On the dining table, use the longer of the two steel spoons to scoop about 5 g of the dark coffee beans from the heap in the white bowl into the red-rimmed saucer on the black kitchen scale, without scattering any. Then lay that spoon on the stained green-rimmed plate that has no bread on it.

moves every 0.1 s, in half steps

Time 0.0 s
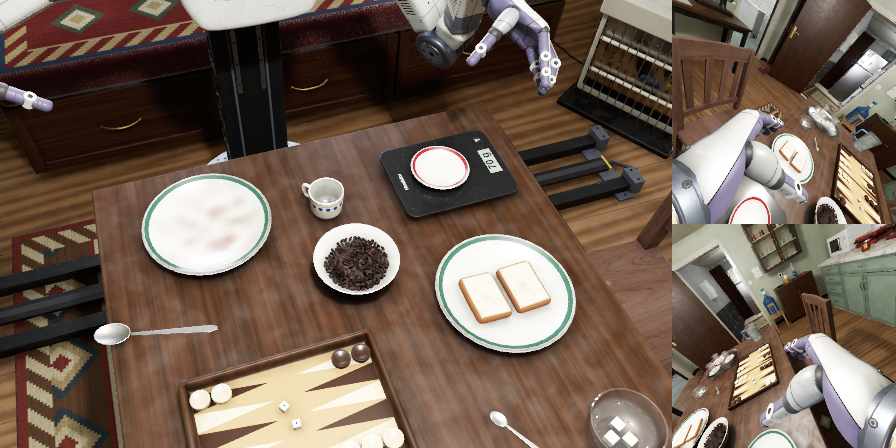C551 R398647406586543472471496404096t515488623i521606624m504606625r487607622l472604602e332678501 L570661457464539415407490535096t515512623i521394624m504394625r487393622l472396602e560712547

hold
B500495500
B500483500
B500468500
B500454500
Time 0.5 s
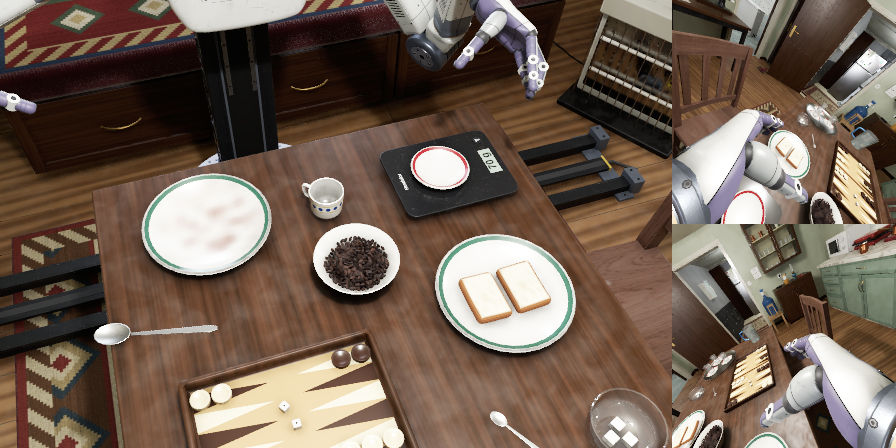C551 R391647403585544472471495404096t515488623i521606624m504606625r487607622l472604602e326678499 L562661454464539415407489535096t515512623i521394624m504394625r487393622l472396602e553712545

B500445499
B500442499
B500447499
B500457500
B500471500
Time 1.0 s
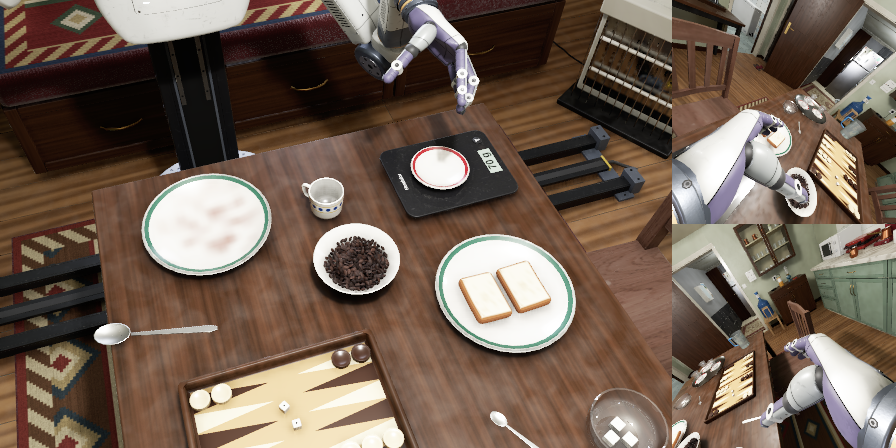C551 R363647394586543472471496404096t515488623i521606624m504606625r487607622l472604602e299678491 L535661445464539415407490535096t515512623i521394624m504394625r487393622l472396602e527712536

B500487500
hold
hold
hold
hold
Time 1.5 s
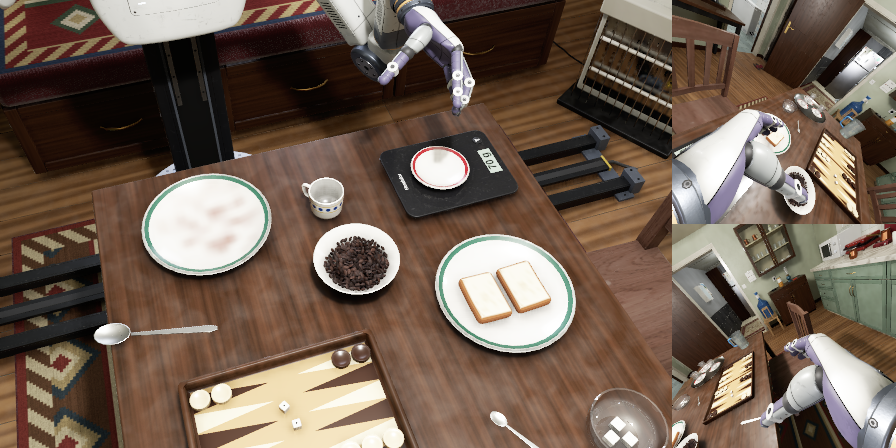C551 R363647394586543472471496404096t515488623i521606624m504606625r487607622l472604602e296678490 L534661445464539415407490535096t515512623i521394624m504394625r487393622l472396602e524712535

hold
hold
hold
hold
hold
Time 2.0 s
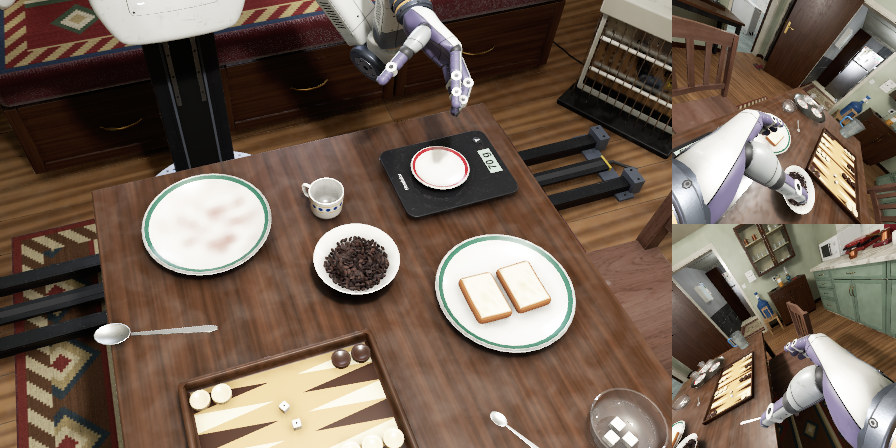C551 R363647394586543472471496404096t515488623i521606624m504606625r487607622l472604602e296678490 L534661445464539415407490535096t515512623i521394624m504394625r487393622l472396602e524712535

hold
Li499500500m500505500r500501500
Li497500500m500529496r500518501l500505503
Li496500500m501553477r501547490l503533506
Li495500500m502552460r502562461l507560489
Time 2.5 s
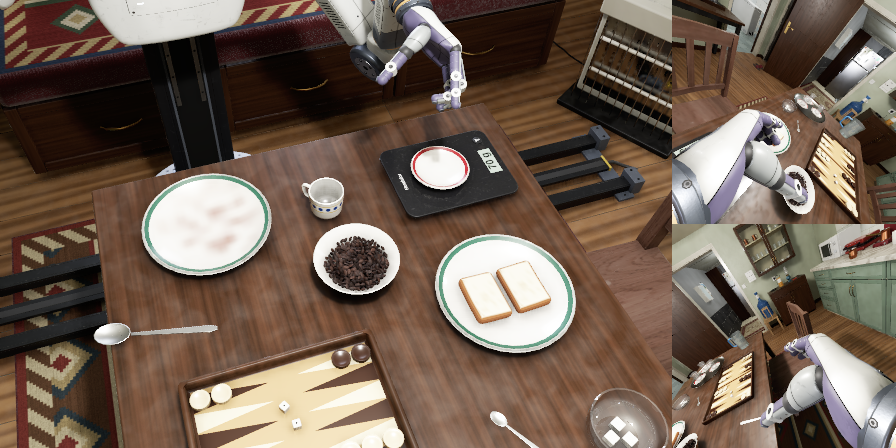C551 R362647394586543472471496404096t515488623i521606624m504606625r487607622l472604602e296678490 L534661445464539415407490535087t515512623i518395624m504426619r488417621l473407607e524712535

Lm502530456r502543450l507556460
Lr501516458l502528455
Lm500501489r501502481
Lm500500497l500498491
Lr500500498l501500496
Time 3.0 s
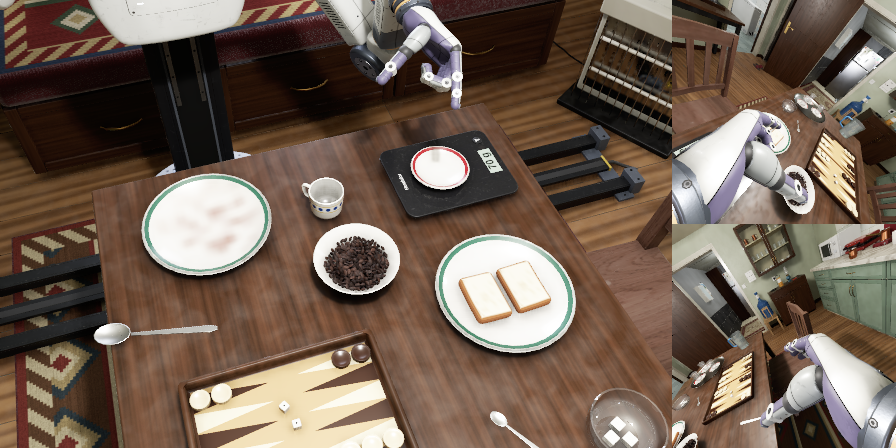C551 R362647394586543472471496404096t515488623i521606624m504606625r487607622l472604602e296678490 L534661445464539415407490535072t515512623i515395624m506456575r490460567l478461562e524712535

L497502497t500494502i500512502r500500499
L487506489501504498500t500488501i500517498
L473512480502510494500t500489501i500515496
L455522465505516491500t500490499i500513486
L438530451508522488500t500491494i501512485
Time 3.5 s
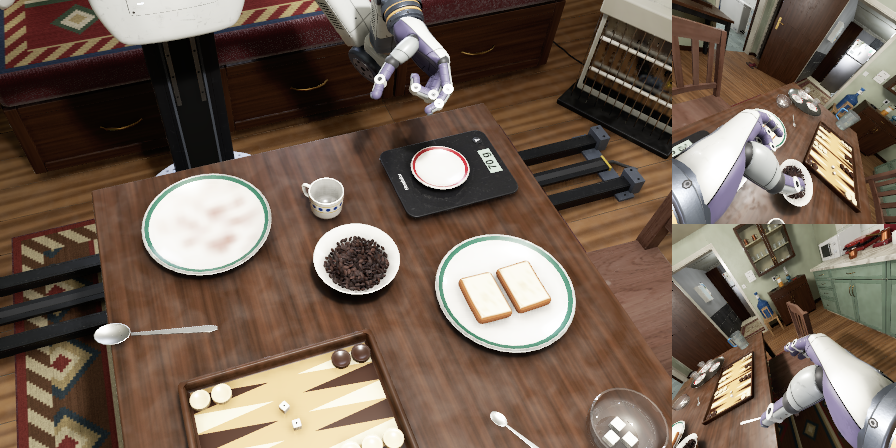C551 R362647394586543472471496404096t515488623i521606624m504606625r487607622l472604602e296678490 L527664440459543419410493542045t515498624i515418615m506456575r490460566l479461560e523713534

L425534440509526486500t500489488i502510489
L420538438507528486500t500488484i501510496
L418540438507528486500t501489487i501510499
L417538435508528484500t501489493i500505500
L417538435510528484500t501490498i501505500
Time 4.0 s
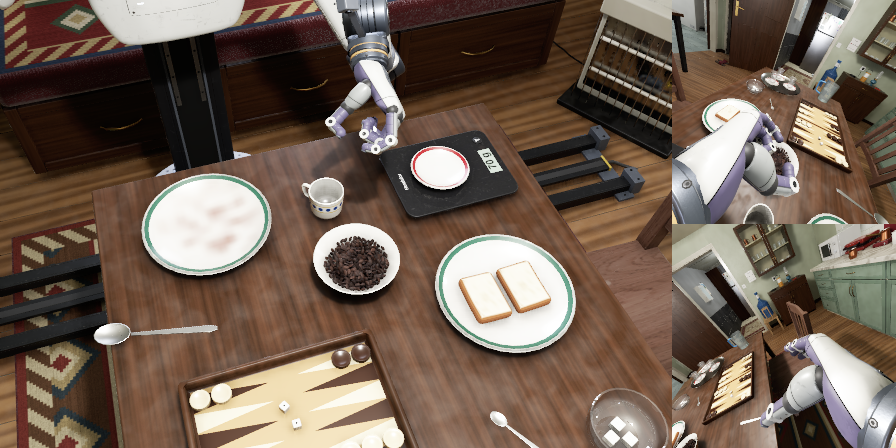C551 R362647394586543472471496404096t515488623i521606624m504606625r487607622l472604602e296678490 L508673426449553432420500560022t517481607i517432608m506456575r490460566l479461560e522713526

L418538436510528484500t500494500i500501500
L418538436507528486500t500498499i501506498m500500498r500500498l500500498
L417538435507528486500t500500499i500502500m500501500r500499500l500500499
L417540435509528486500t501498500r500500501
L417538435510528484500t501497501m500500501r500500501
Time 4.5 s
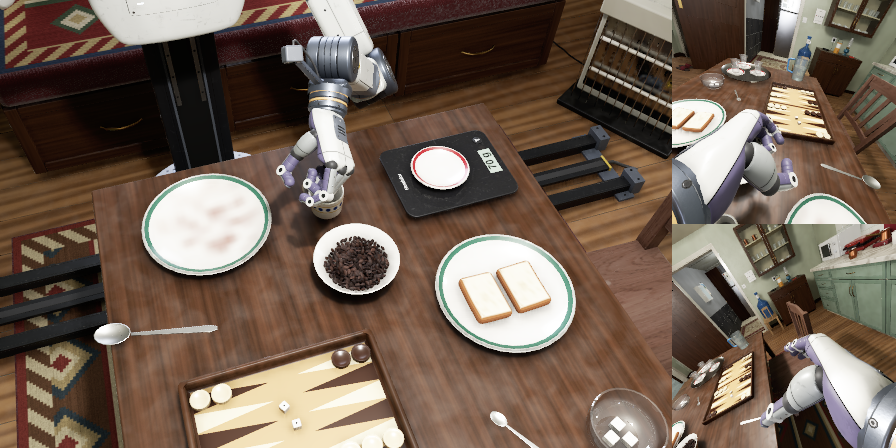C551 R362647394586543472471496404096t515488623i521606624m504606625r487607622l472604602e296678490 L485684408442566453440504580013t517474606i518435608m506457574r490460566l478461559e518711511

L417538435508528484500t501496500
L415538435508528484500t500495498i501506497m500499499r500500499
L415538435507528486500t501491496i502511495m500500497r500500497l501499498
L415538435509528486500t500499500i500502500m499500500r500500499l501500500
L415538435509528486500t500502502i499495503m500500501r500500501l500500501e486458430
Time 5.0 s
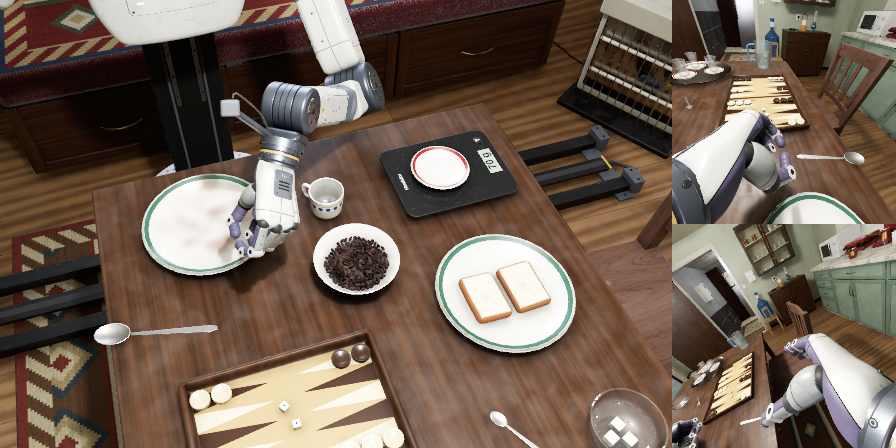C551 R362647394586543472471496404096t515488623i521606624m504606625r487607622l472604602e296678490 L463695393442577473463504593003t518467605i518441606m506457573r490460565l479461558e511706495

L415538435508528484500i499493503m500500502e505436425
L420540437508528484500e498434427
L423542440507526486500e468450434
L429550448506522489500e451468447
L440554458505516491500
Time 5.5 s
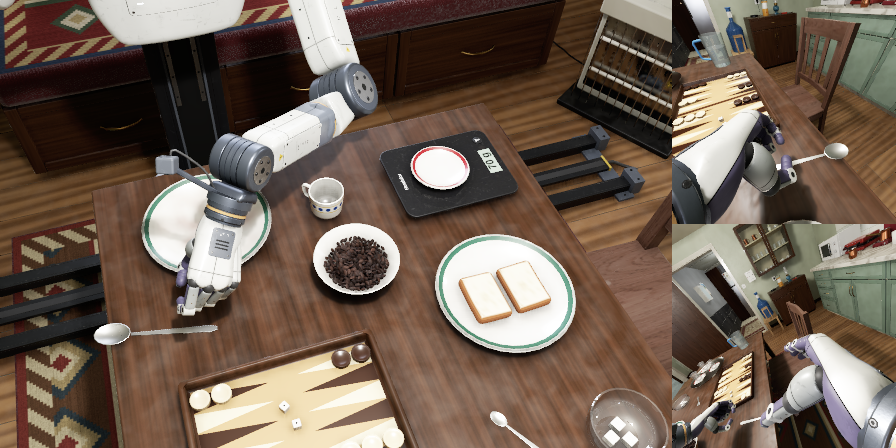C551 R362647394586543472471496404096t515488623i521606624m504606625r487607622l472604602e296678490 L443706379448585491485501599009t518470607i518436608m506457574r490460566l478461560e505693477

L455558470504512495500
L469560481503508497500
L480560489501504498500
L486554493
L491546497
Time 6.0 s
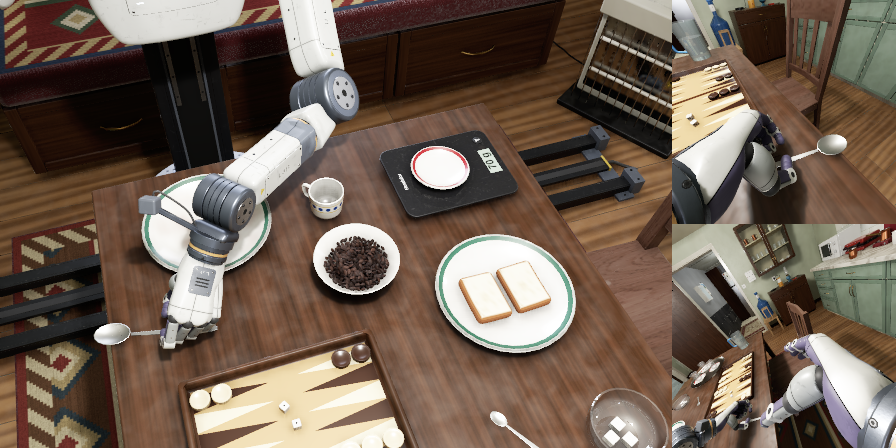C551 R362647394586543472471496404096t515488623i521606624m504606625r487607622l472604602e296678490 L437721375450587495490500600009t518470607i518436608m506457574r490460566l478461560e497693475

L494534498500500500500
L498520499
hold
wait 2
L499502502
L497504501
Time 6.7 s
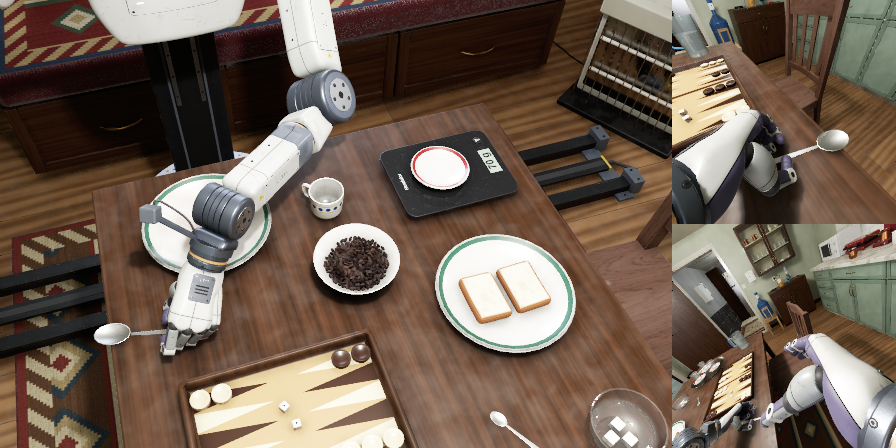C551 R362647394586543472471496404096t515488623i521606624m504606625r487607622l472604602e296678490 L436724375450587495490500600009t518470607i518436608m506457574r490460566l478461560e495694475

L495508502
L493510502
L495512502
L497510501
L500512500
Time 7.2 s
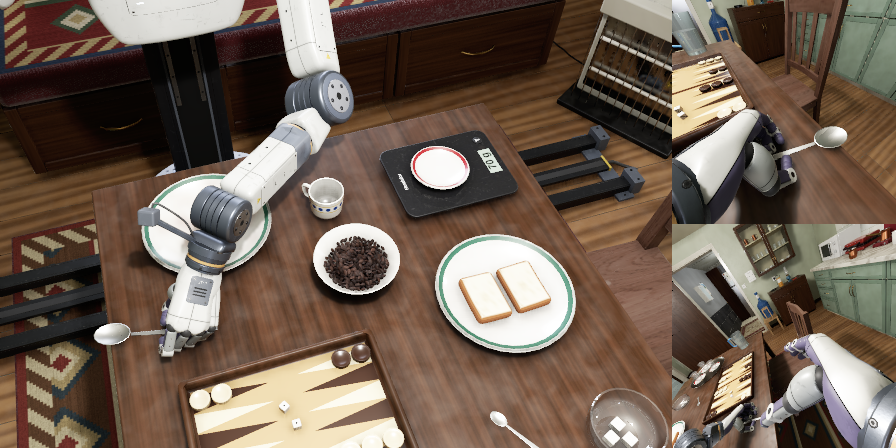C551 R362647394586543472471496404096t515488623i521606624m504606625r487607622l472604602e296678490 L435727375450587495490500600009t518470607i518436608m506457574r490460566l478461560e495695476

L501512498
L500500500
hold
Lt499501500
hold
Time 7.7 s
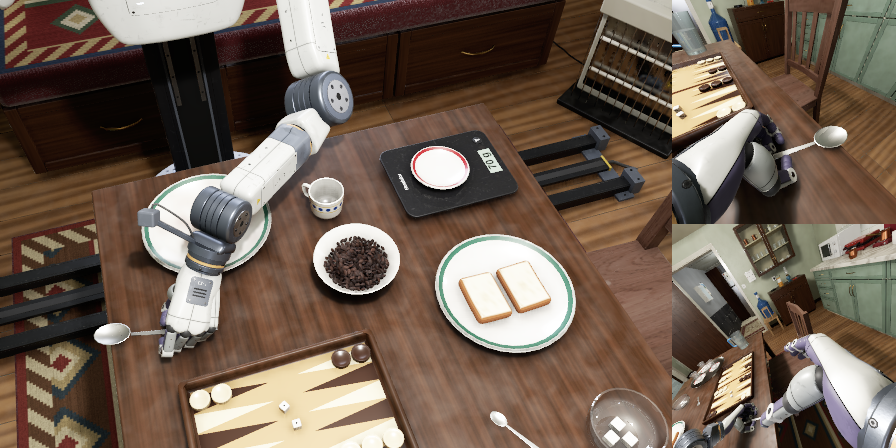C551 R362647394586543472471496404096t515488623i521606624m504606625r487607622l472604602e296678490 L435727375450587495490500600009t518470606i518436608m506457574r490460566l478461560e494695476

hold
hold
Lt500495500i500505500
hold
Li500505500
L500502500i501505500
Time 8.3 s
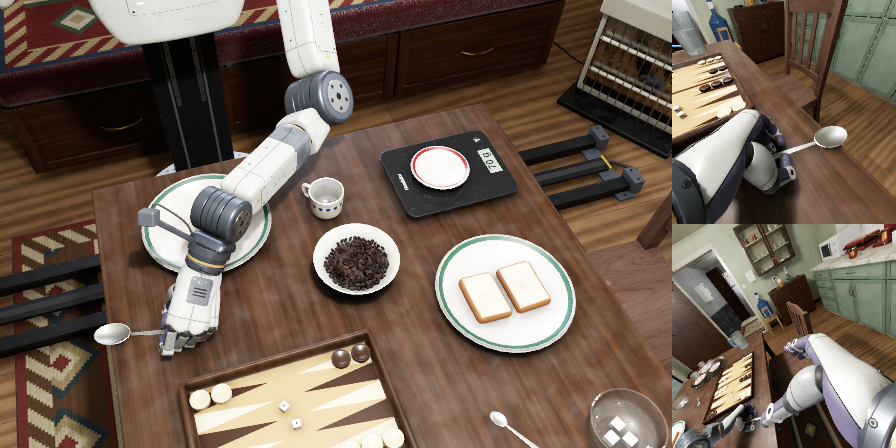C551 R362647394586543472471496404096t515488623i521606624m504606625r487607622l472604602e296678490 L435727375450587495490500600003t518466606i518440608m506457574r490460566l478461560e494695476

Lt500499500i501505500
Lt500498500i501505500
L498502499t500497500i500505500
Lt500501500i500501499
Lt500498498i500503497m500500498r500500498l501500499
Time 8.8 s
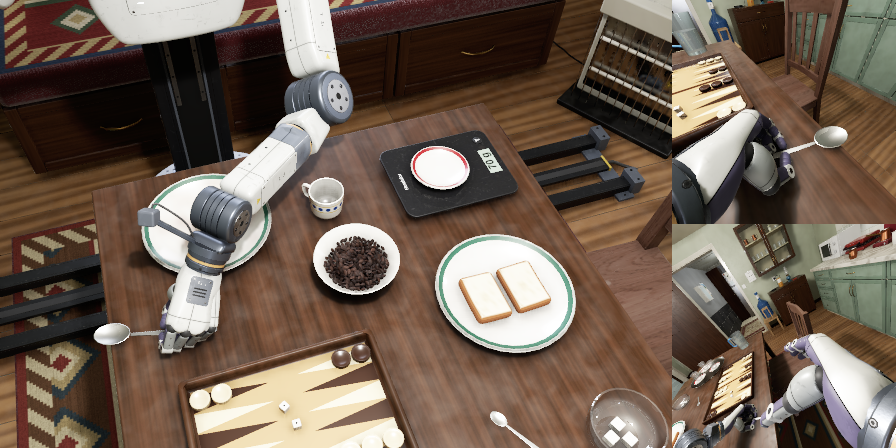C551 R362647394586543472471496404096t515488623i521606624m504606625r487607622l472604602e296678490 L435727375450587495490500600000t518466607i519445608m506457574r490460566l478461559e494695476

Li501504497m500500497r500500497l501500497
L500502500t500496498m500500497
Lm500500497r500500497l501500497
Lm500500497r500500497
Lt500498499i500503499m500500497r500500497l500500498
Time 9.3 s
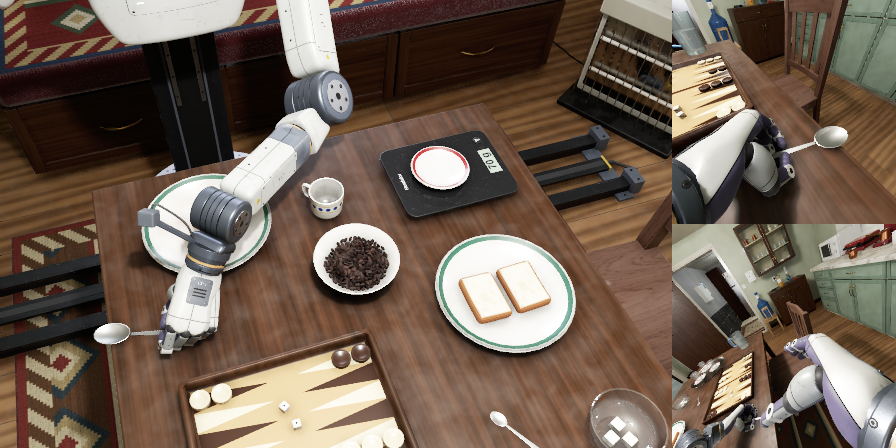C551 R362647394586543472471496404096t515488623i521606624m504606625r487607622l472604602e296678490 L435727375450587495490500600000t518465606i519445608m506457569r490460561l479461555e494695476

Lt500497499i500504499m500500497r500499498l500499498
L500500500i500504498r500499498
L500492500t500496498i501504498m500499498l500499499
L500482500m500499498r499499498l500499499
L500458500501500498500t500497498
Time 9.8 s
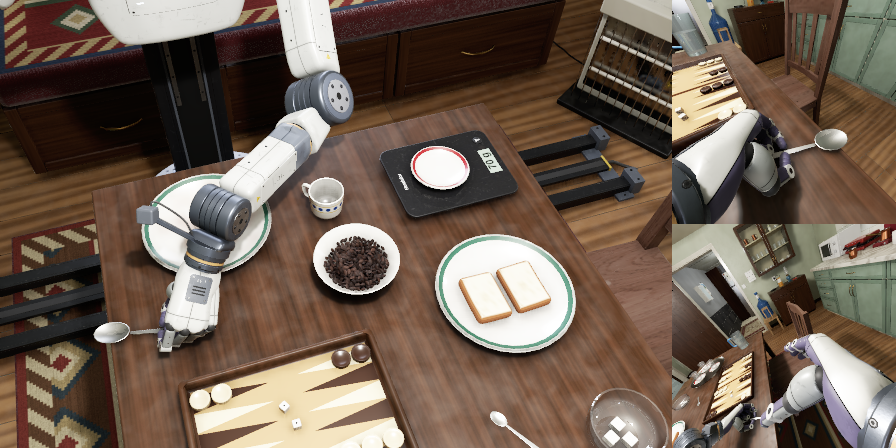C551 R362647394586543472471496404096t515488623i521606624m504606625r487607622l472604602e296678490 L435725375450587495490500600000t517466606i519445608m506456565r490459559l479459553e494695476

L503438503501500496500t500498499i500503499m500500501r500499500
L513422505503500492500r500500501l500501501
L528418510505500491500m500500502
L554426514504502489500r500500501
L582442520503504486500
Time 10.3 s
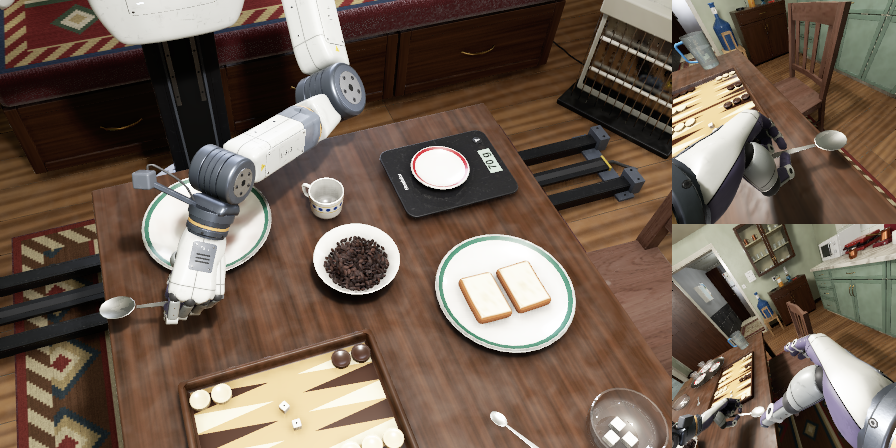C551 R362647394586543472471496404096t515488623i521606624m504606625r487607622l472604602e296678490 L443707378457590497490498600000t517466606i519445609m506456567r490459560l478460554e500689472

L602456523503506486500
L606460524503506486500i501503498l501500501e573476517
L605464526503504486500e572474518
L605466526503504484500
L605470526503504484500
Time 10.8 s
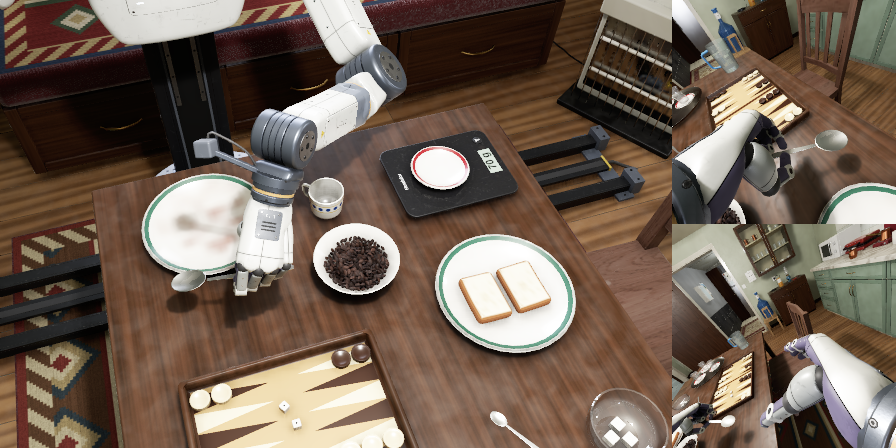C551 R362647394586543472471496404096t515488623i521606624m504606625r487607622l472604602e296678490 L470698384469595501494497600000t517466606i519445608m506456567r490458560l479460555e517683477

L606470524501506484500
L605474526501506484500
L605478526501504484500
L605480526501504484500
L603482525501504484500
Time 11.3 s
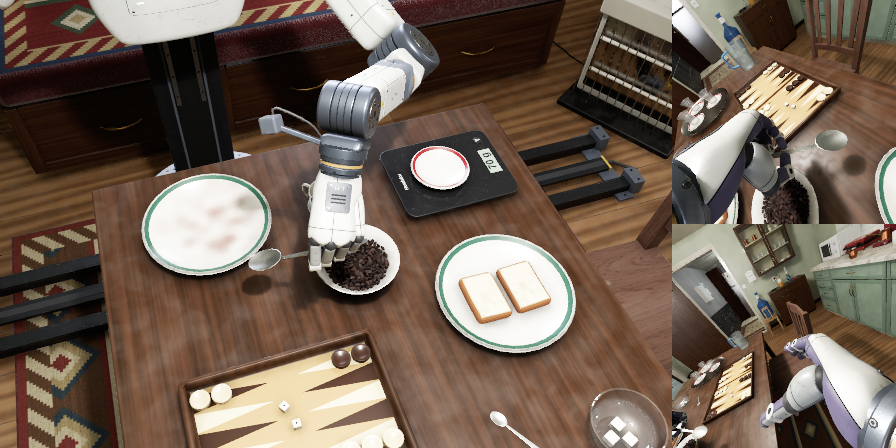C551 R362647394586543472471496404096t515488623i521606624m504606625r487607622l472604602e296678490 L497692390483599502498497600000t517466606i519445608m506456567r490458560l479460555e531677484

L603488525502504482500
L603488525500504481500
L603488527500504481500
L601488526500506481500
L601490526500506481500e538476536
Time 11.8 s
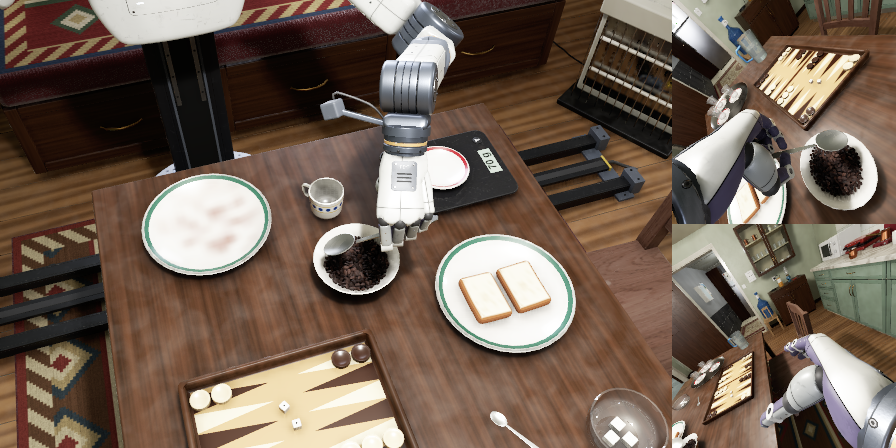C551 R362647394586543472471496404096t515488623i521606624m504606625r487607622l472604602e296678490 L524689397499600503502497600000t517466606i519445608m506456567r490458560l479460555e542673493

L599490526500504481500e536476538
L587500524500502481500e530484536
L567516521501504479500
L537530515500502481500
L508532507499502485500
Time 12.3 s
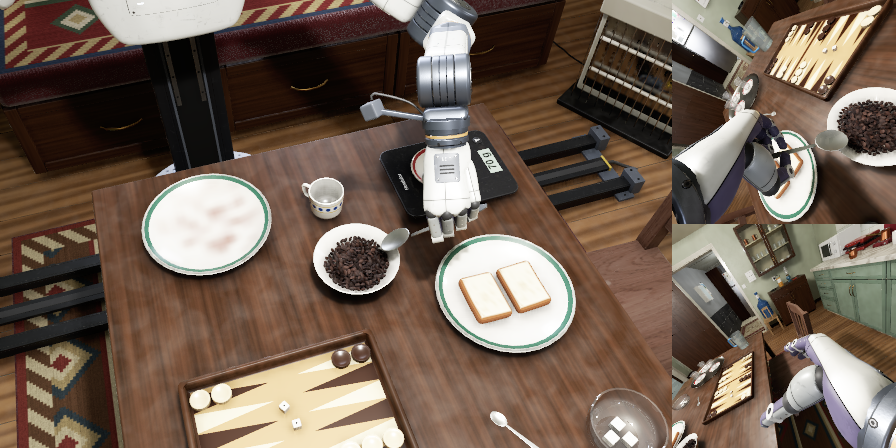C551 R363647394586543472471496404096t515488623i521606624m504606625r487607622l472604602e296678490 L541692402516599503504497600000t517466606i519445608m506456567r490458560l479460555e548670501

L493524502499500491500
hold
L498502499
hold
hold
L491510501
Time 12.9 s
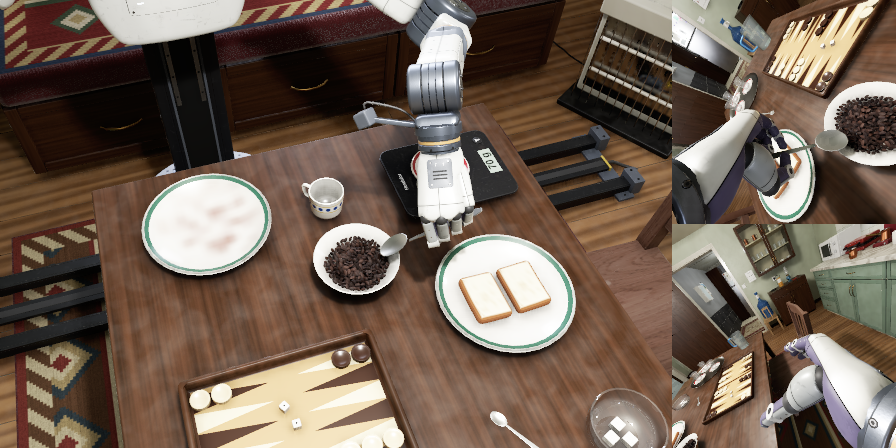C551 R362647394586543472471496404096t515488623i521606624m504606625r487607622l472604602e296678490 L540694402519598502503497600000t517466606i519445608m506456567r490458560l479460555e548671502

L482522502502500501500
L478528503
L478528501
L478528501
L478526501499500502500
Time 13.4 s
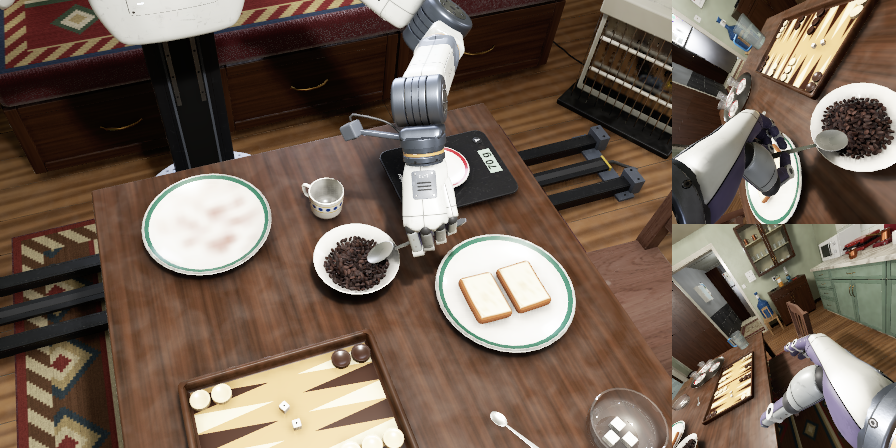C551 R362647394586543472471496404096t515488623i521606624m504606625r487607622l472604602e296678490 L535701403518598503503496600000t517466606i519445608m506456567r490458560l479460555e547674502

L481524500499500508500
L485526501501500515500
L489524501500500523500
L491524501501500528500
L494522500500500532500
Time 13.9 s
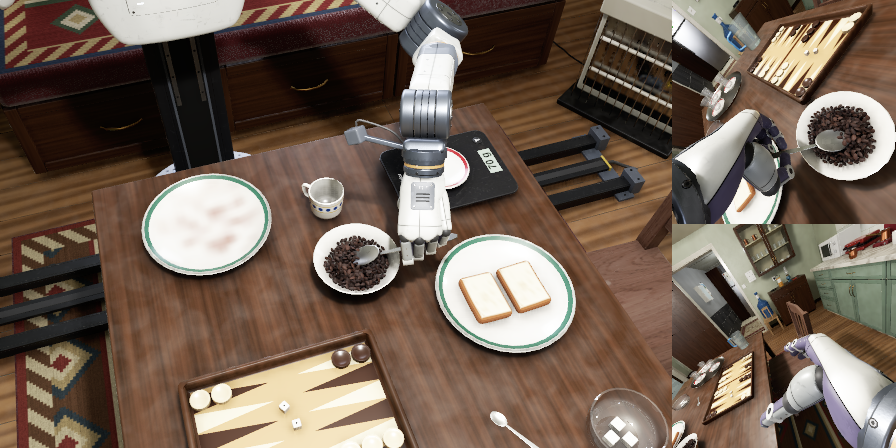C551 R362647394586543472471496404096t515488623i521606624m504606625r487607622l472604602e296678490 L531707403501600504504496600000t517466606i519445608m506456567r490458560l479460555e546678503

L492518499502500532500
L494516500501500534500
L494512500501500534500
L496512501500500536500
L498508499500500536500t501497499m500501501
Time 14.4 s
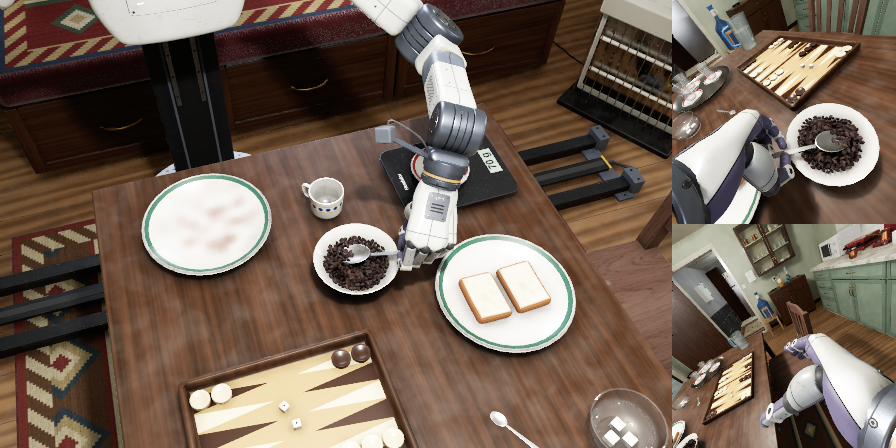C551 R362647394586543472471496404096t515488623i521606624m504606625r487607622l472604602e296678490 L528710403471596504505497600000t517466606i519445608m506456567r490458560l479460555e544682505

L504506501500500536500
L506504500500500536500
L508502501501500534500
L509500499501500534500
L509496499502500532500
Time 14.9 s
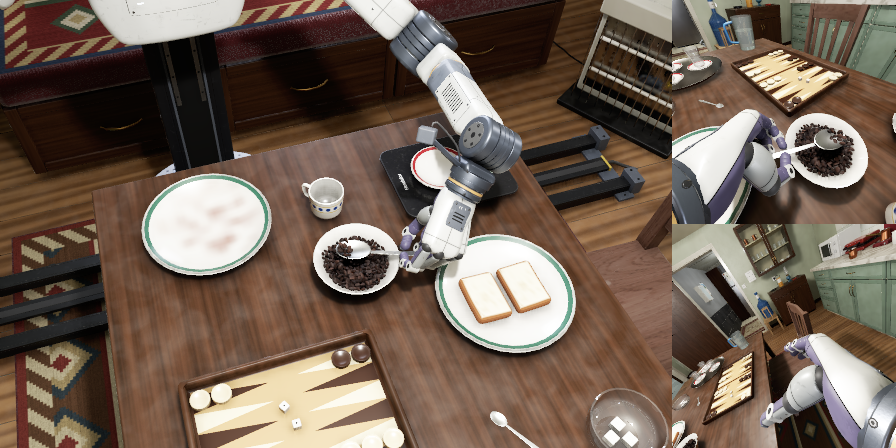C551 R362647394586543472471496404096t515488623i521606624m504606625r487607622l472604602e296678490 L529711403443582505506498600000t518466607i519445608m506457568r490458560l479460555e542684503

L508496501501500534500
L506494500501500534500
L504496499500500530500
L503496499500500517500
L500498500
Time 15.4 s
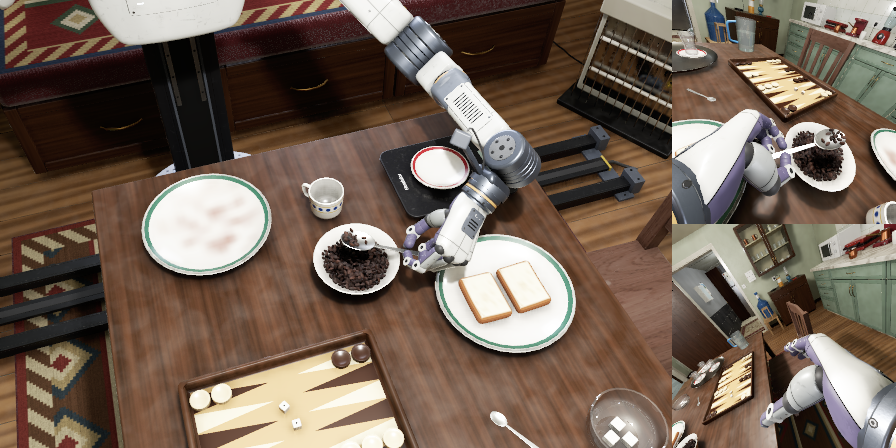C551 R363647394586543472471496404096t515488623i521606624m504606625r487607622l472604602e296678490 L529709403426568506506499600000t518466607i519445608m506457568r490458560l479460555e539685500

hold
hold
hold
hold
L508490513501498496500
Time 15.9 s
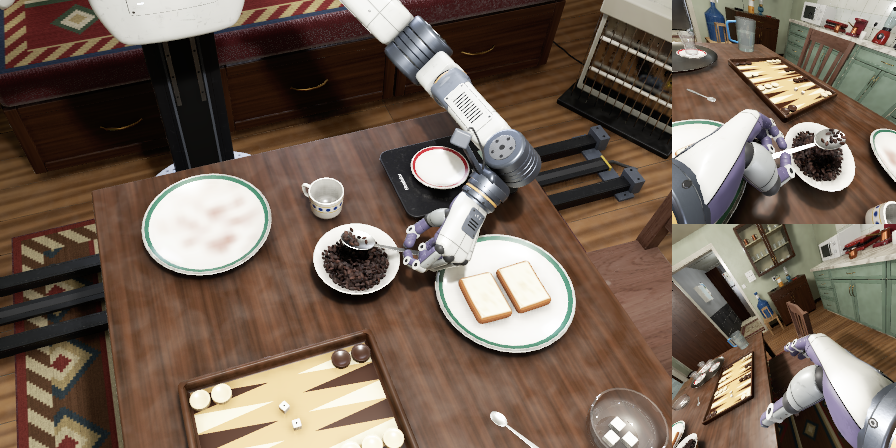C551 R362647394586543472471496404096t515488623i521606624m504606625r487607622l472604602e296678490 L530709403427568506506499600000t518466607i519445608m506457568r490458560l479460555e539685500

L520478528503496492500
L536468548502494488500
L546468562503494486500e542484567
L554478576504494489500
L559490582503498491500
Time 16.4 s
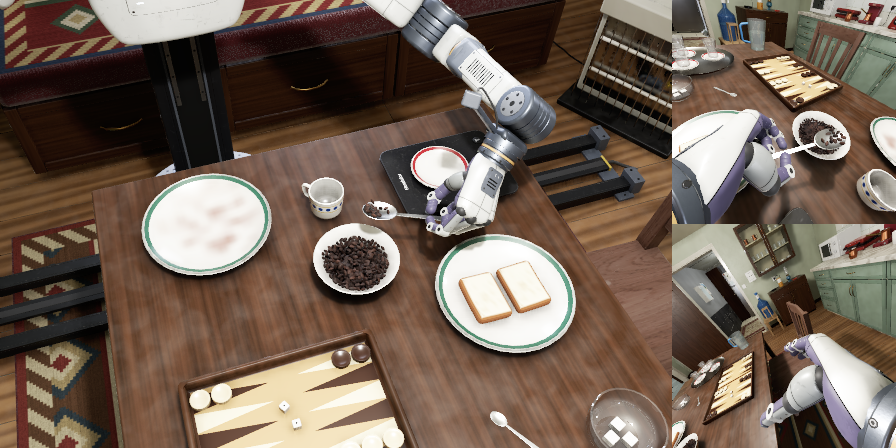C551 R362647394586543472471496404096t515488623i521606624m504606625r487607622l472604602e296678490 L540703417434575504501496600000t518466607i519445608m506457568r490458560l479460555e548682514

L564500583502500494500t501497498
L566504584499500496500i500502499
L566508584
L566508586501500498500
L564506585501502496500
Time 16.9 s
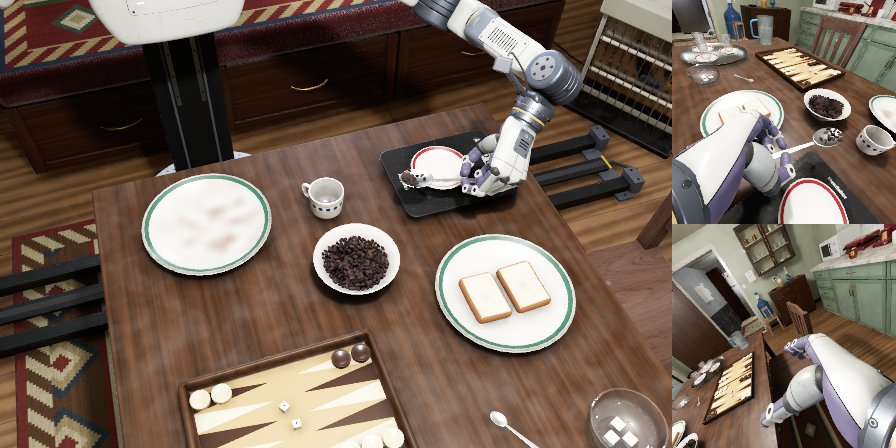C551 R362647394586543472471496404096t515488623i521606624m504606625r487607622l472604602e296678490 L557704439436577504501496600000t519465606i519445609m506457568r490458560l479460555e553680531

L564506585
L561508580500500494500
L557512573499500489500
L543518553501500479500
L525522532501500473500
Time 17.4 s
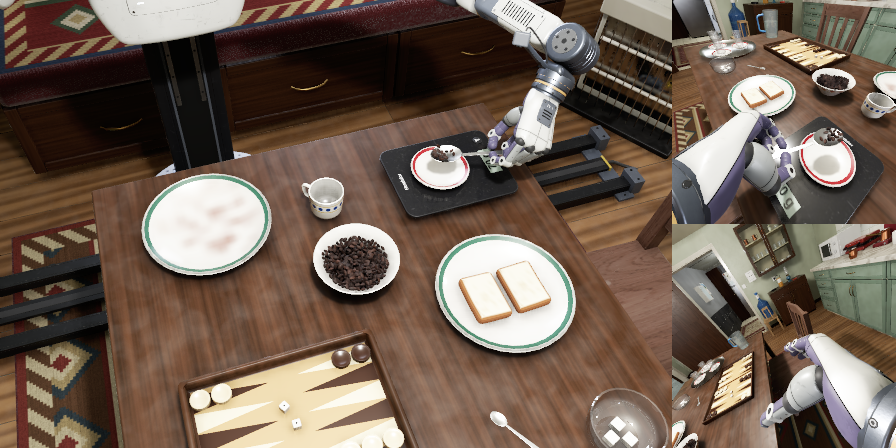C551 R363647394586543472471496404096t515488623i521606624m504606625r487607622l472604602e296678490 L570707455443582503500496600000t519465606i519445609m506457568r490458560l479460555e556675546

L507520515501500466500e507472542
L500514506500500464500e507468541
L496498501498502461500e507466536
L494484498498502461500
L494476500499500460500
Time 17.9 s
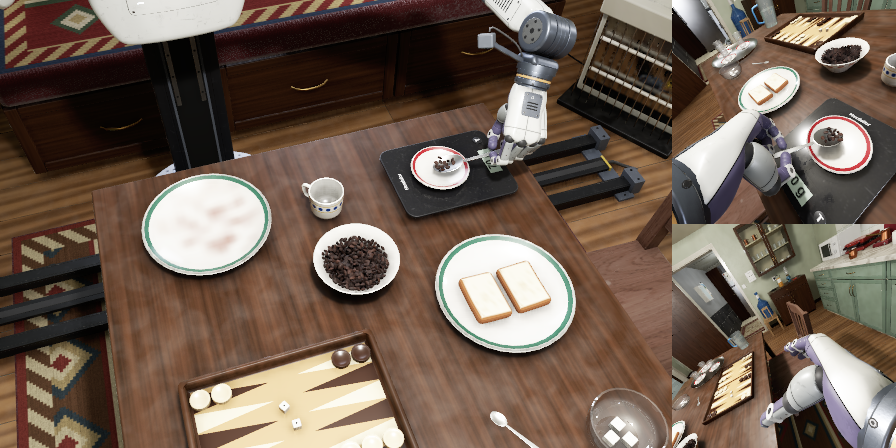C551 R363647394586543472471496404096t515488623i521606624m504606625r487607622l472604602e296678490 L572708457475597503500496600000t519465606i519445609m506457568r490458560l479460555e558667555

L491474501499498460500
L487472502499500460500
L485470499499500460500
L482472498499500460500e505448516
L479468499498500461500e501478511
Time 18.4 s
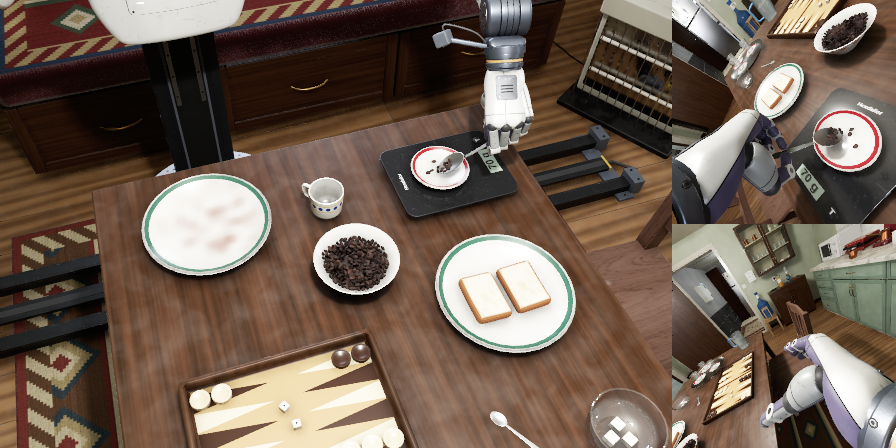C551 R362647394586543472471496404096t515488623i521606624m504606625r487607622l472604602e296678490 L570701457510599503498497600000t519465606i519445609m506457568r490458560l479460555e560652561

L480468502498500463500e499490510
L485466501498500468500t499498499i500503498e501486504
L492468499500500477500e503482499
L498470499500500487500e502488501
L500482500e501490496
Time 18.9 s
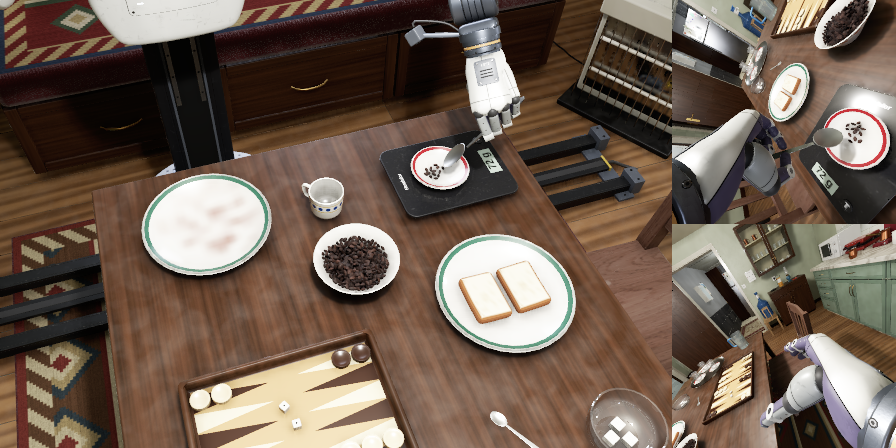C551 R362647394586543472471496404096t515488623i521606624m504606625r487607622l472604602e296678490 L568693457531595502498499600000t518466606i519445608m506457568r490458560l479460555e560649562

hold
hold
hold
hold
hold
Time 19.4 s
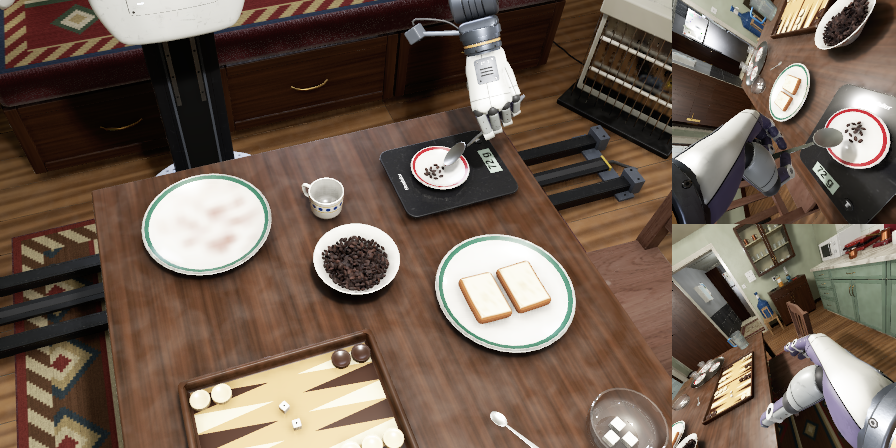C551 R362647394586543472471496404096t515488623i521606624m504606625r487607622l472604602e296678490 L568693457531595502498499600000t518466606i519445608m506457568r490458560l479460555e560648562

hold
Le498516499
Le495544496
Le491566495
L502500501501500498500e487580489
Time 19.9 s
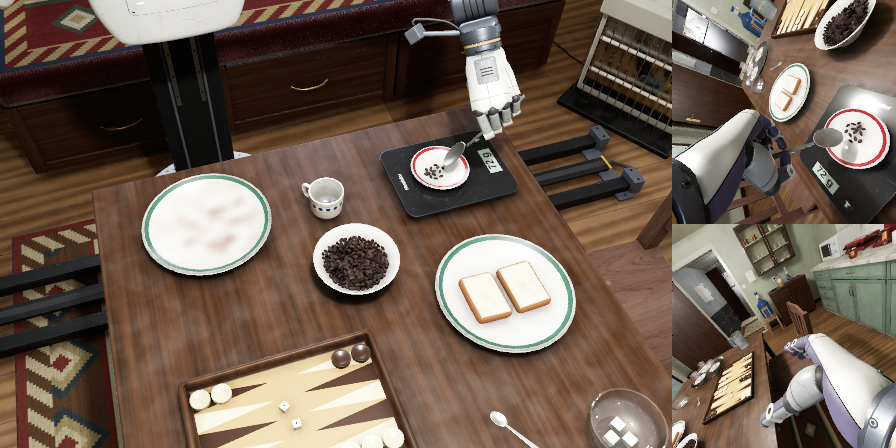C551 R362647394586543472471496404096t515488623i521606624m504606625r487607622l472604602e296678490 L568693457531595502498499600000t518466606i519445608m506457568r490458560l479460555e559656562

Le484580484
L500500500e482578479
L500496500e481570476
L505480498502502505500e493534477
L509462492503506510500e508490475
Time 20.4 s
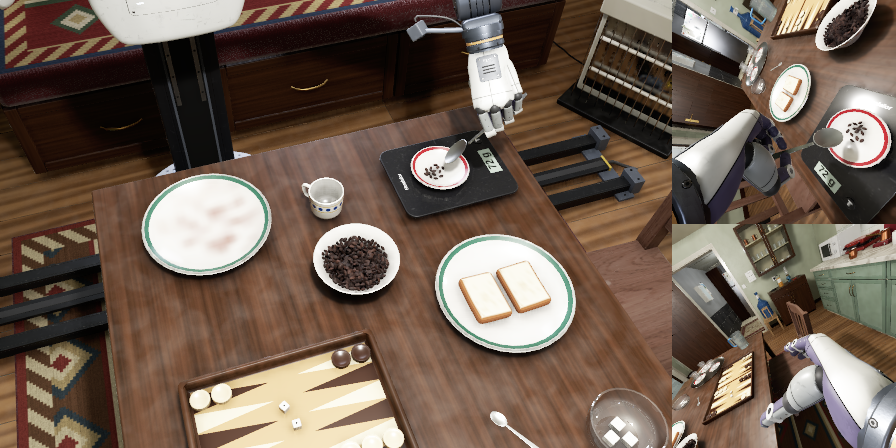C551 R362647394586543472471496404096t515488623i521606624m504606625r487607622l472604602e296678490 L568691457529596502499498600000t518466606i519445608m506457568r490458560l479460555e555673557

L505454472504506512500e522460461
L494458449506506515500
L477472426504504512500
L458492407501502509500
L447502395498500506500
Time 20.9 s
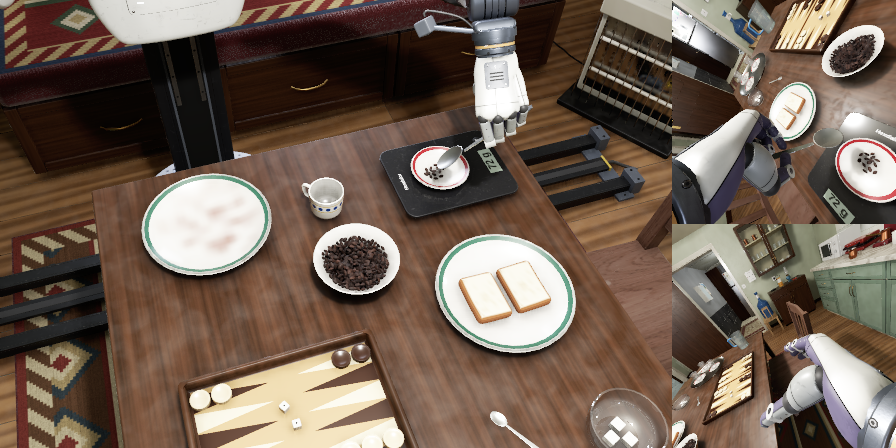C551 R363647394586544472471496404096t515488623i521606624m504606625r487607622l472604602e296678490 L563684441520598505503495600000t518466606i519445608m506457568r490458560l479460555e558671538

L443506394498500506500
L445506396501500504500
L447506397501500504500
L447506397498500506500
L446508399498500506500
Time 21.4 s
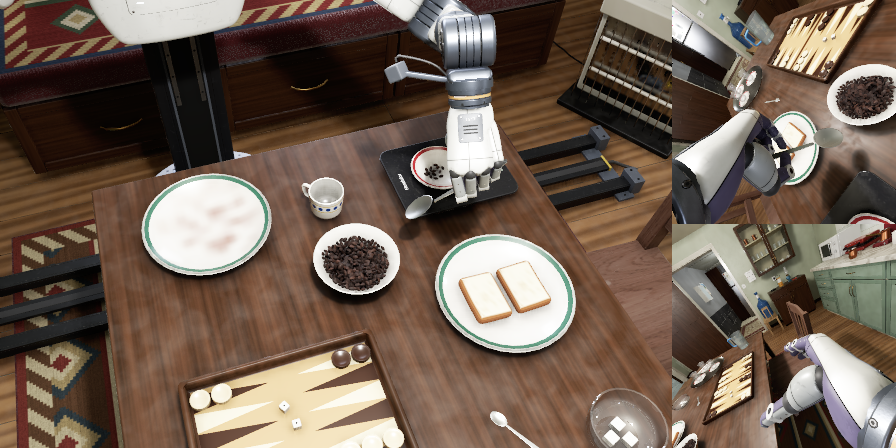C551 R362647394586544472471496404096t515488623i521606624m504606625r487607622l472604602e296678490 L549686414515599505503495600000t518466606i519445608m506457568r490458560l479460555e550676510

L449518415497500501500
L453532433499500496500
L462544462499500491500t500496498i501504498m500499499
L472546484499500491500t500497499
L479544499
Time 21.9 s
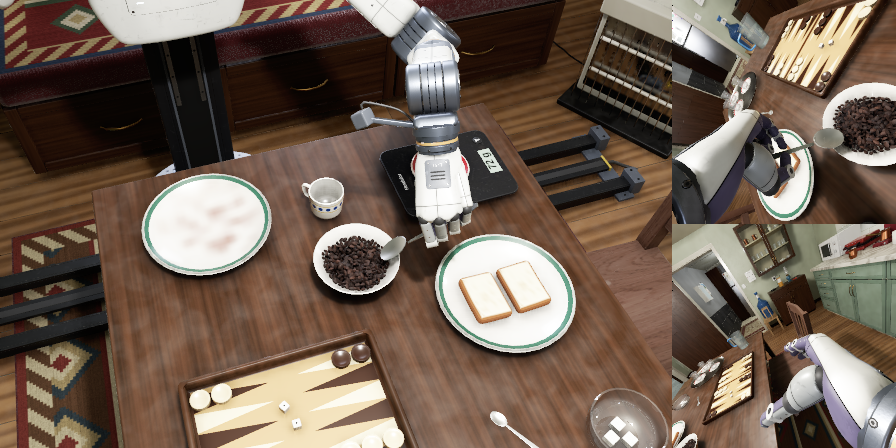C551 R362647394586543472471496404096t515488623i521606624m504606625r487607622l472604602e296678490 L539695402519598505503495600000t518466607i519445608m506456567r490458560l479460555e542679498

L478538503499500497500i500503498
L478530503i500503499m500500501
L478528501
L481524500499500504500
L483526500501500509500
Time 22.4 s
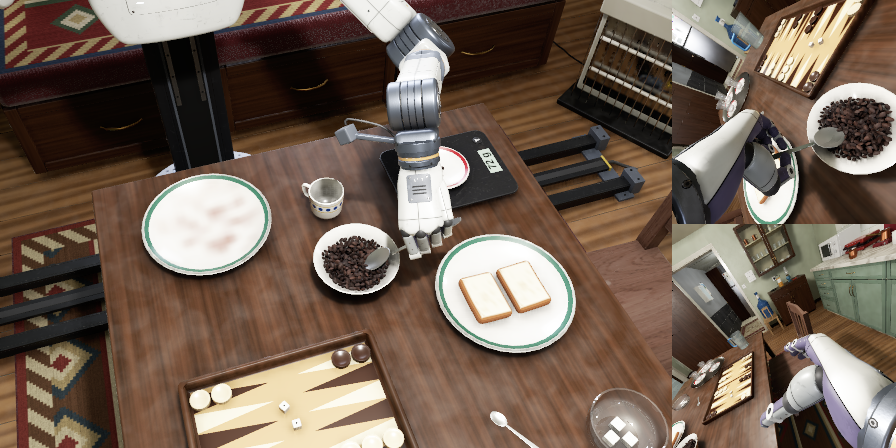C551 R362647394586543472471496404096t515488623i521606624m504606625r487607622l472604602e296678490 L534702403518598504503496600000t518466607i519445609m506456568r490458560l479460555e540683500

L485524501500500517500
L489524501500500525500
L491524501500500532500
L492522499501500534500
L492520499501500534500
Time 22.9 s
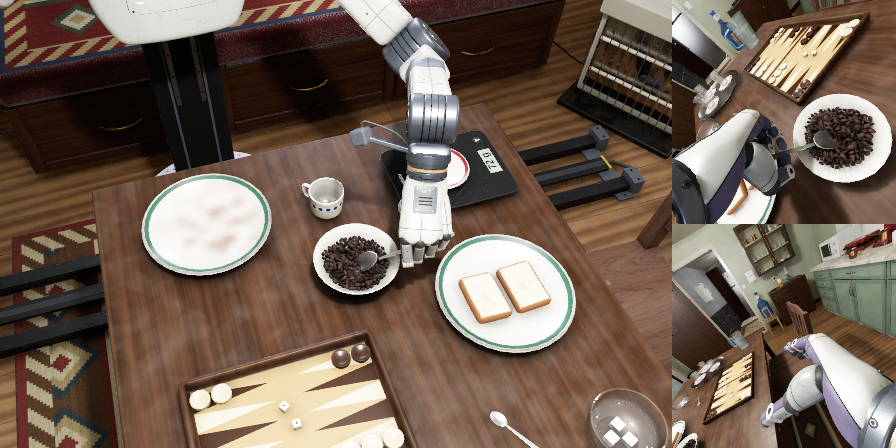C551 R362647394586543472471496404096t515488623i521606624m504606625r487607622l472604602e296678490 L530708403494600504504496600000t518466607i519445609m506456568r490458560l479460555e539687501

L494516500501500534500
L496512501501500534500
L497512501502500537500
L500508500502500539500
L504506499502500539500
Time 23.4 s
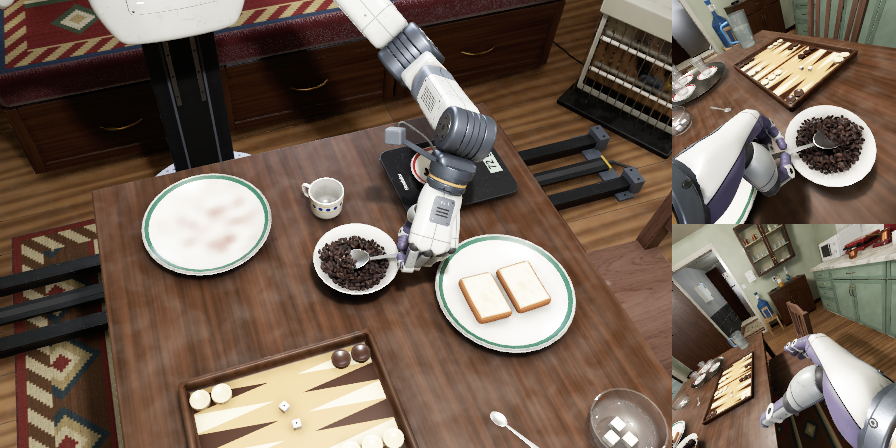C551 R362647394586543472471496404096t515488623i521606624m504606625r487607622l472604602e296678490 L528711403463593506506496600000t518466607i519445609m506456568r490458560l479460555e537689501

L509502499500500536500
L511500499501500534500
L508496501501500534500
L508494501500500536500
L508496501501500534500
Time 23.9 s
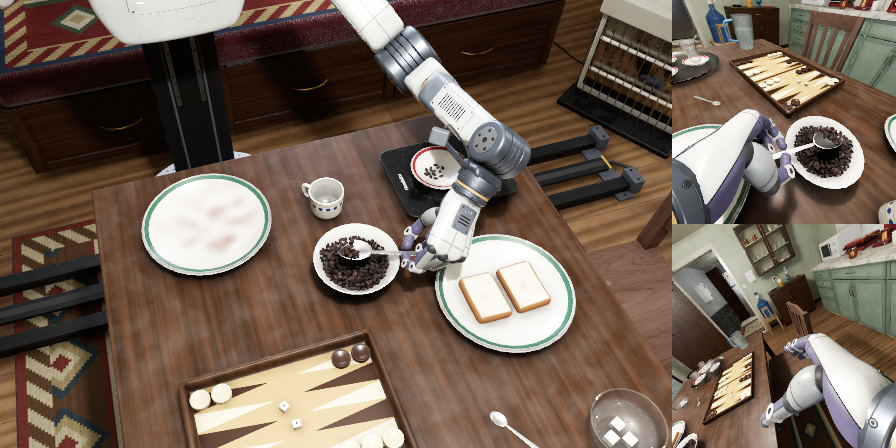C551 R362647394586543472471496404096t515488623i521606624m504606625r487607622l472604602e296678490 L529710403437577506507497600000t518466607i519445609m506456568r490458560l479460555e535689499

L506496500502500532500
L503496499501500522500
hold
hold
hold
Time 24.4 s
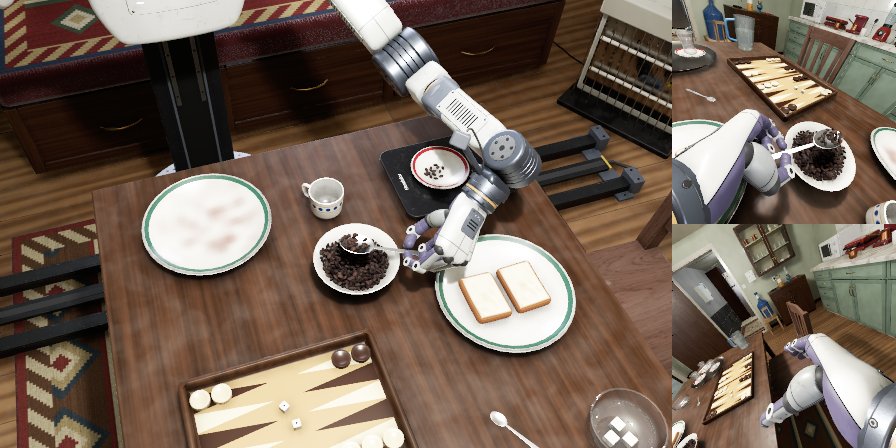C551 R362647394586543472471496404096t515488623i521606624m504606625r487607622l472604602e296678490 L529709403427568507507498600000t518466607i519445609m506456568r490458560l479460555e534688496

hold
hold
hold
L502494501498500487500
L504486501498498474500
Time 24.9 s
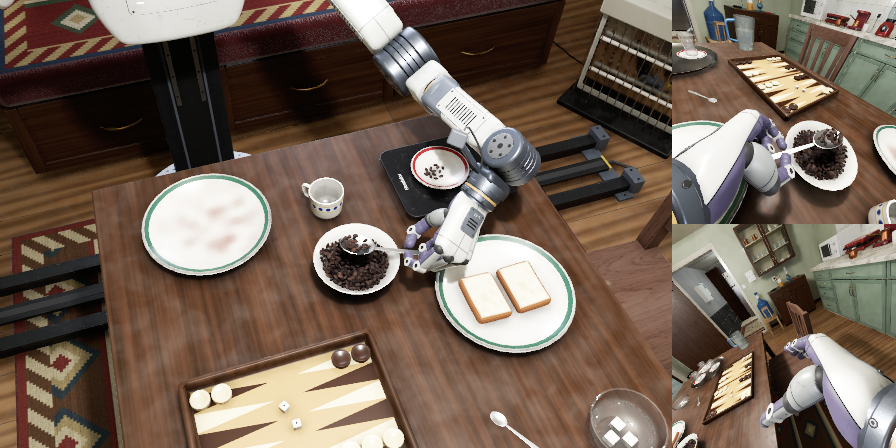C551 R363647394586543472471496404096t515488623i521606624m504606625r487607622l472604602e296678490 L530709403432573506507498600000t518466607i519445609m506456568r490458560l479460555e534688497

L502480501500498464500
L500480500500498464500
L499478497498500461500
L498480499498500463500
L496480501498500463500
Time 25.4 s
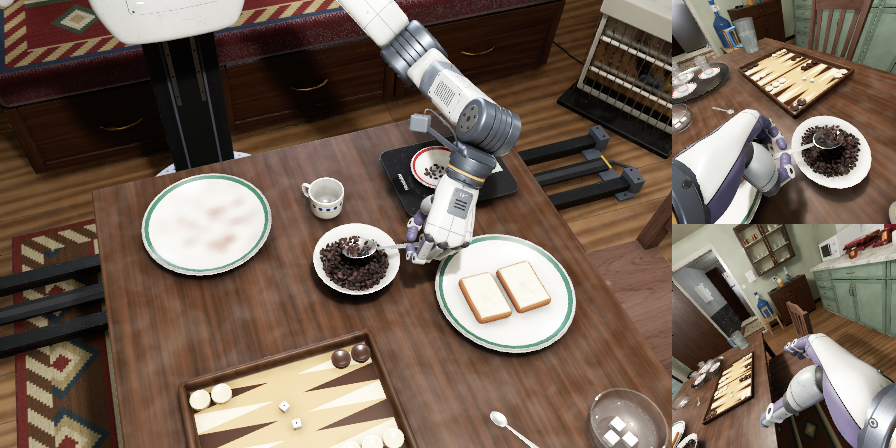C551 R362647394586543472471496404096t515488623i521606624m504606625r487607622l472604602e296678490 L531704403458591505505497600000t518466607i519445609m506456568r490458560l479460555e537687500

L493482502500498464500
L490484499500498464500
L490488499500500470500
L498496499500500494500
L506506500500500517500
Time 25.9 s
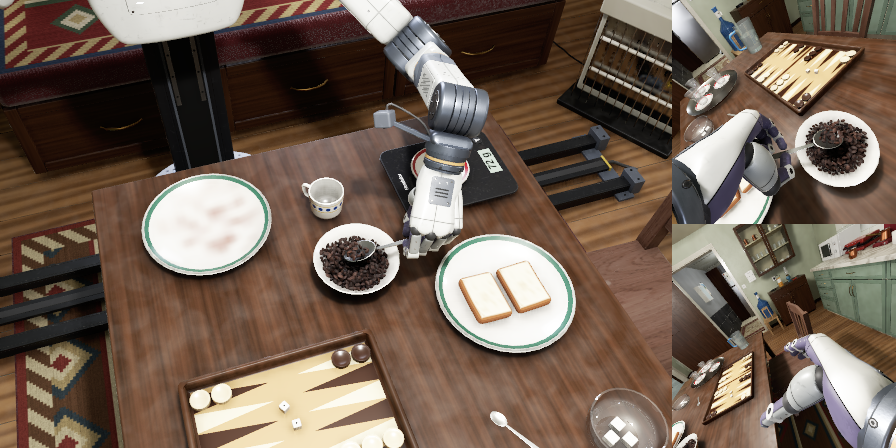C551 R362647394586543472471496404096t515488623i521606624m504606625r487607622l472604602e296678490 L530702402476597504503496600000t518466607i519445609m506456568r490458560l479460555e539685500

L511516499501500534500t499496498
L508518501502500539500
L506518500501500540500
L504518501500500538500
L502520501500500538500
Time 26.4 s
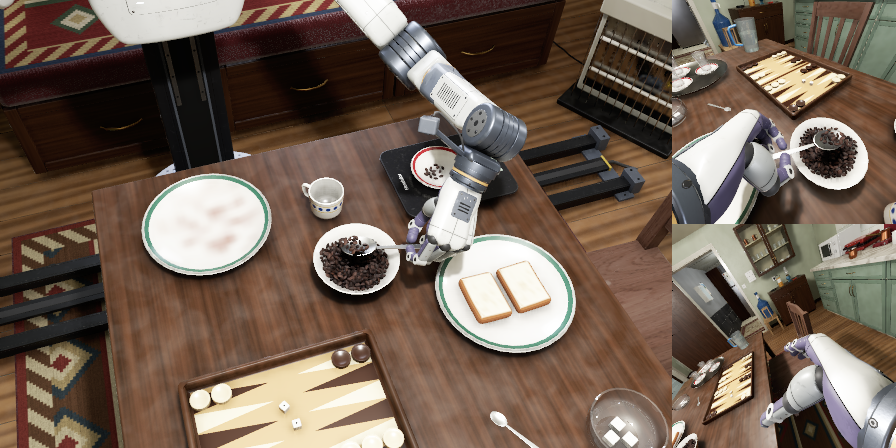C551 R362647394586543472471496404096t515488623i521606624m504606625r487607622l472604602e296678490 L531706403446584505505497600000t517466607i519445609m506456568r490458560l479460555e537687499

L500520500502500539500
L496518499502500537500
L494516498502500532500
L496510499499500521500
hold
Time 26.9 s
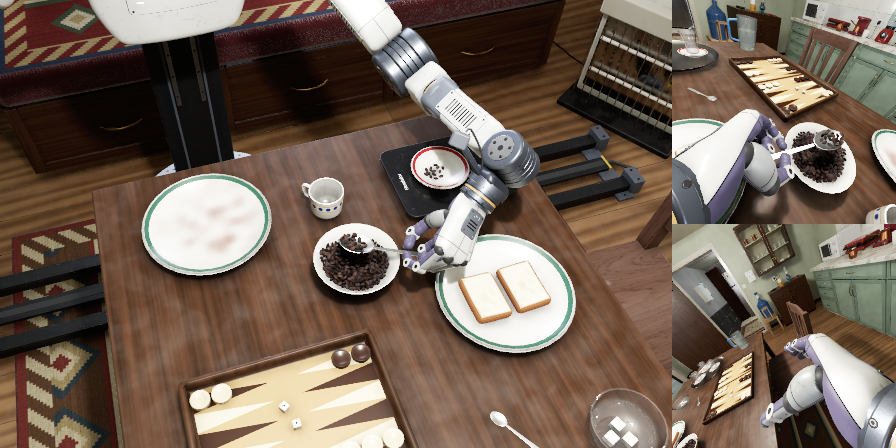C551 R362647394586543472471496404096t515488623i521606624m504606625r487607622l472604602e296678490 L529709402426567505505498600000t517466607i519445609m506456568r490458560l479460555e534689497

hold
hold
hold
hold
hold
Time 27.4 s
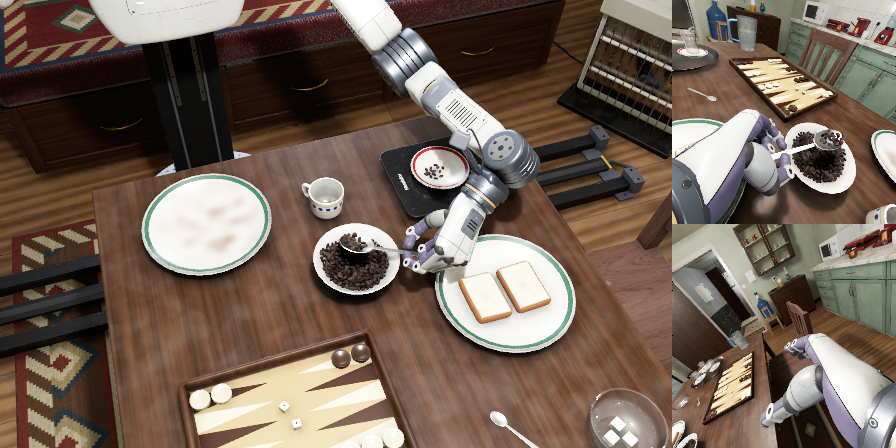C551 R362647394586543472471496404096t515488623i521606624m504606625r487607622l472604602e296678490 L529709402426568505505498600000t517466607i519445609m506456568r490458560l479460555e534689497

L509490511503500497500
L517480523504498495500
L529470539504498493500
L537468551504498493500
L548474563504500493500
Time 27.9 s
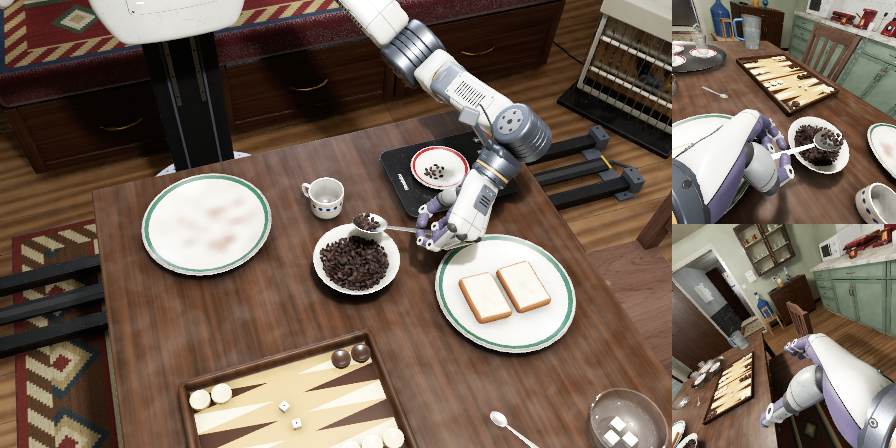C551 R362647394586543472471496404096t515488623i521606624m504606625r487607622l472604602e296678490 L536703411430571507504494600000t517466607i519445609m506456568r490458560l479460555e538689502

L554484571504500495500
L560496578501500496500
L561502580501500496500
L563506581501500496500
L562506583
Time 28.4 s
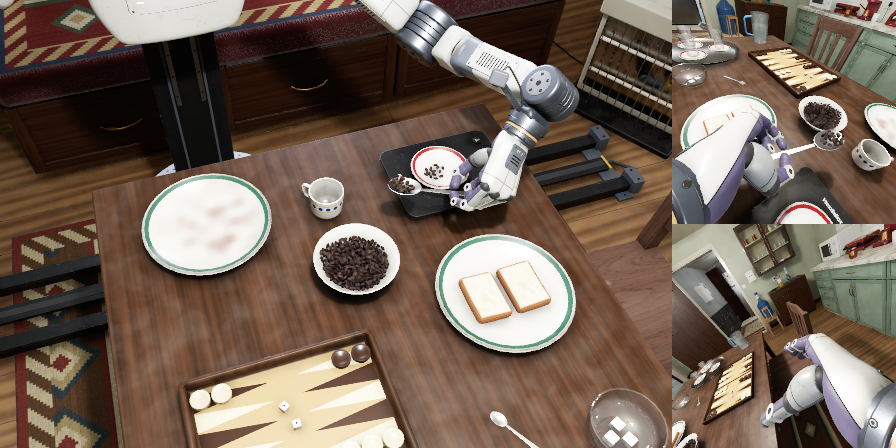C551 R362647394586543472471496404096t515488623i521606624m504606625r487607622l472604602e296678490 L551703431433574507503493600000t517466607i519445609m506456568r490458560l479460555e545688517

L561506580499502497500e525488562
L559506580499502496500
L562506578
L560508578502500494500
L552510569501500490500
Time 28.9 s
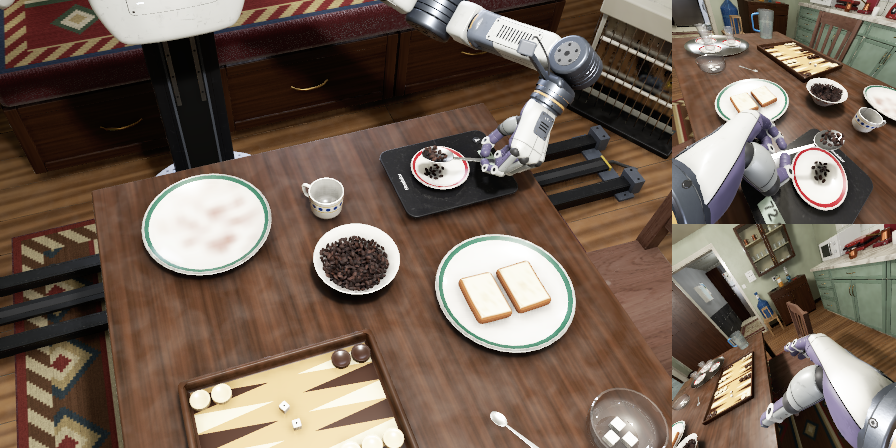C551 R362647394586543472471496404096t515488623i521606624m504606625r487607622l472604602e296678490 L567705451436576508503493600000t517466607i519445609m506456568r490458560l479460555e551685532

L544514557500500483500
L526518534498500474500
L511522517500500468500
L499514504501502466500
L498504499500500464500t501496497
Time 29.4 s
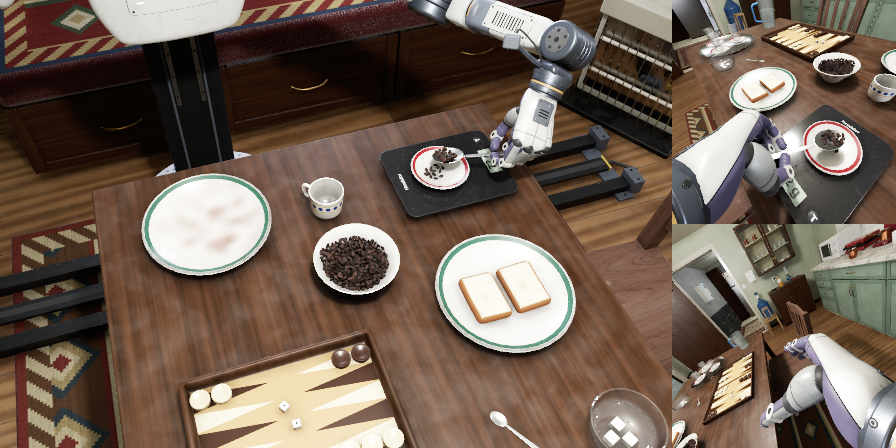C551 R362647394586543472471496404096t515488623i521606624m504606625r487607622l472604602e296678490 L572709457456589508502493600000t517466607i519445609m506456568r490458560l479460555e552684542

L496490499498500463500
L494480500498500461500
L491474501500500462500
L489476501500500462500
L487474500498500463500
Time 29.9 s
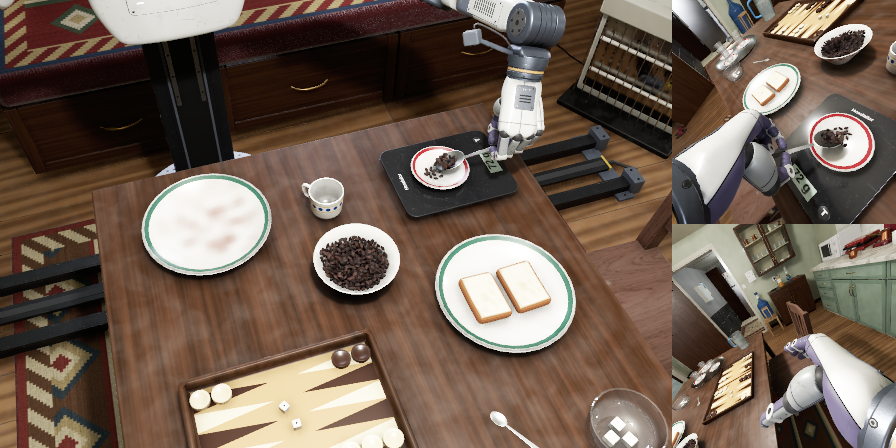C551 R362647394586543472471496404096t515488623i521606624m504606625r487607622l472604602e296678490 L571705457488599507499493600000t518465606i518445609m506456568r490458560l479460555e553680550

L485472499498500463500
L483470500498500461500
L481470500500500462500
L481468500499500466500t500497499
L485468499500500470500
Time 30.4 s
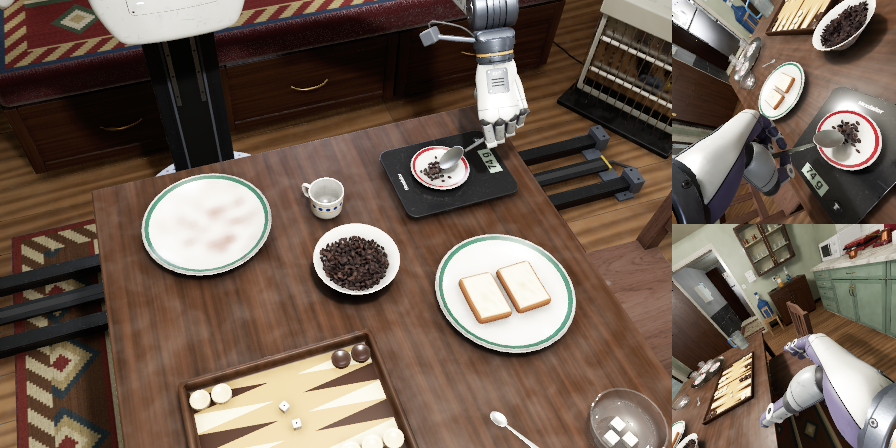C551 R362647394586543472471496404096t515488623i521606624m504606625r487607622l472604602e296678490 L568697457519598506497495600000t518465606i519445609m506456568r490458560l479460555e554676555

L491470501499502478500
L498472499499502489500
L502484501499500496500
hold
hold
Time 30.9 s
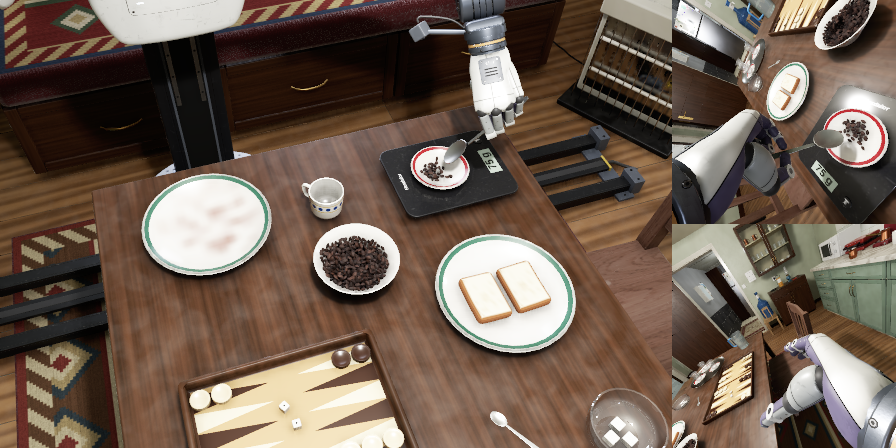C551 R362647394586543472471496404096t515488623i521606624m504606625r487607622l472604602e296678490 L568693457528596505497495600000t518466606i519445609m506456568r490458560l479460555e555673555

hold
hold
L509482499499504508500
L513466498499508516500
L498454493495510526500
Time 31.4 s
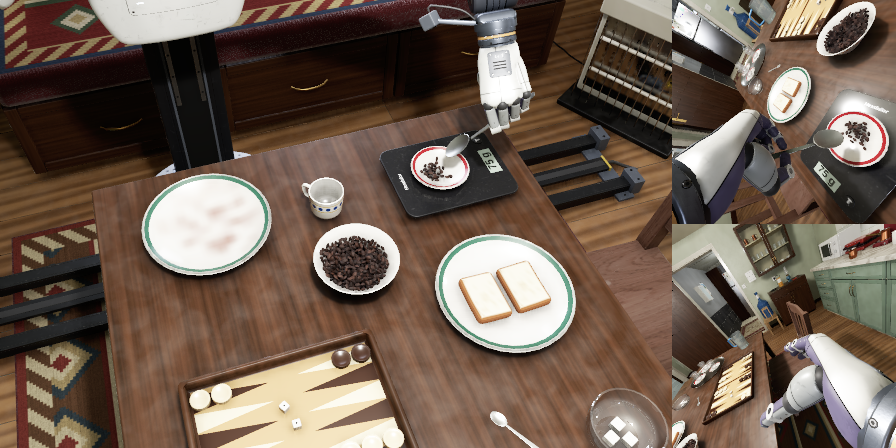C551 R362647394586543472471496404096t515488623i521606624m504606625r487607622l472604602e296678490 L569689457520598504501496600000t518466606i519445609m506456568r490458560l479460555e556672554

L471460486495510528500
L438476477496506524500
L412496474499502521500
L396508471500500517500
L395510472501500515500
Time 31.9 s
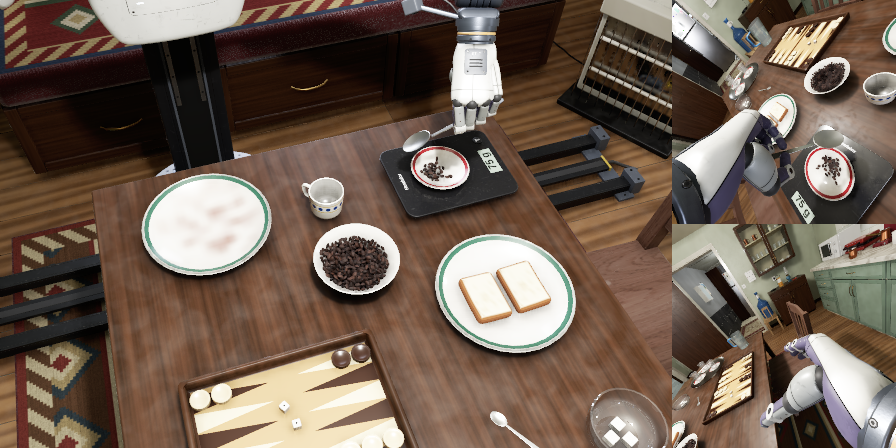C551 R362647394586543472471496404096t515488623i521606624m504606625r487607622l472604602e296678490 L550685451502600501505499600000t518466606i519445609m506456568r490458560l479460555e556674548

L393510472501500515500
L395512472500500517500
L393512472500500517500
L395512472499500515500
L393510472499500515500e472542440
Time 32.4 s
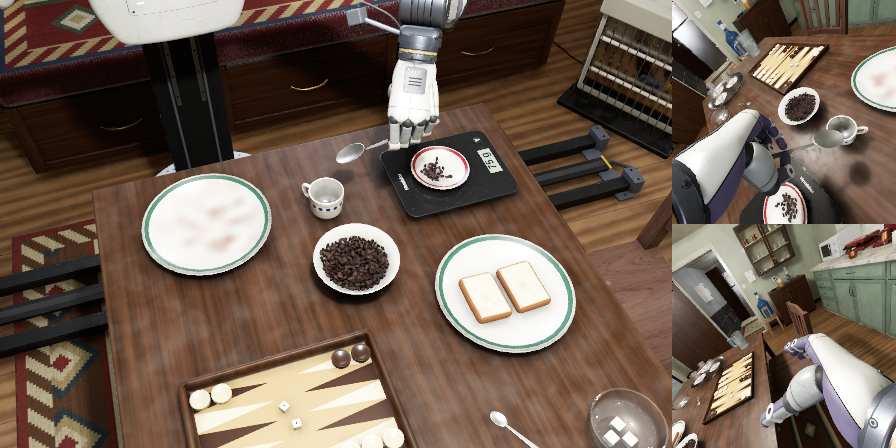C551 R363647394586543472471496404096t515488623i521606624m504606625r487607622l472604602e296678490 L523688444489599502505499600000t518466606i519445609m506456568r490458560l479460555e553681536

L393510472500500517500
L393512472500500517500
L393512472501500515500
L391512471499500515500
L391512471499500516500
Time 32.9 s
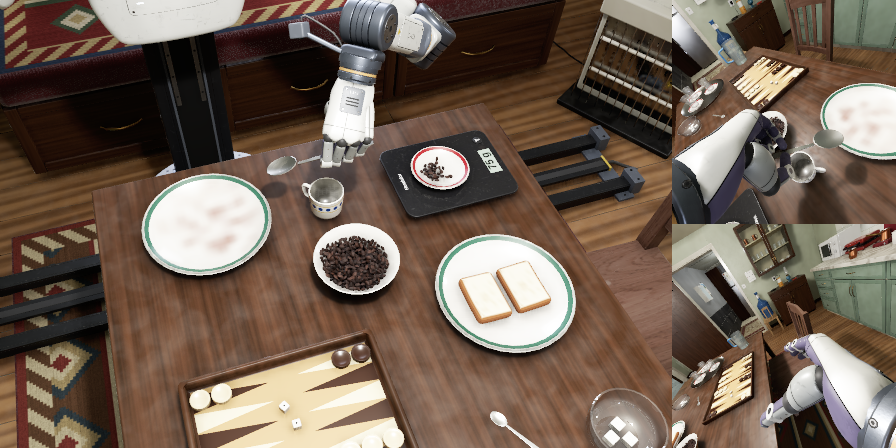C551 R362647394586543472471496404096t515488623i521606624m504606625r487607622l472604602e296678490 L495691436476597502505499600000t518466606i519445609m506456568r490458560l479460555e544691520

L391512473500500517500
L393512474501500515500
L393512472499500515500
L391514471499500516500
L393522474500500517500
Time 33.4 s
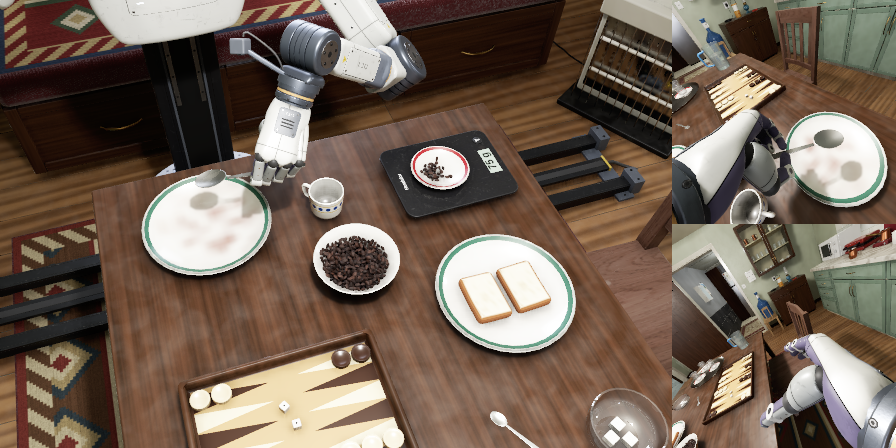C551 R362647394586543472471496404096t515488623i521606624m504606625r487607622l472604602e296678490 L467694429462593502505500600000t518466606i519445609m506456568r490458560l479460555e530699506

L404534478501500515500i501504497
L427554483500500513500
L451572489499500510500
L476582496499500508500
L487582500499500508500
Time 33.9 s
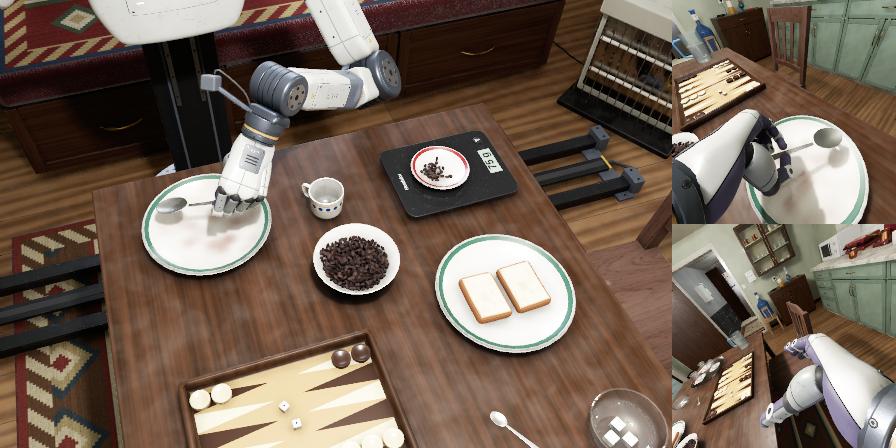C551 R362647394586543472471496404096t515488623i521606624m504606625r487607622l472604602e296678490 L452710426454589503506500600000t517466607i519445608m506456568r490458560l479460555e519708507

L497570501500498506500m500500499
L499558502
L500542500499500504500
L500530500m500500501
L500516500
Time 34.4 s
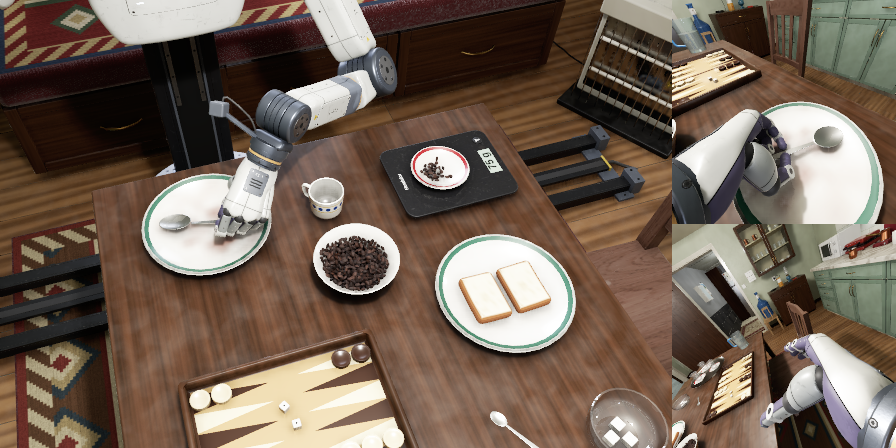C551 R362647394586543472471496404096t515488623i521606624m504606625r487607622l472604602e296678490 L452721426451587502505500600000t517466607i519445608m506456567r490458560l479460555e518712515

hold
hold
Lt500498499i500502499
Lt500499500i500501500
L500500500t500501500i500499500
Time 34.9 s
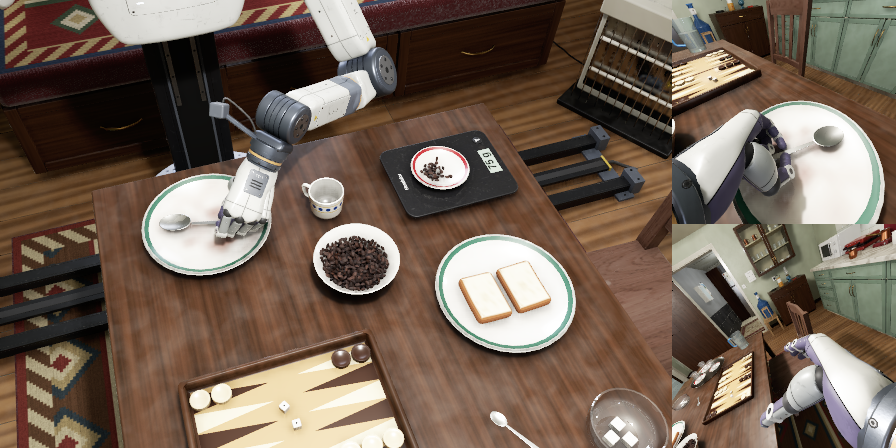C551 R362647394586543472471496404096t515488623i521606624m504606625r487607622l472604602e296678490 L452722426451587502505501600001t517466607i519445608m506456568r490458560l479460555e518712515

Lt500504500i500497500
Lt500506500i500494500
Lt499514501i498484500m500500502r500500502l500500502
Lt498517507i497474508m500501504r500501504
Lt496518512i497476512m500501505r500501505
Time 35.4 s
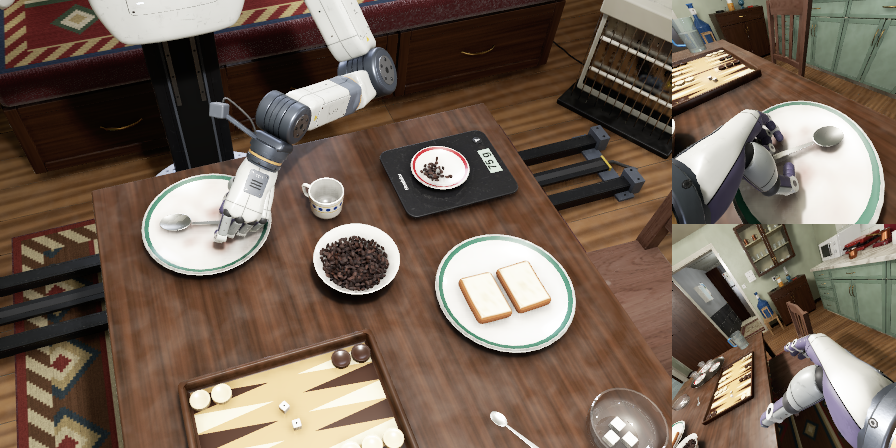C551 R362647394586543472471496404096t515488623i521606624m504606625r487607622l472604602e296678490 L452722426451587502505500600028t516483612i516423614m506456571r490459563l479460556e518712515

Lt498513510i498485509r500501503l500500502
Lt497507505r500500502
Lt500503501r500500501l500500502
L500498500
L500494500t502500500m500500501
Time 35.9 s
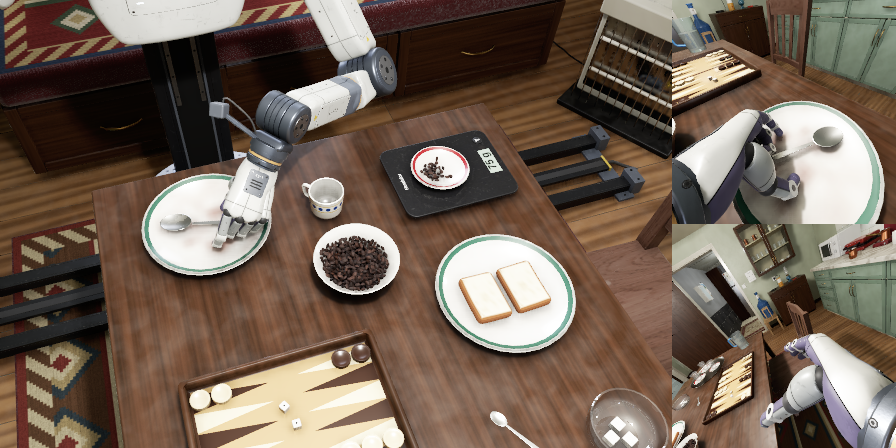C551 R362647394586543472471496404096t515488623i521606624m504606625r487607622l472604602e296678490 L452722426451587502505500600043t514493619i515413620m506457574r490460566l478460559e518712515

L500482500t501500500l500501501
L500466500
L504446499
L508434501l501500500
L517426506
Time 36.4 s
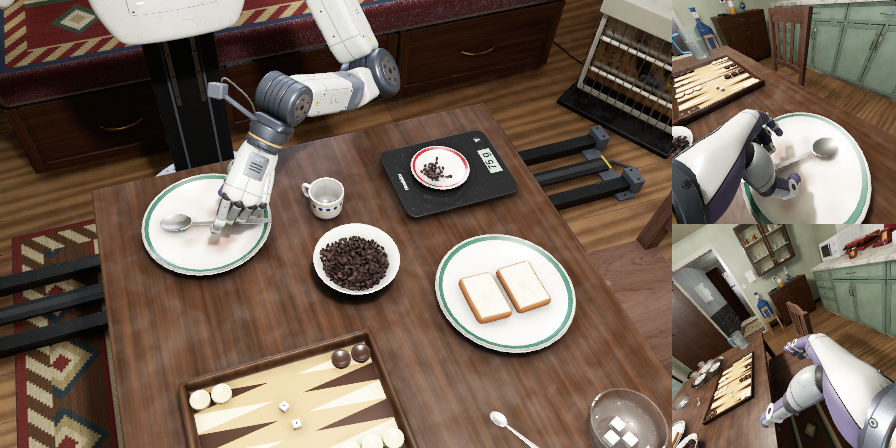C551 R362647394586543472471496404096t515488623i521606624m504606625r487607622l472604602e296678490 L453710427451587502505501600043t515493619i515413620m506457574r490460566l479461560e519710511

L525424508
L538422513502500501500
L547424516
L551428518
L550432515
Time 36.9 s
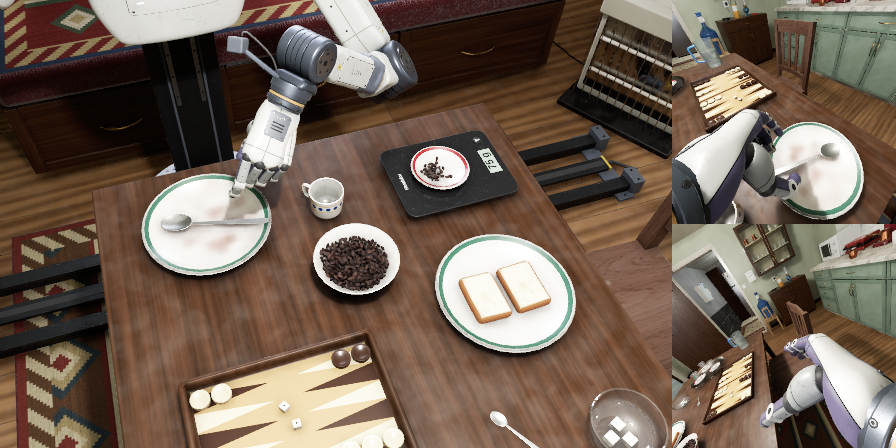C551 R362647394586543472471496404096t515488623i521606624m504606625r487607622l472604602e296678490 L463691430450587502505500600043t515493619i515413620m506457574r490460566l479461560e526703506

L540446512
L528462510
L513480505
hold
hold
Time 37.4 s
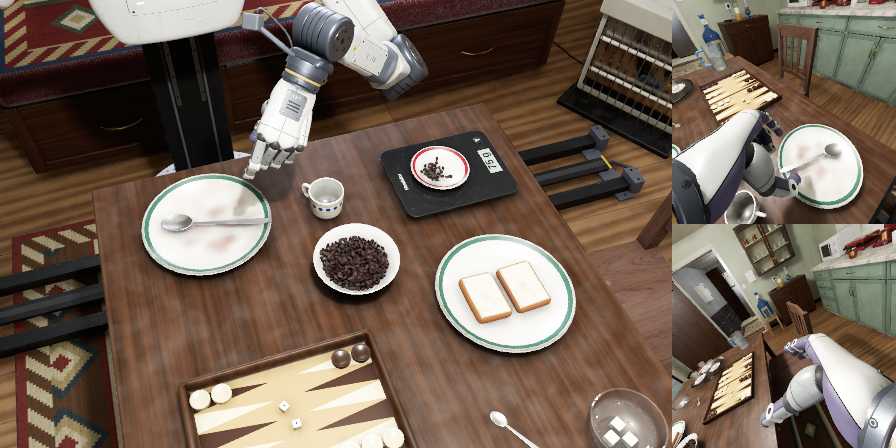C551 R362647394586543472471496404096t515488623i521606624m504606625r487607622l472604602e296678490 L468684432450587503505500600043t515493619i515413620m506457574r490460566l479461560e530698505

hold
hold
hold
hold
hold
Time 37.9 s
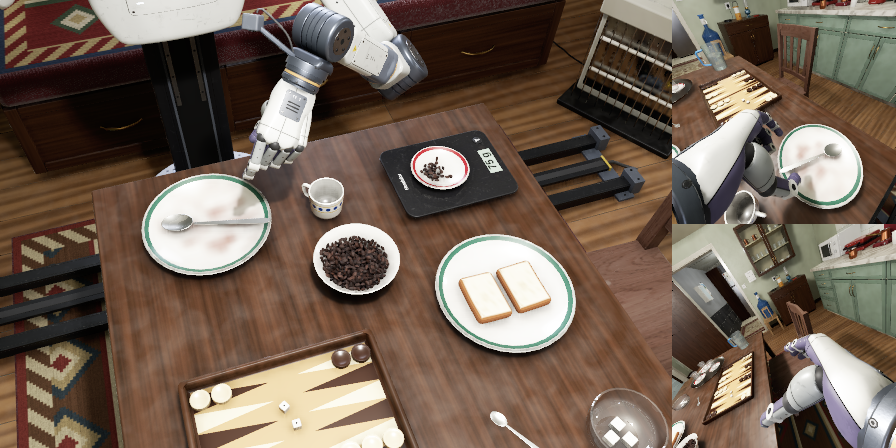C551 R362647394586543472471496404096t515488623i521606624m504606625r487607622l472604602e296678490 L468684432450587503505500600043t515493619i515413620m506457574r490460566l479461560e530698505

hold
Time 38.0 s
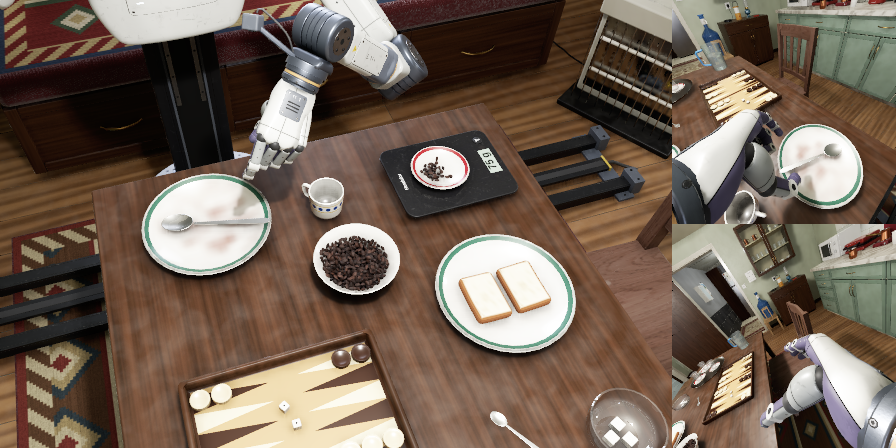C551 R362647394586543472471496404096t515488623i521606624m504606625r487607622l472604602e296678490 L468684432450587503505500600043t515493619i515413620m506457574r490460566l479461560e530698505

hold
hold
hold
hold
hold
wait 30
done
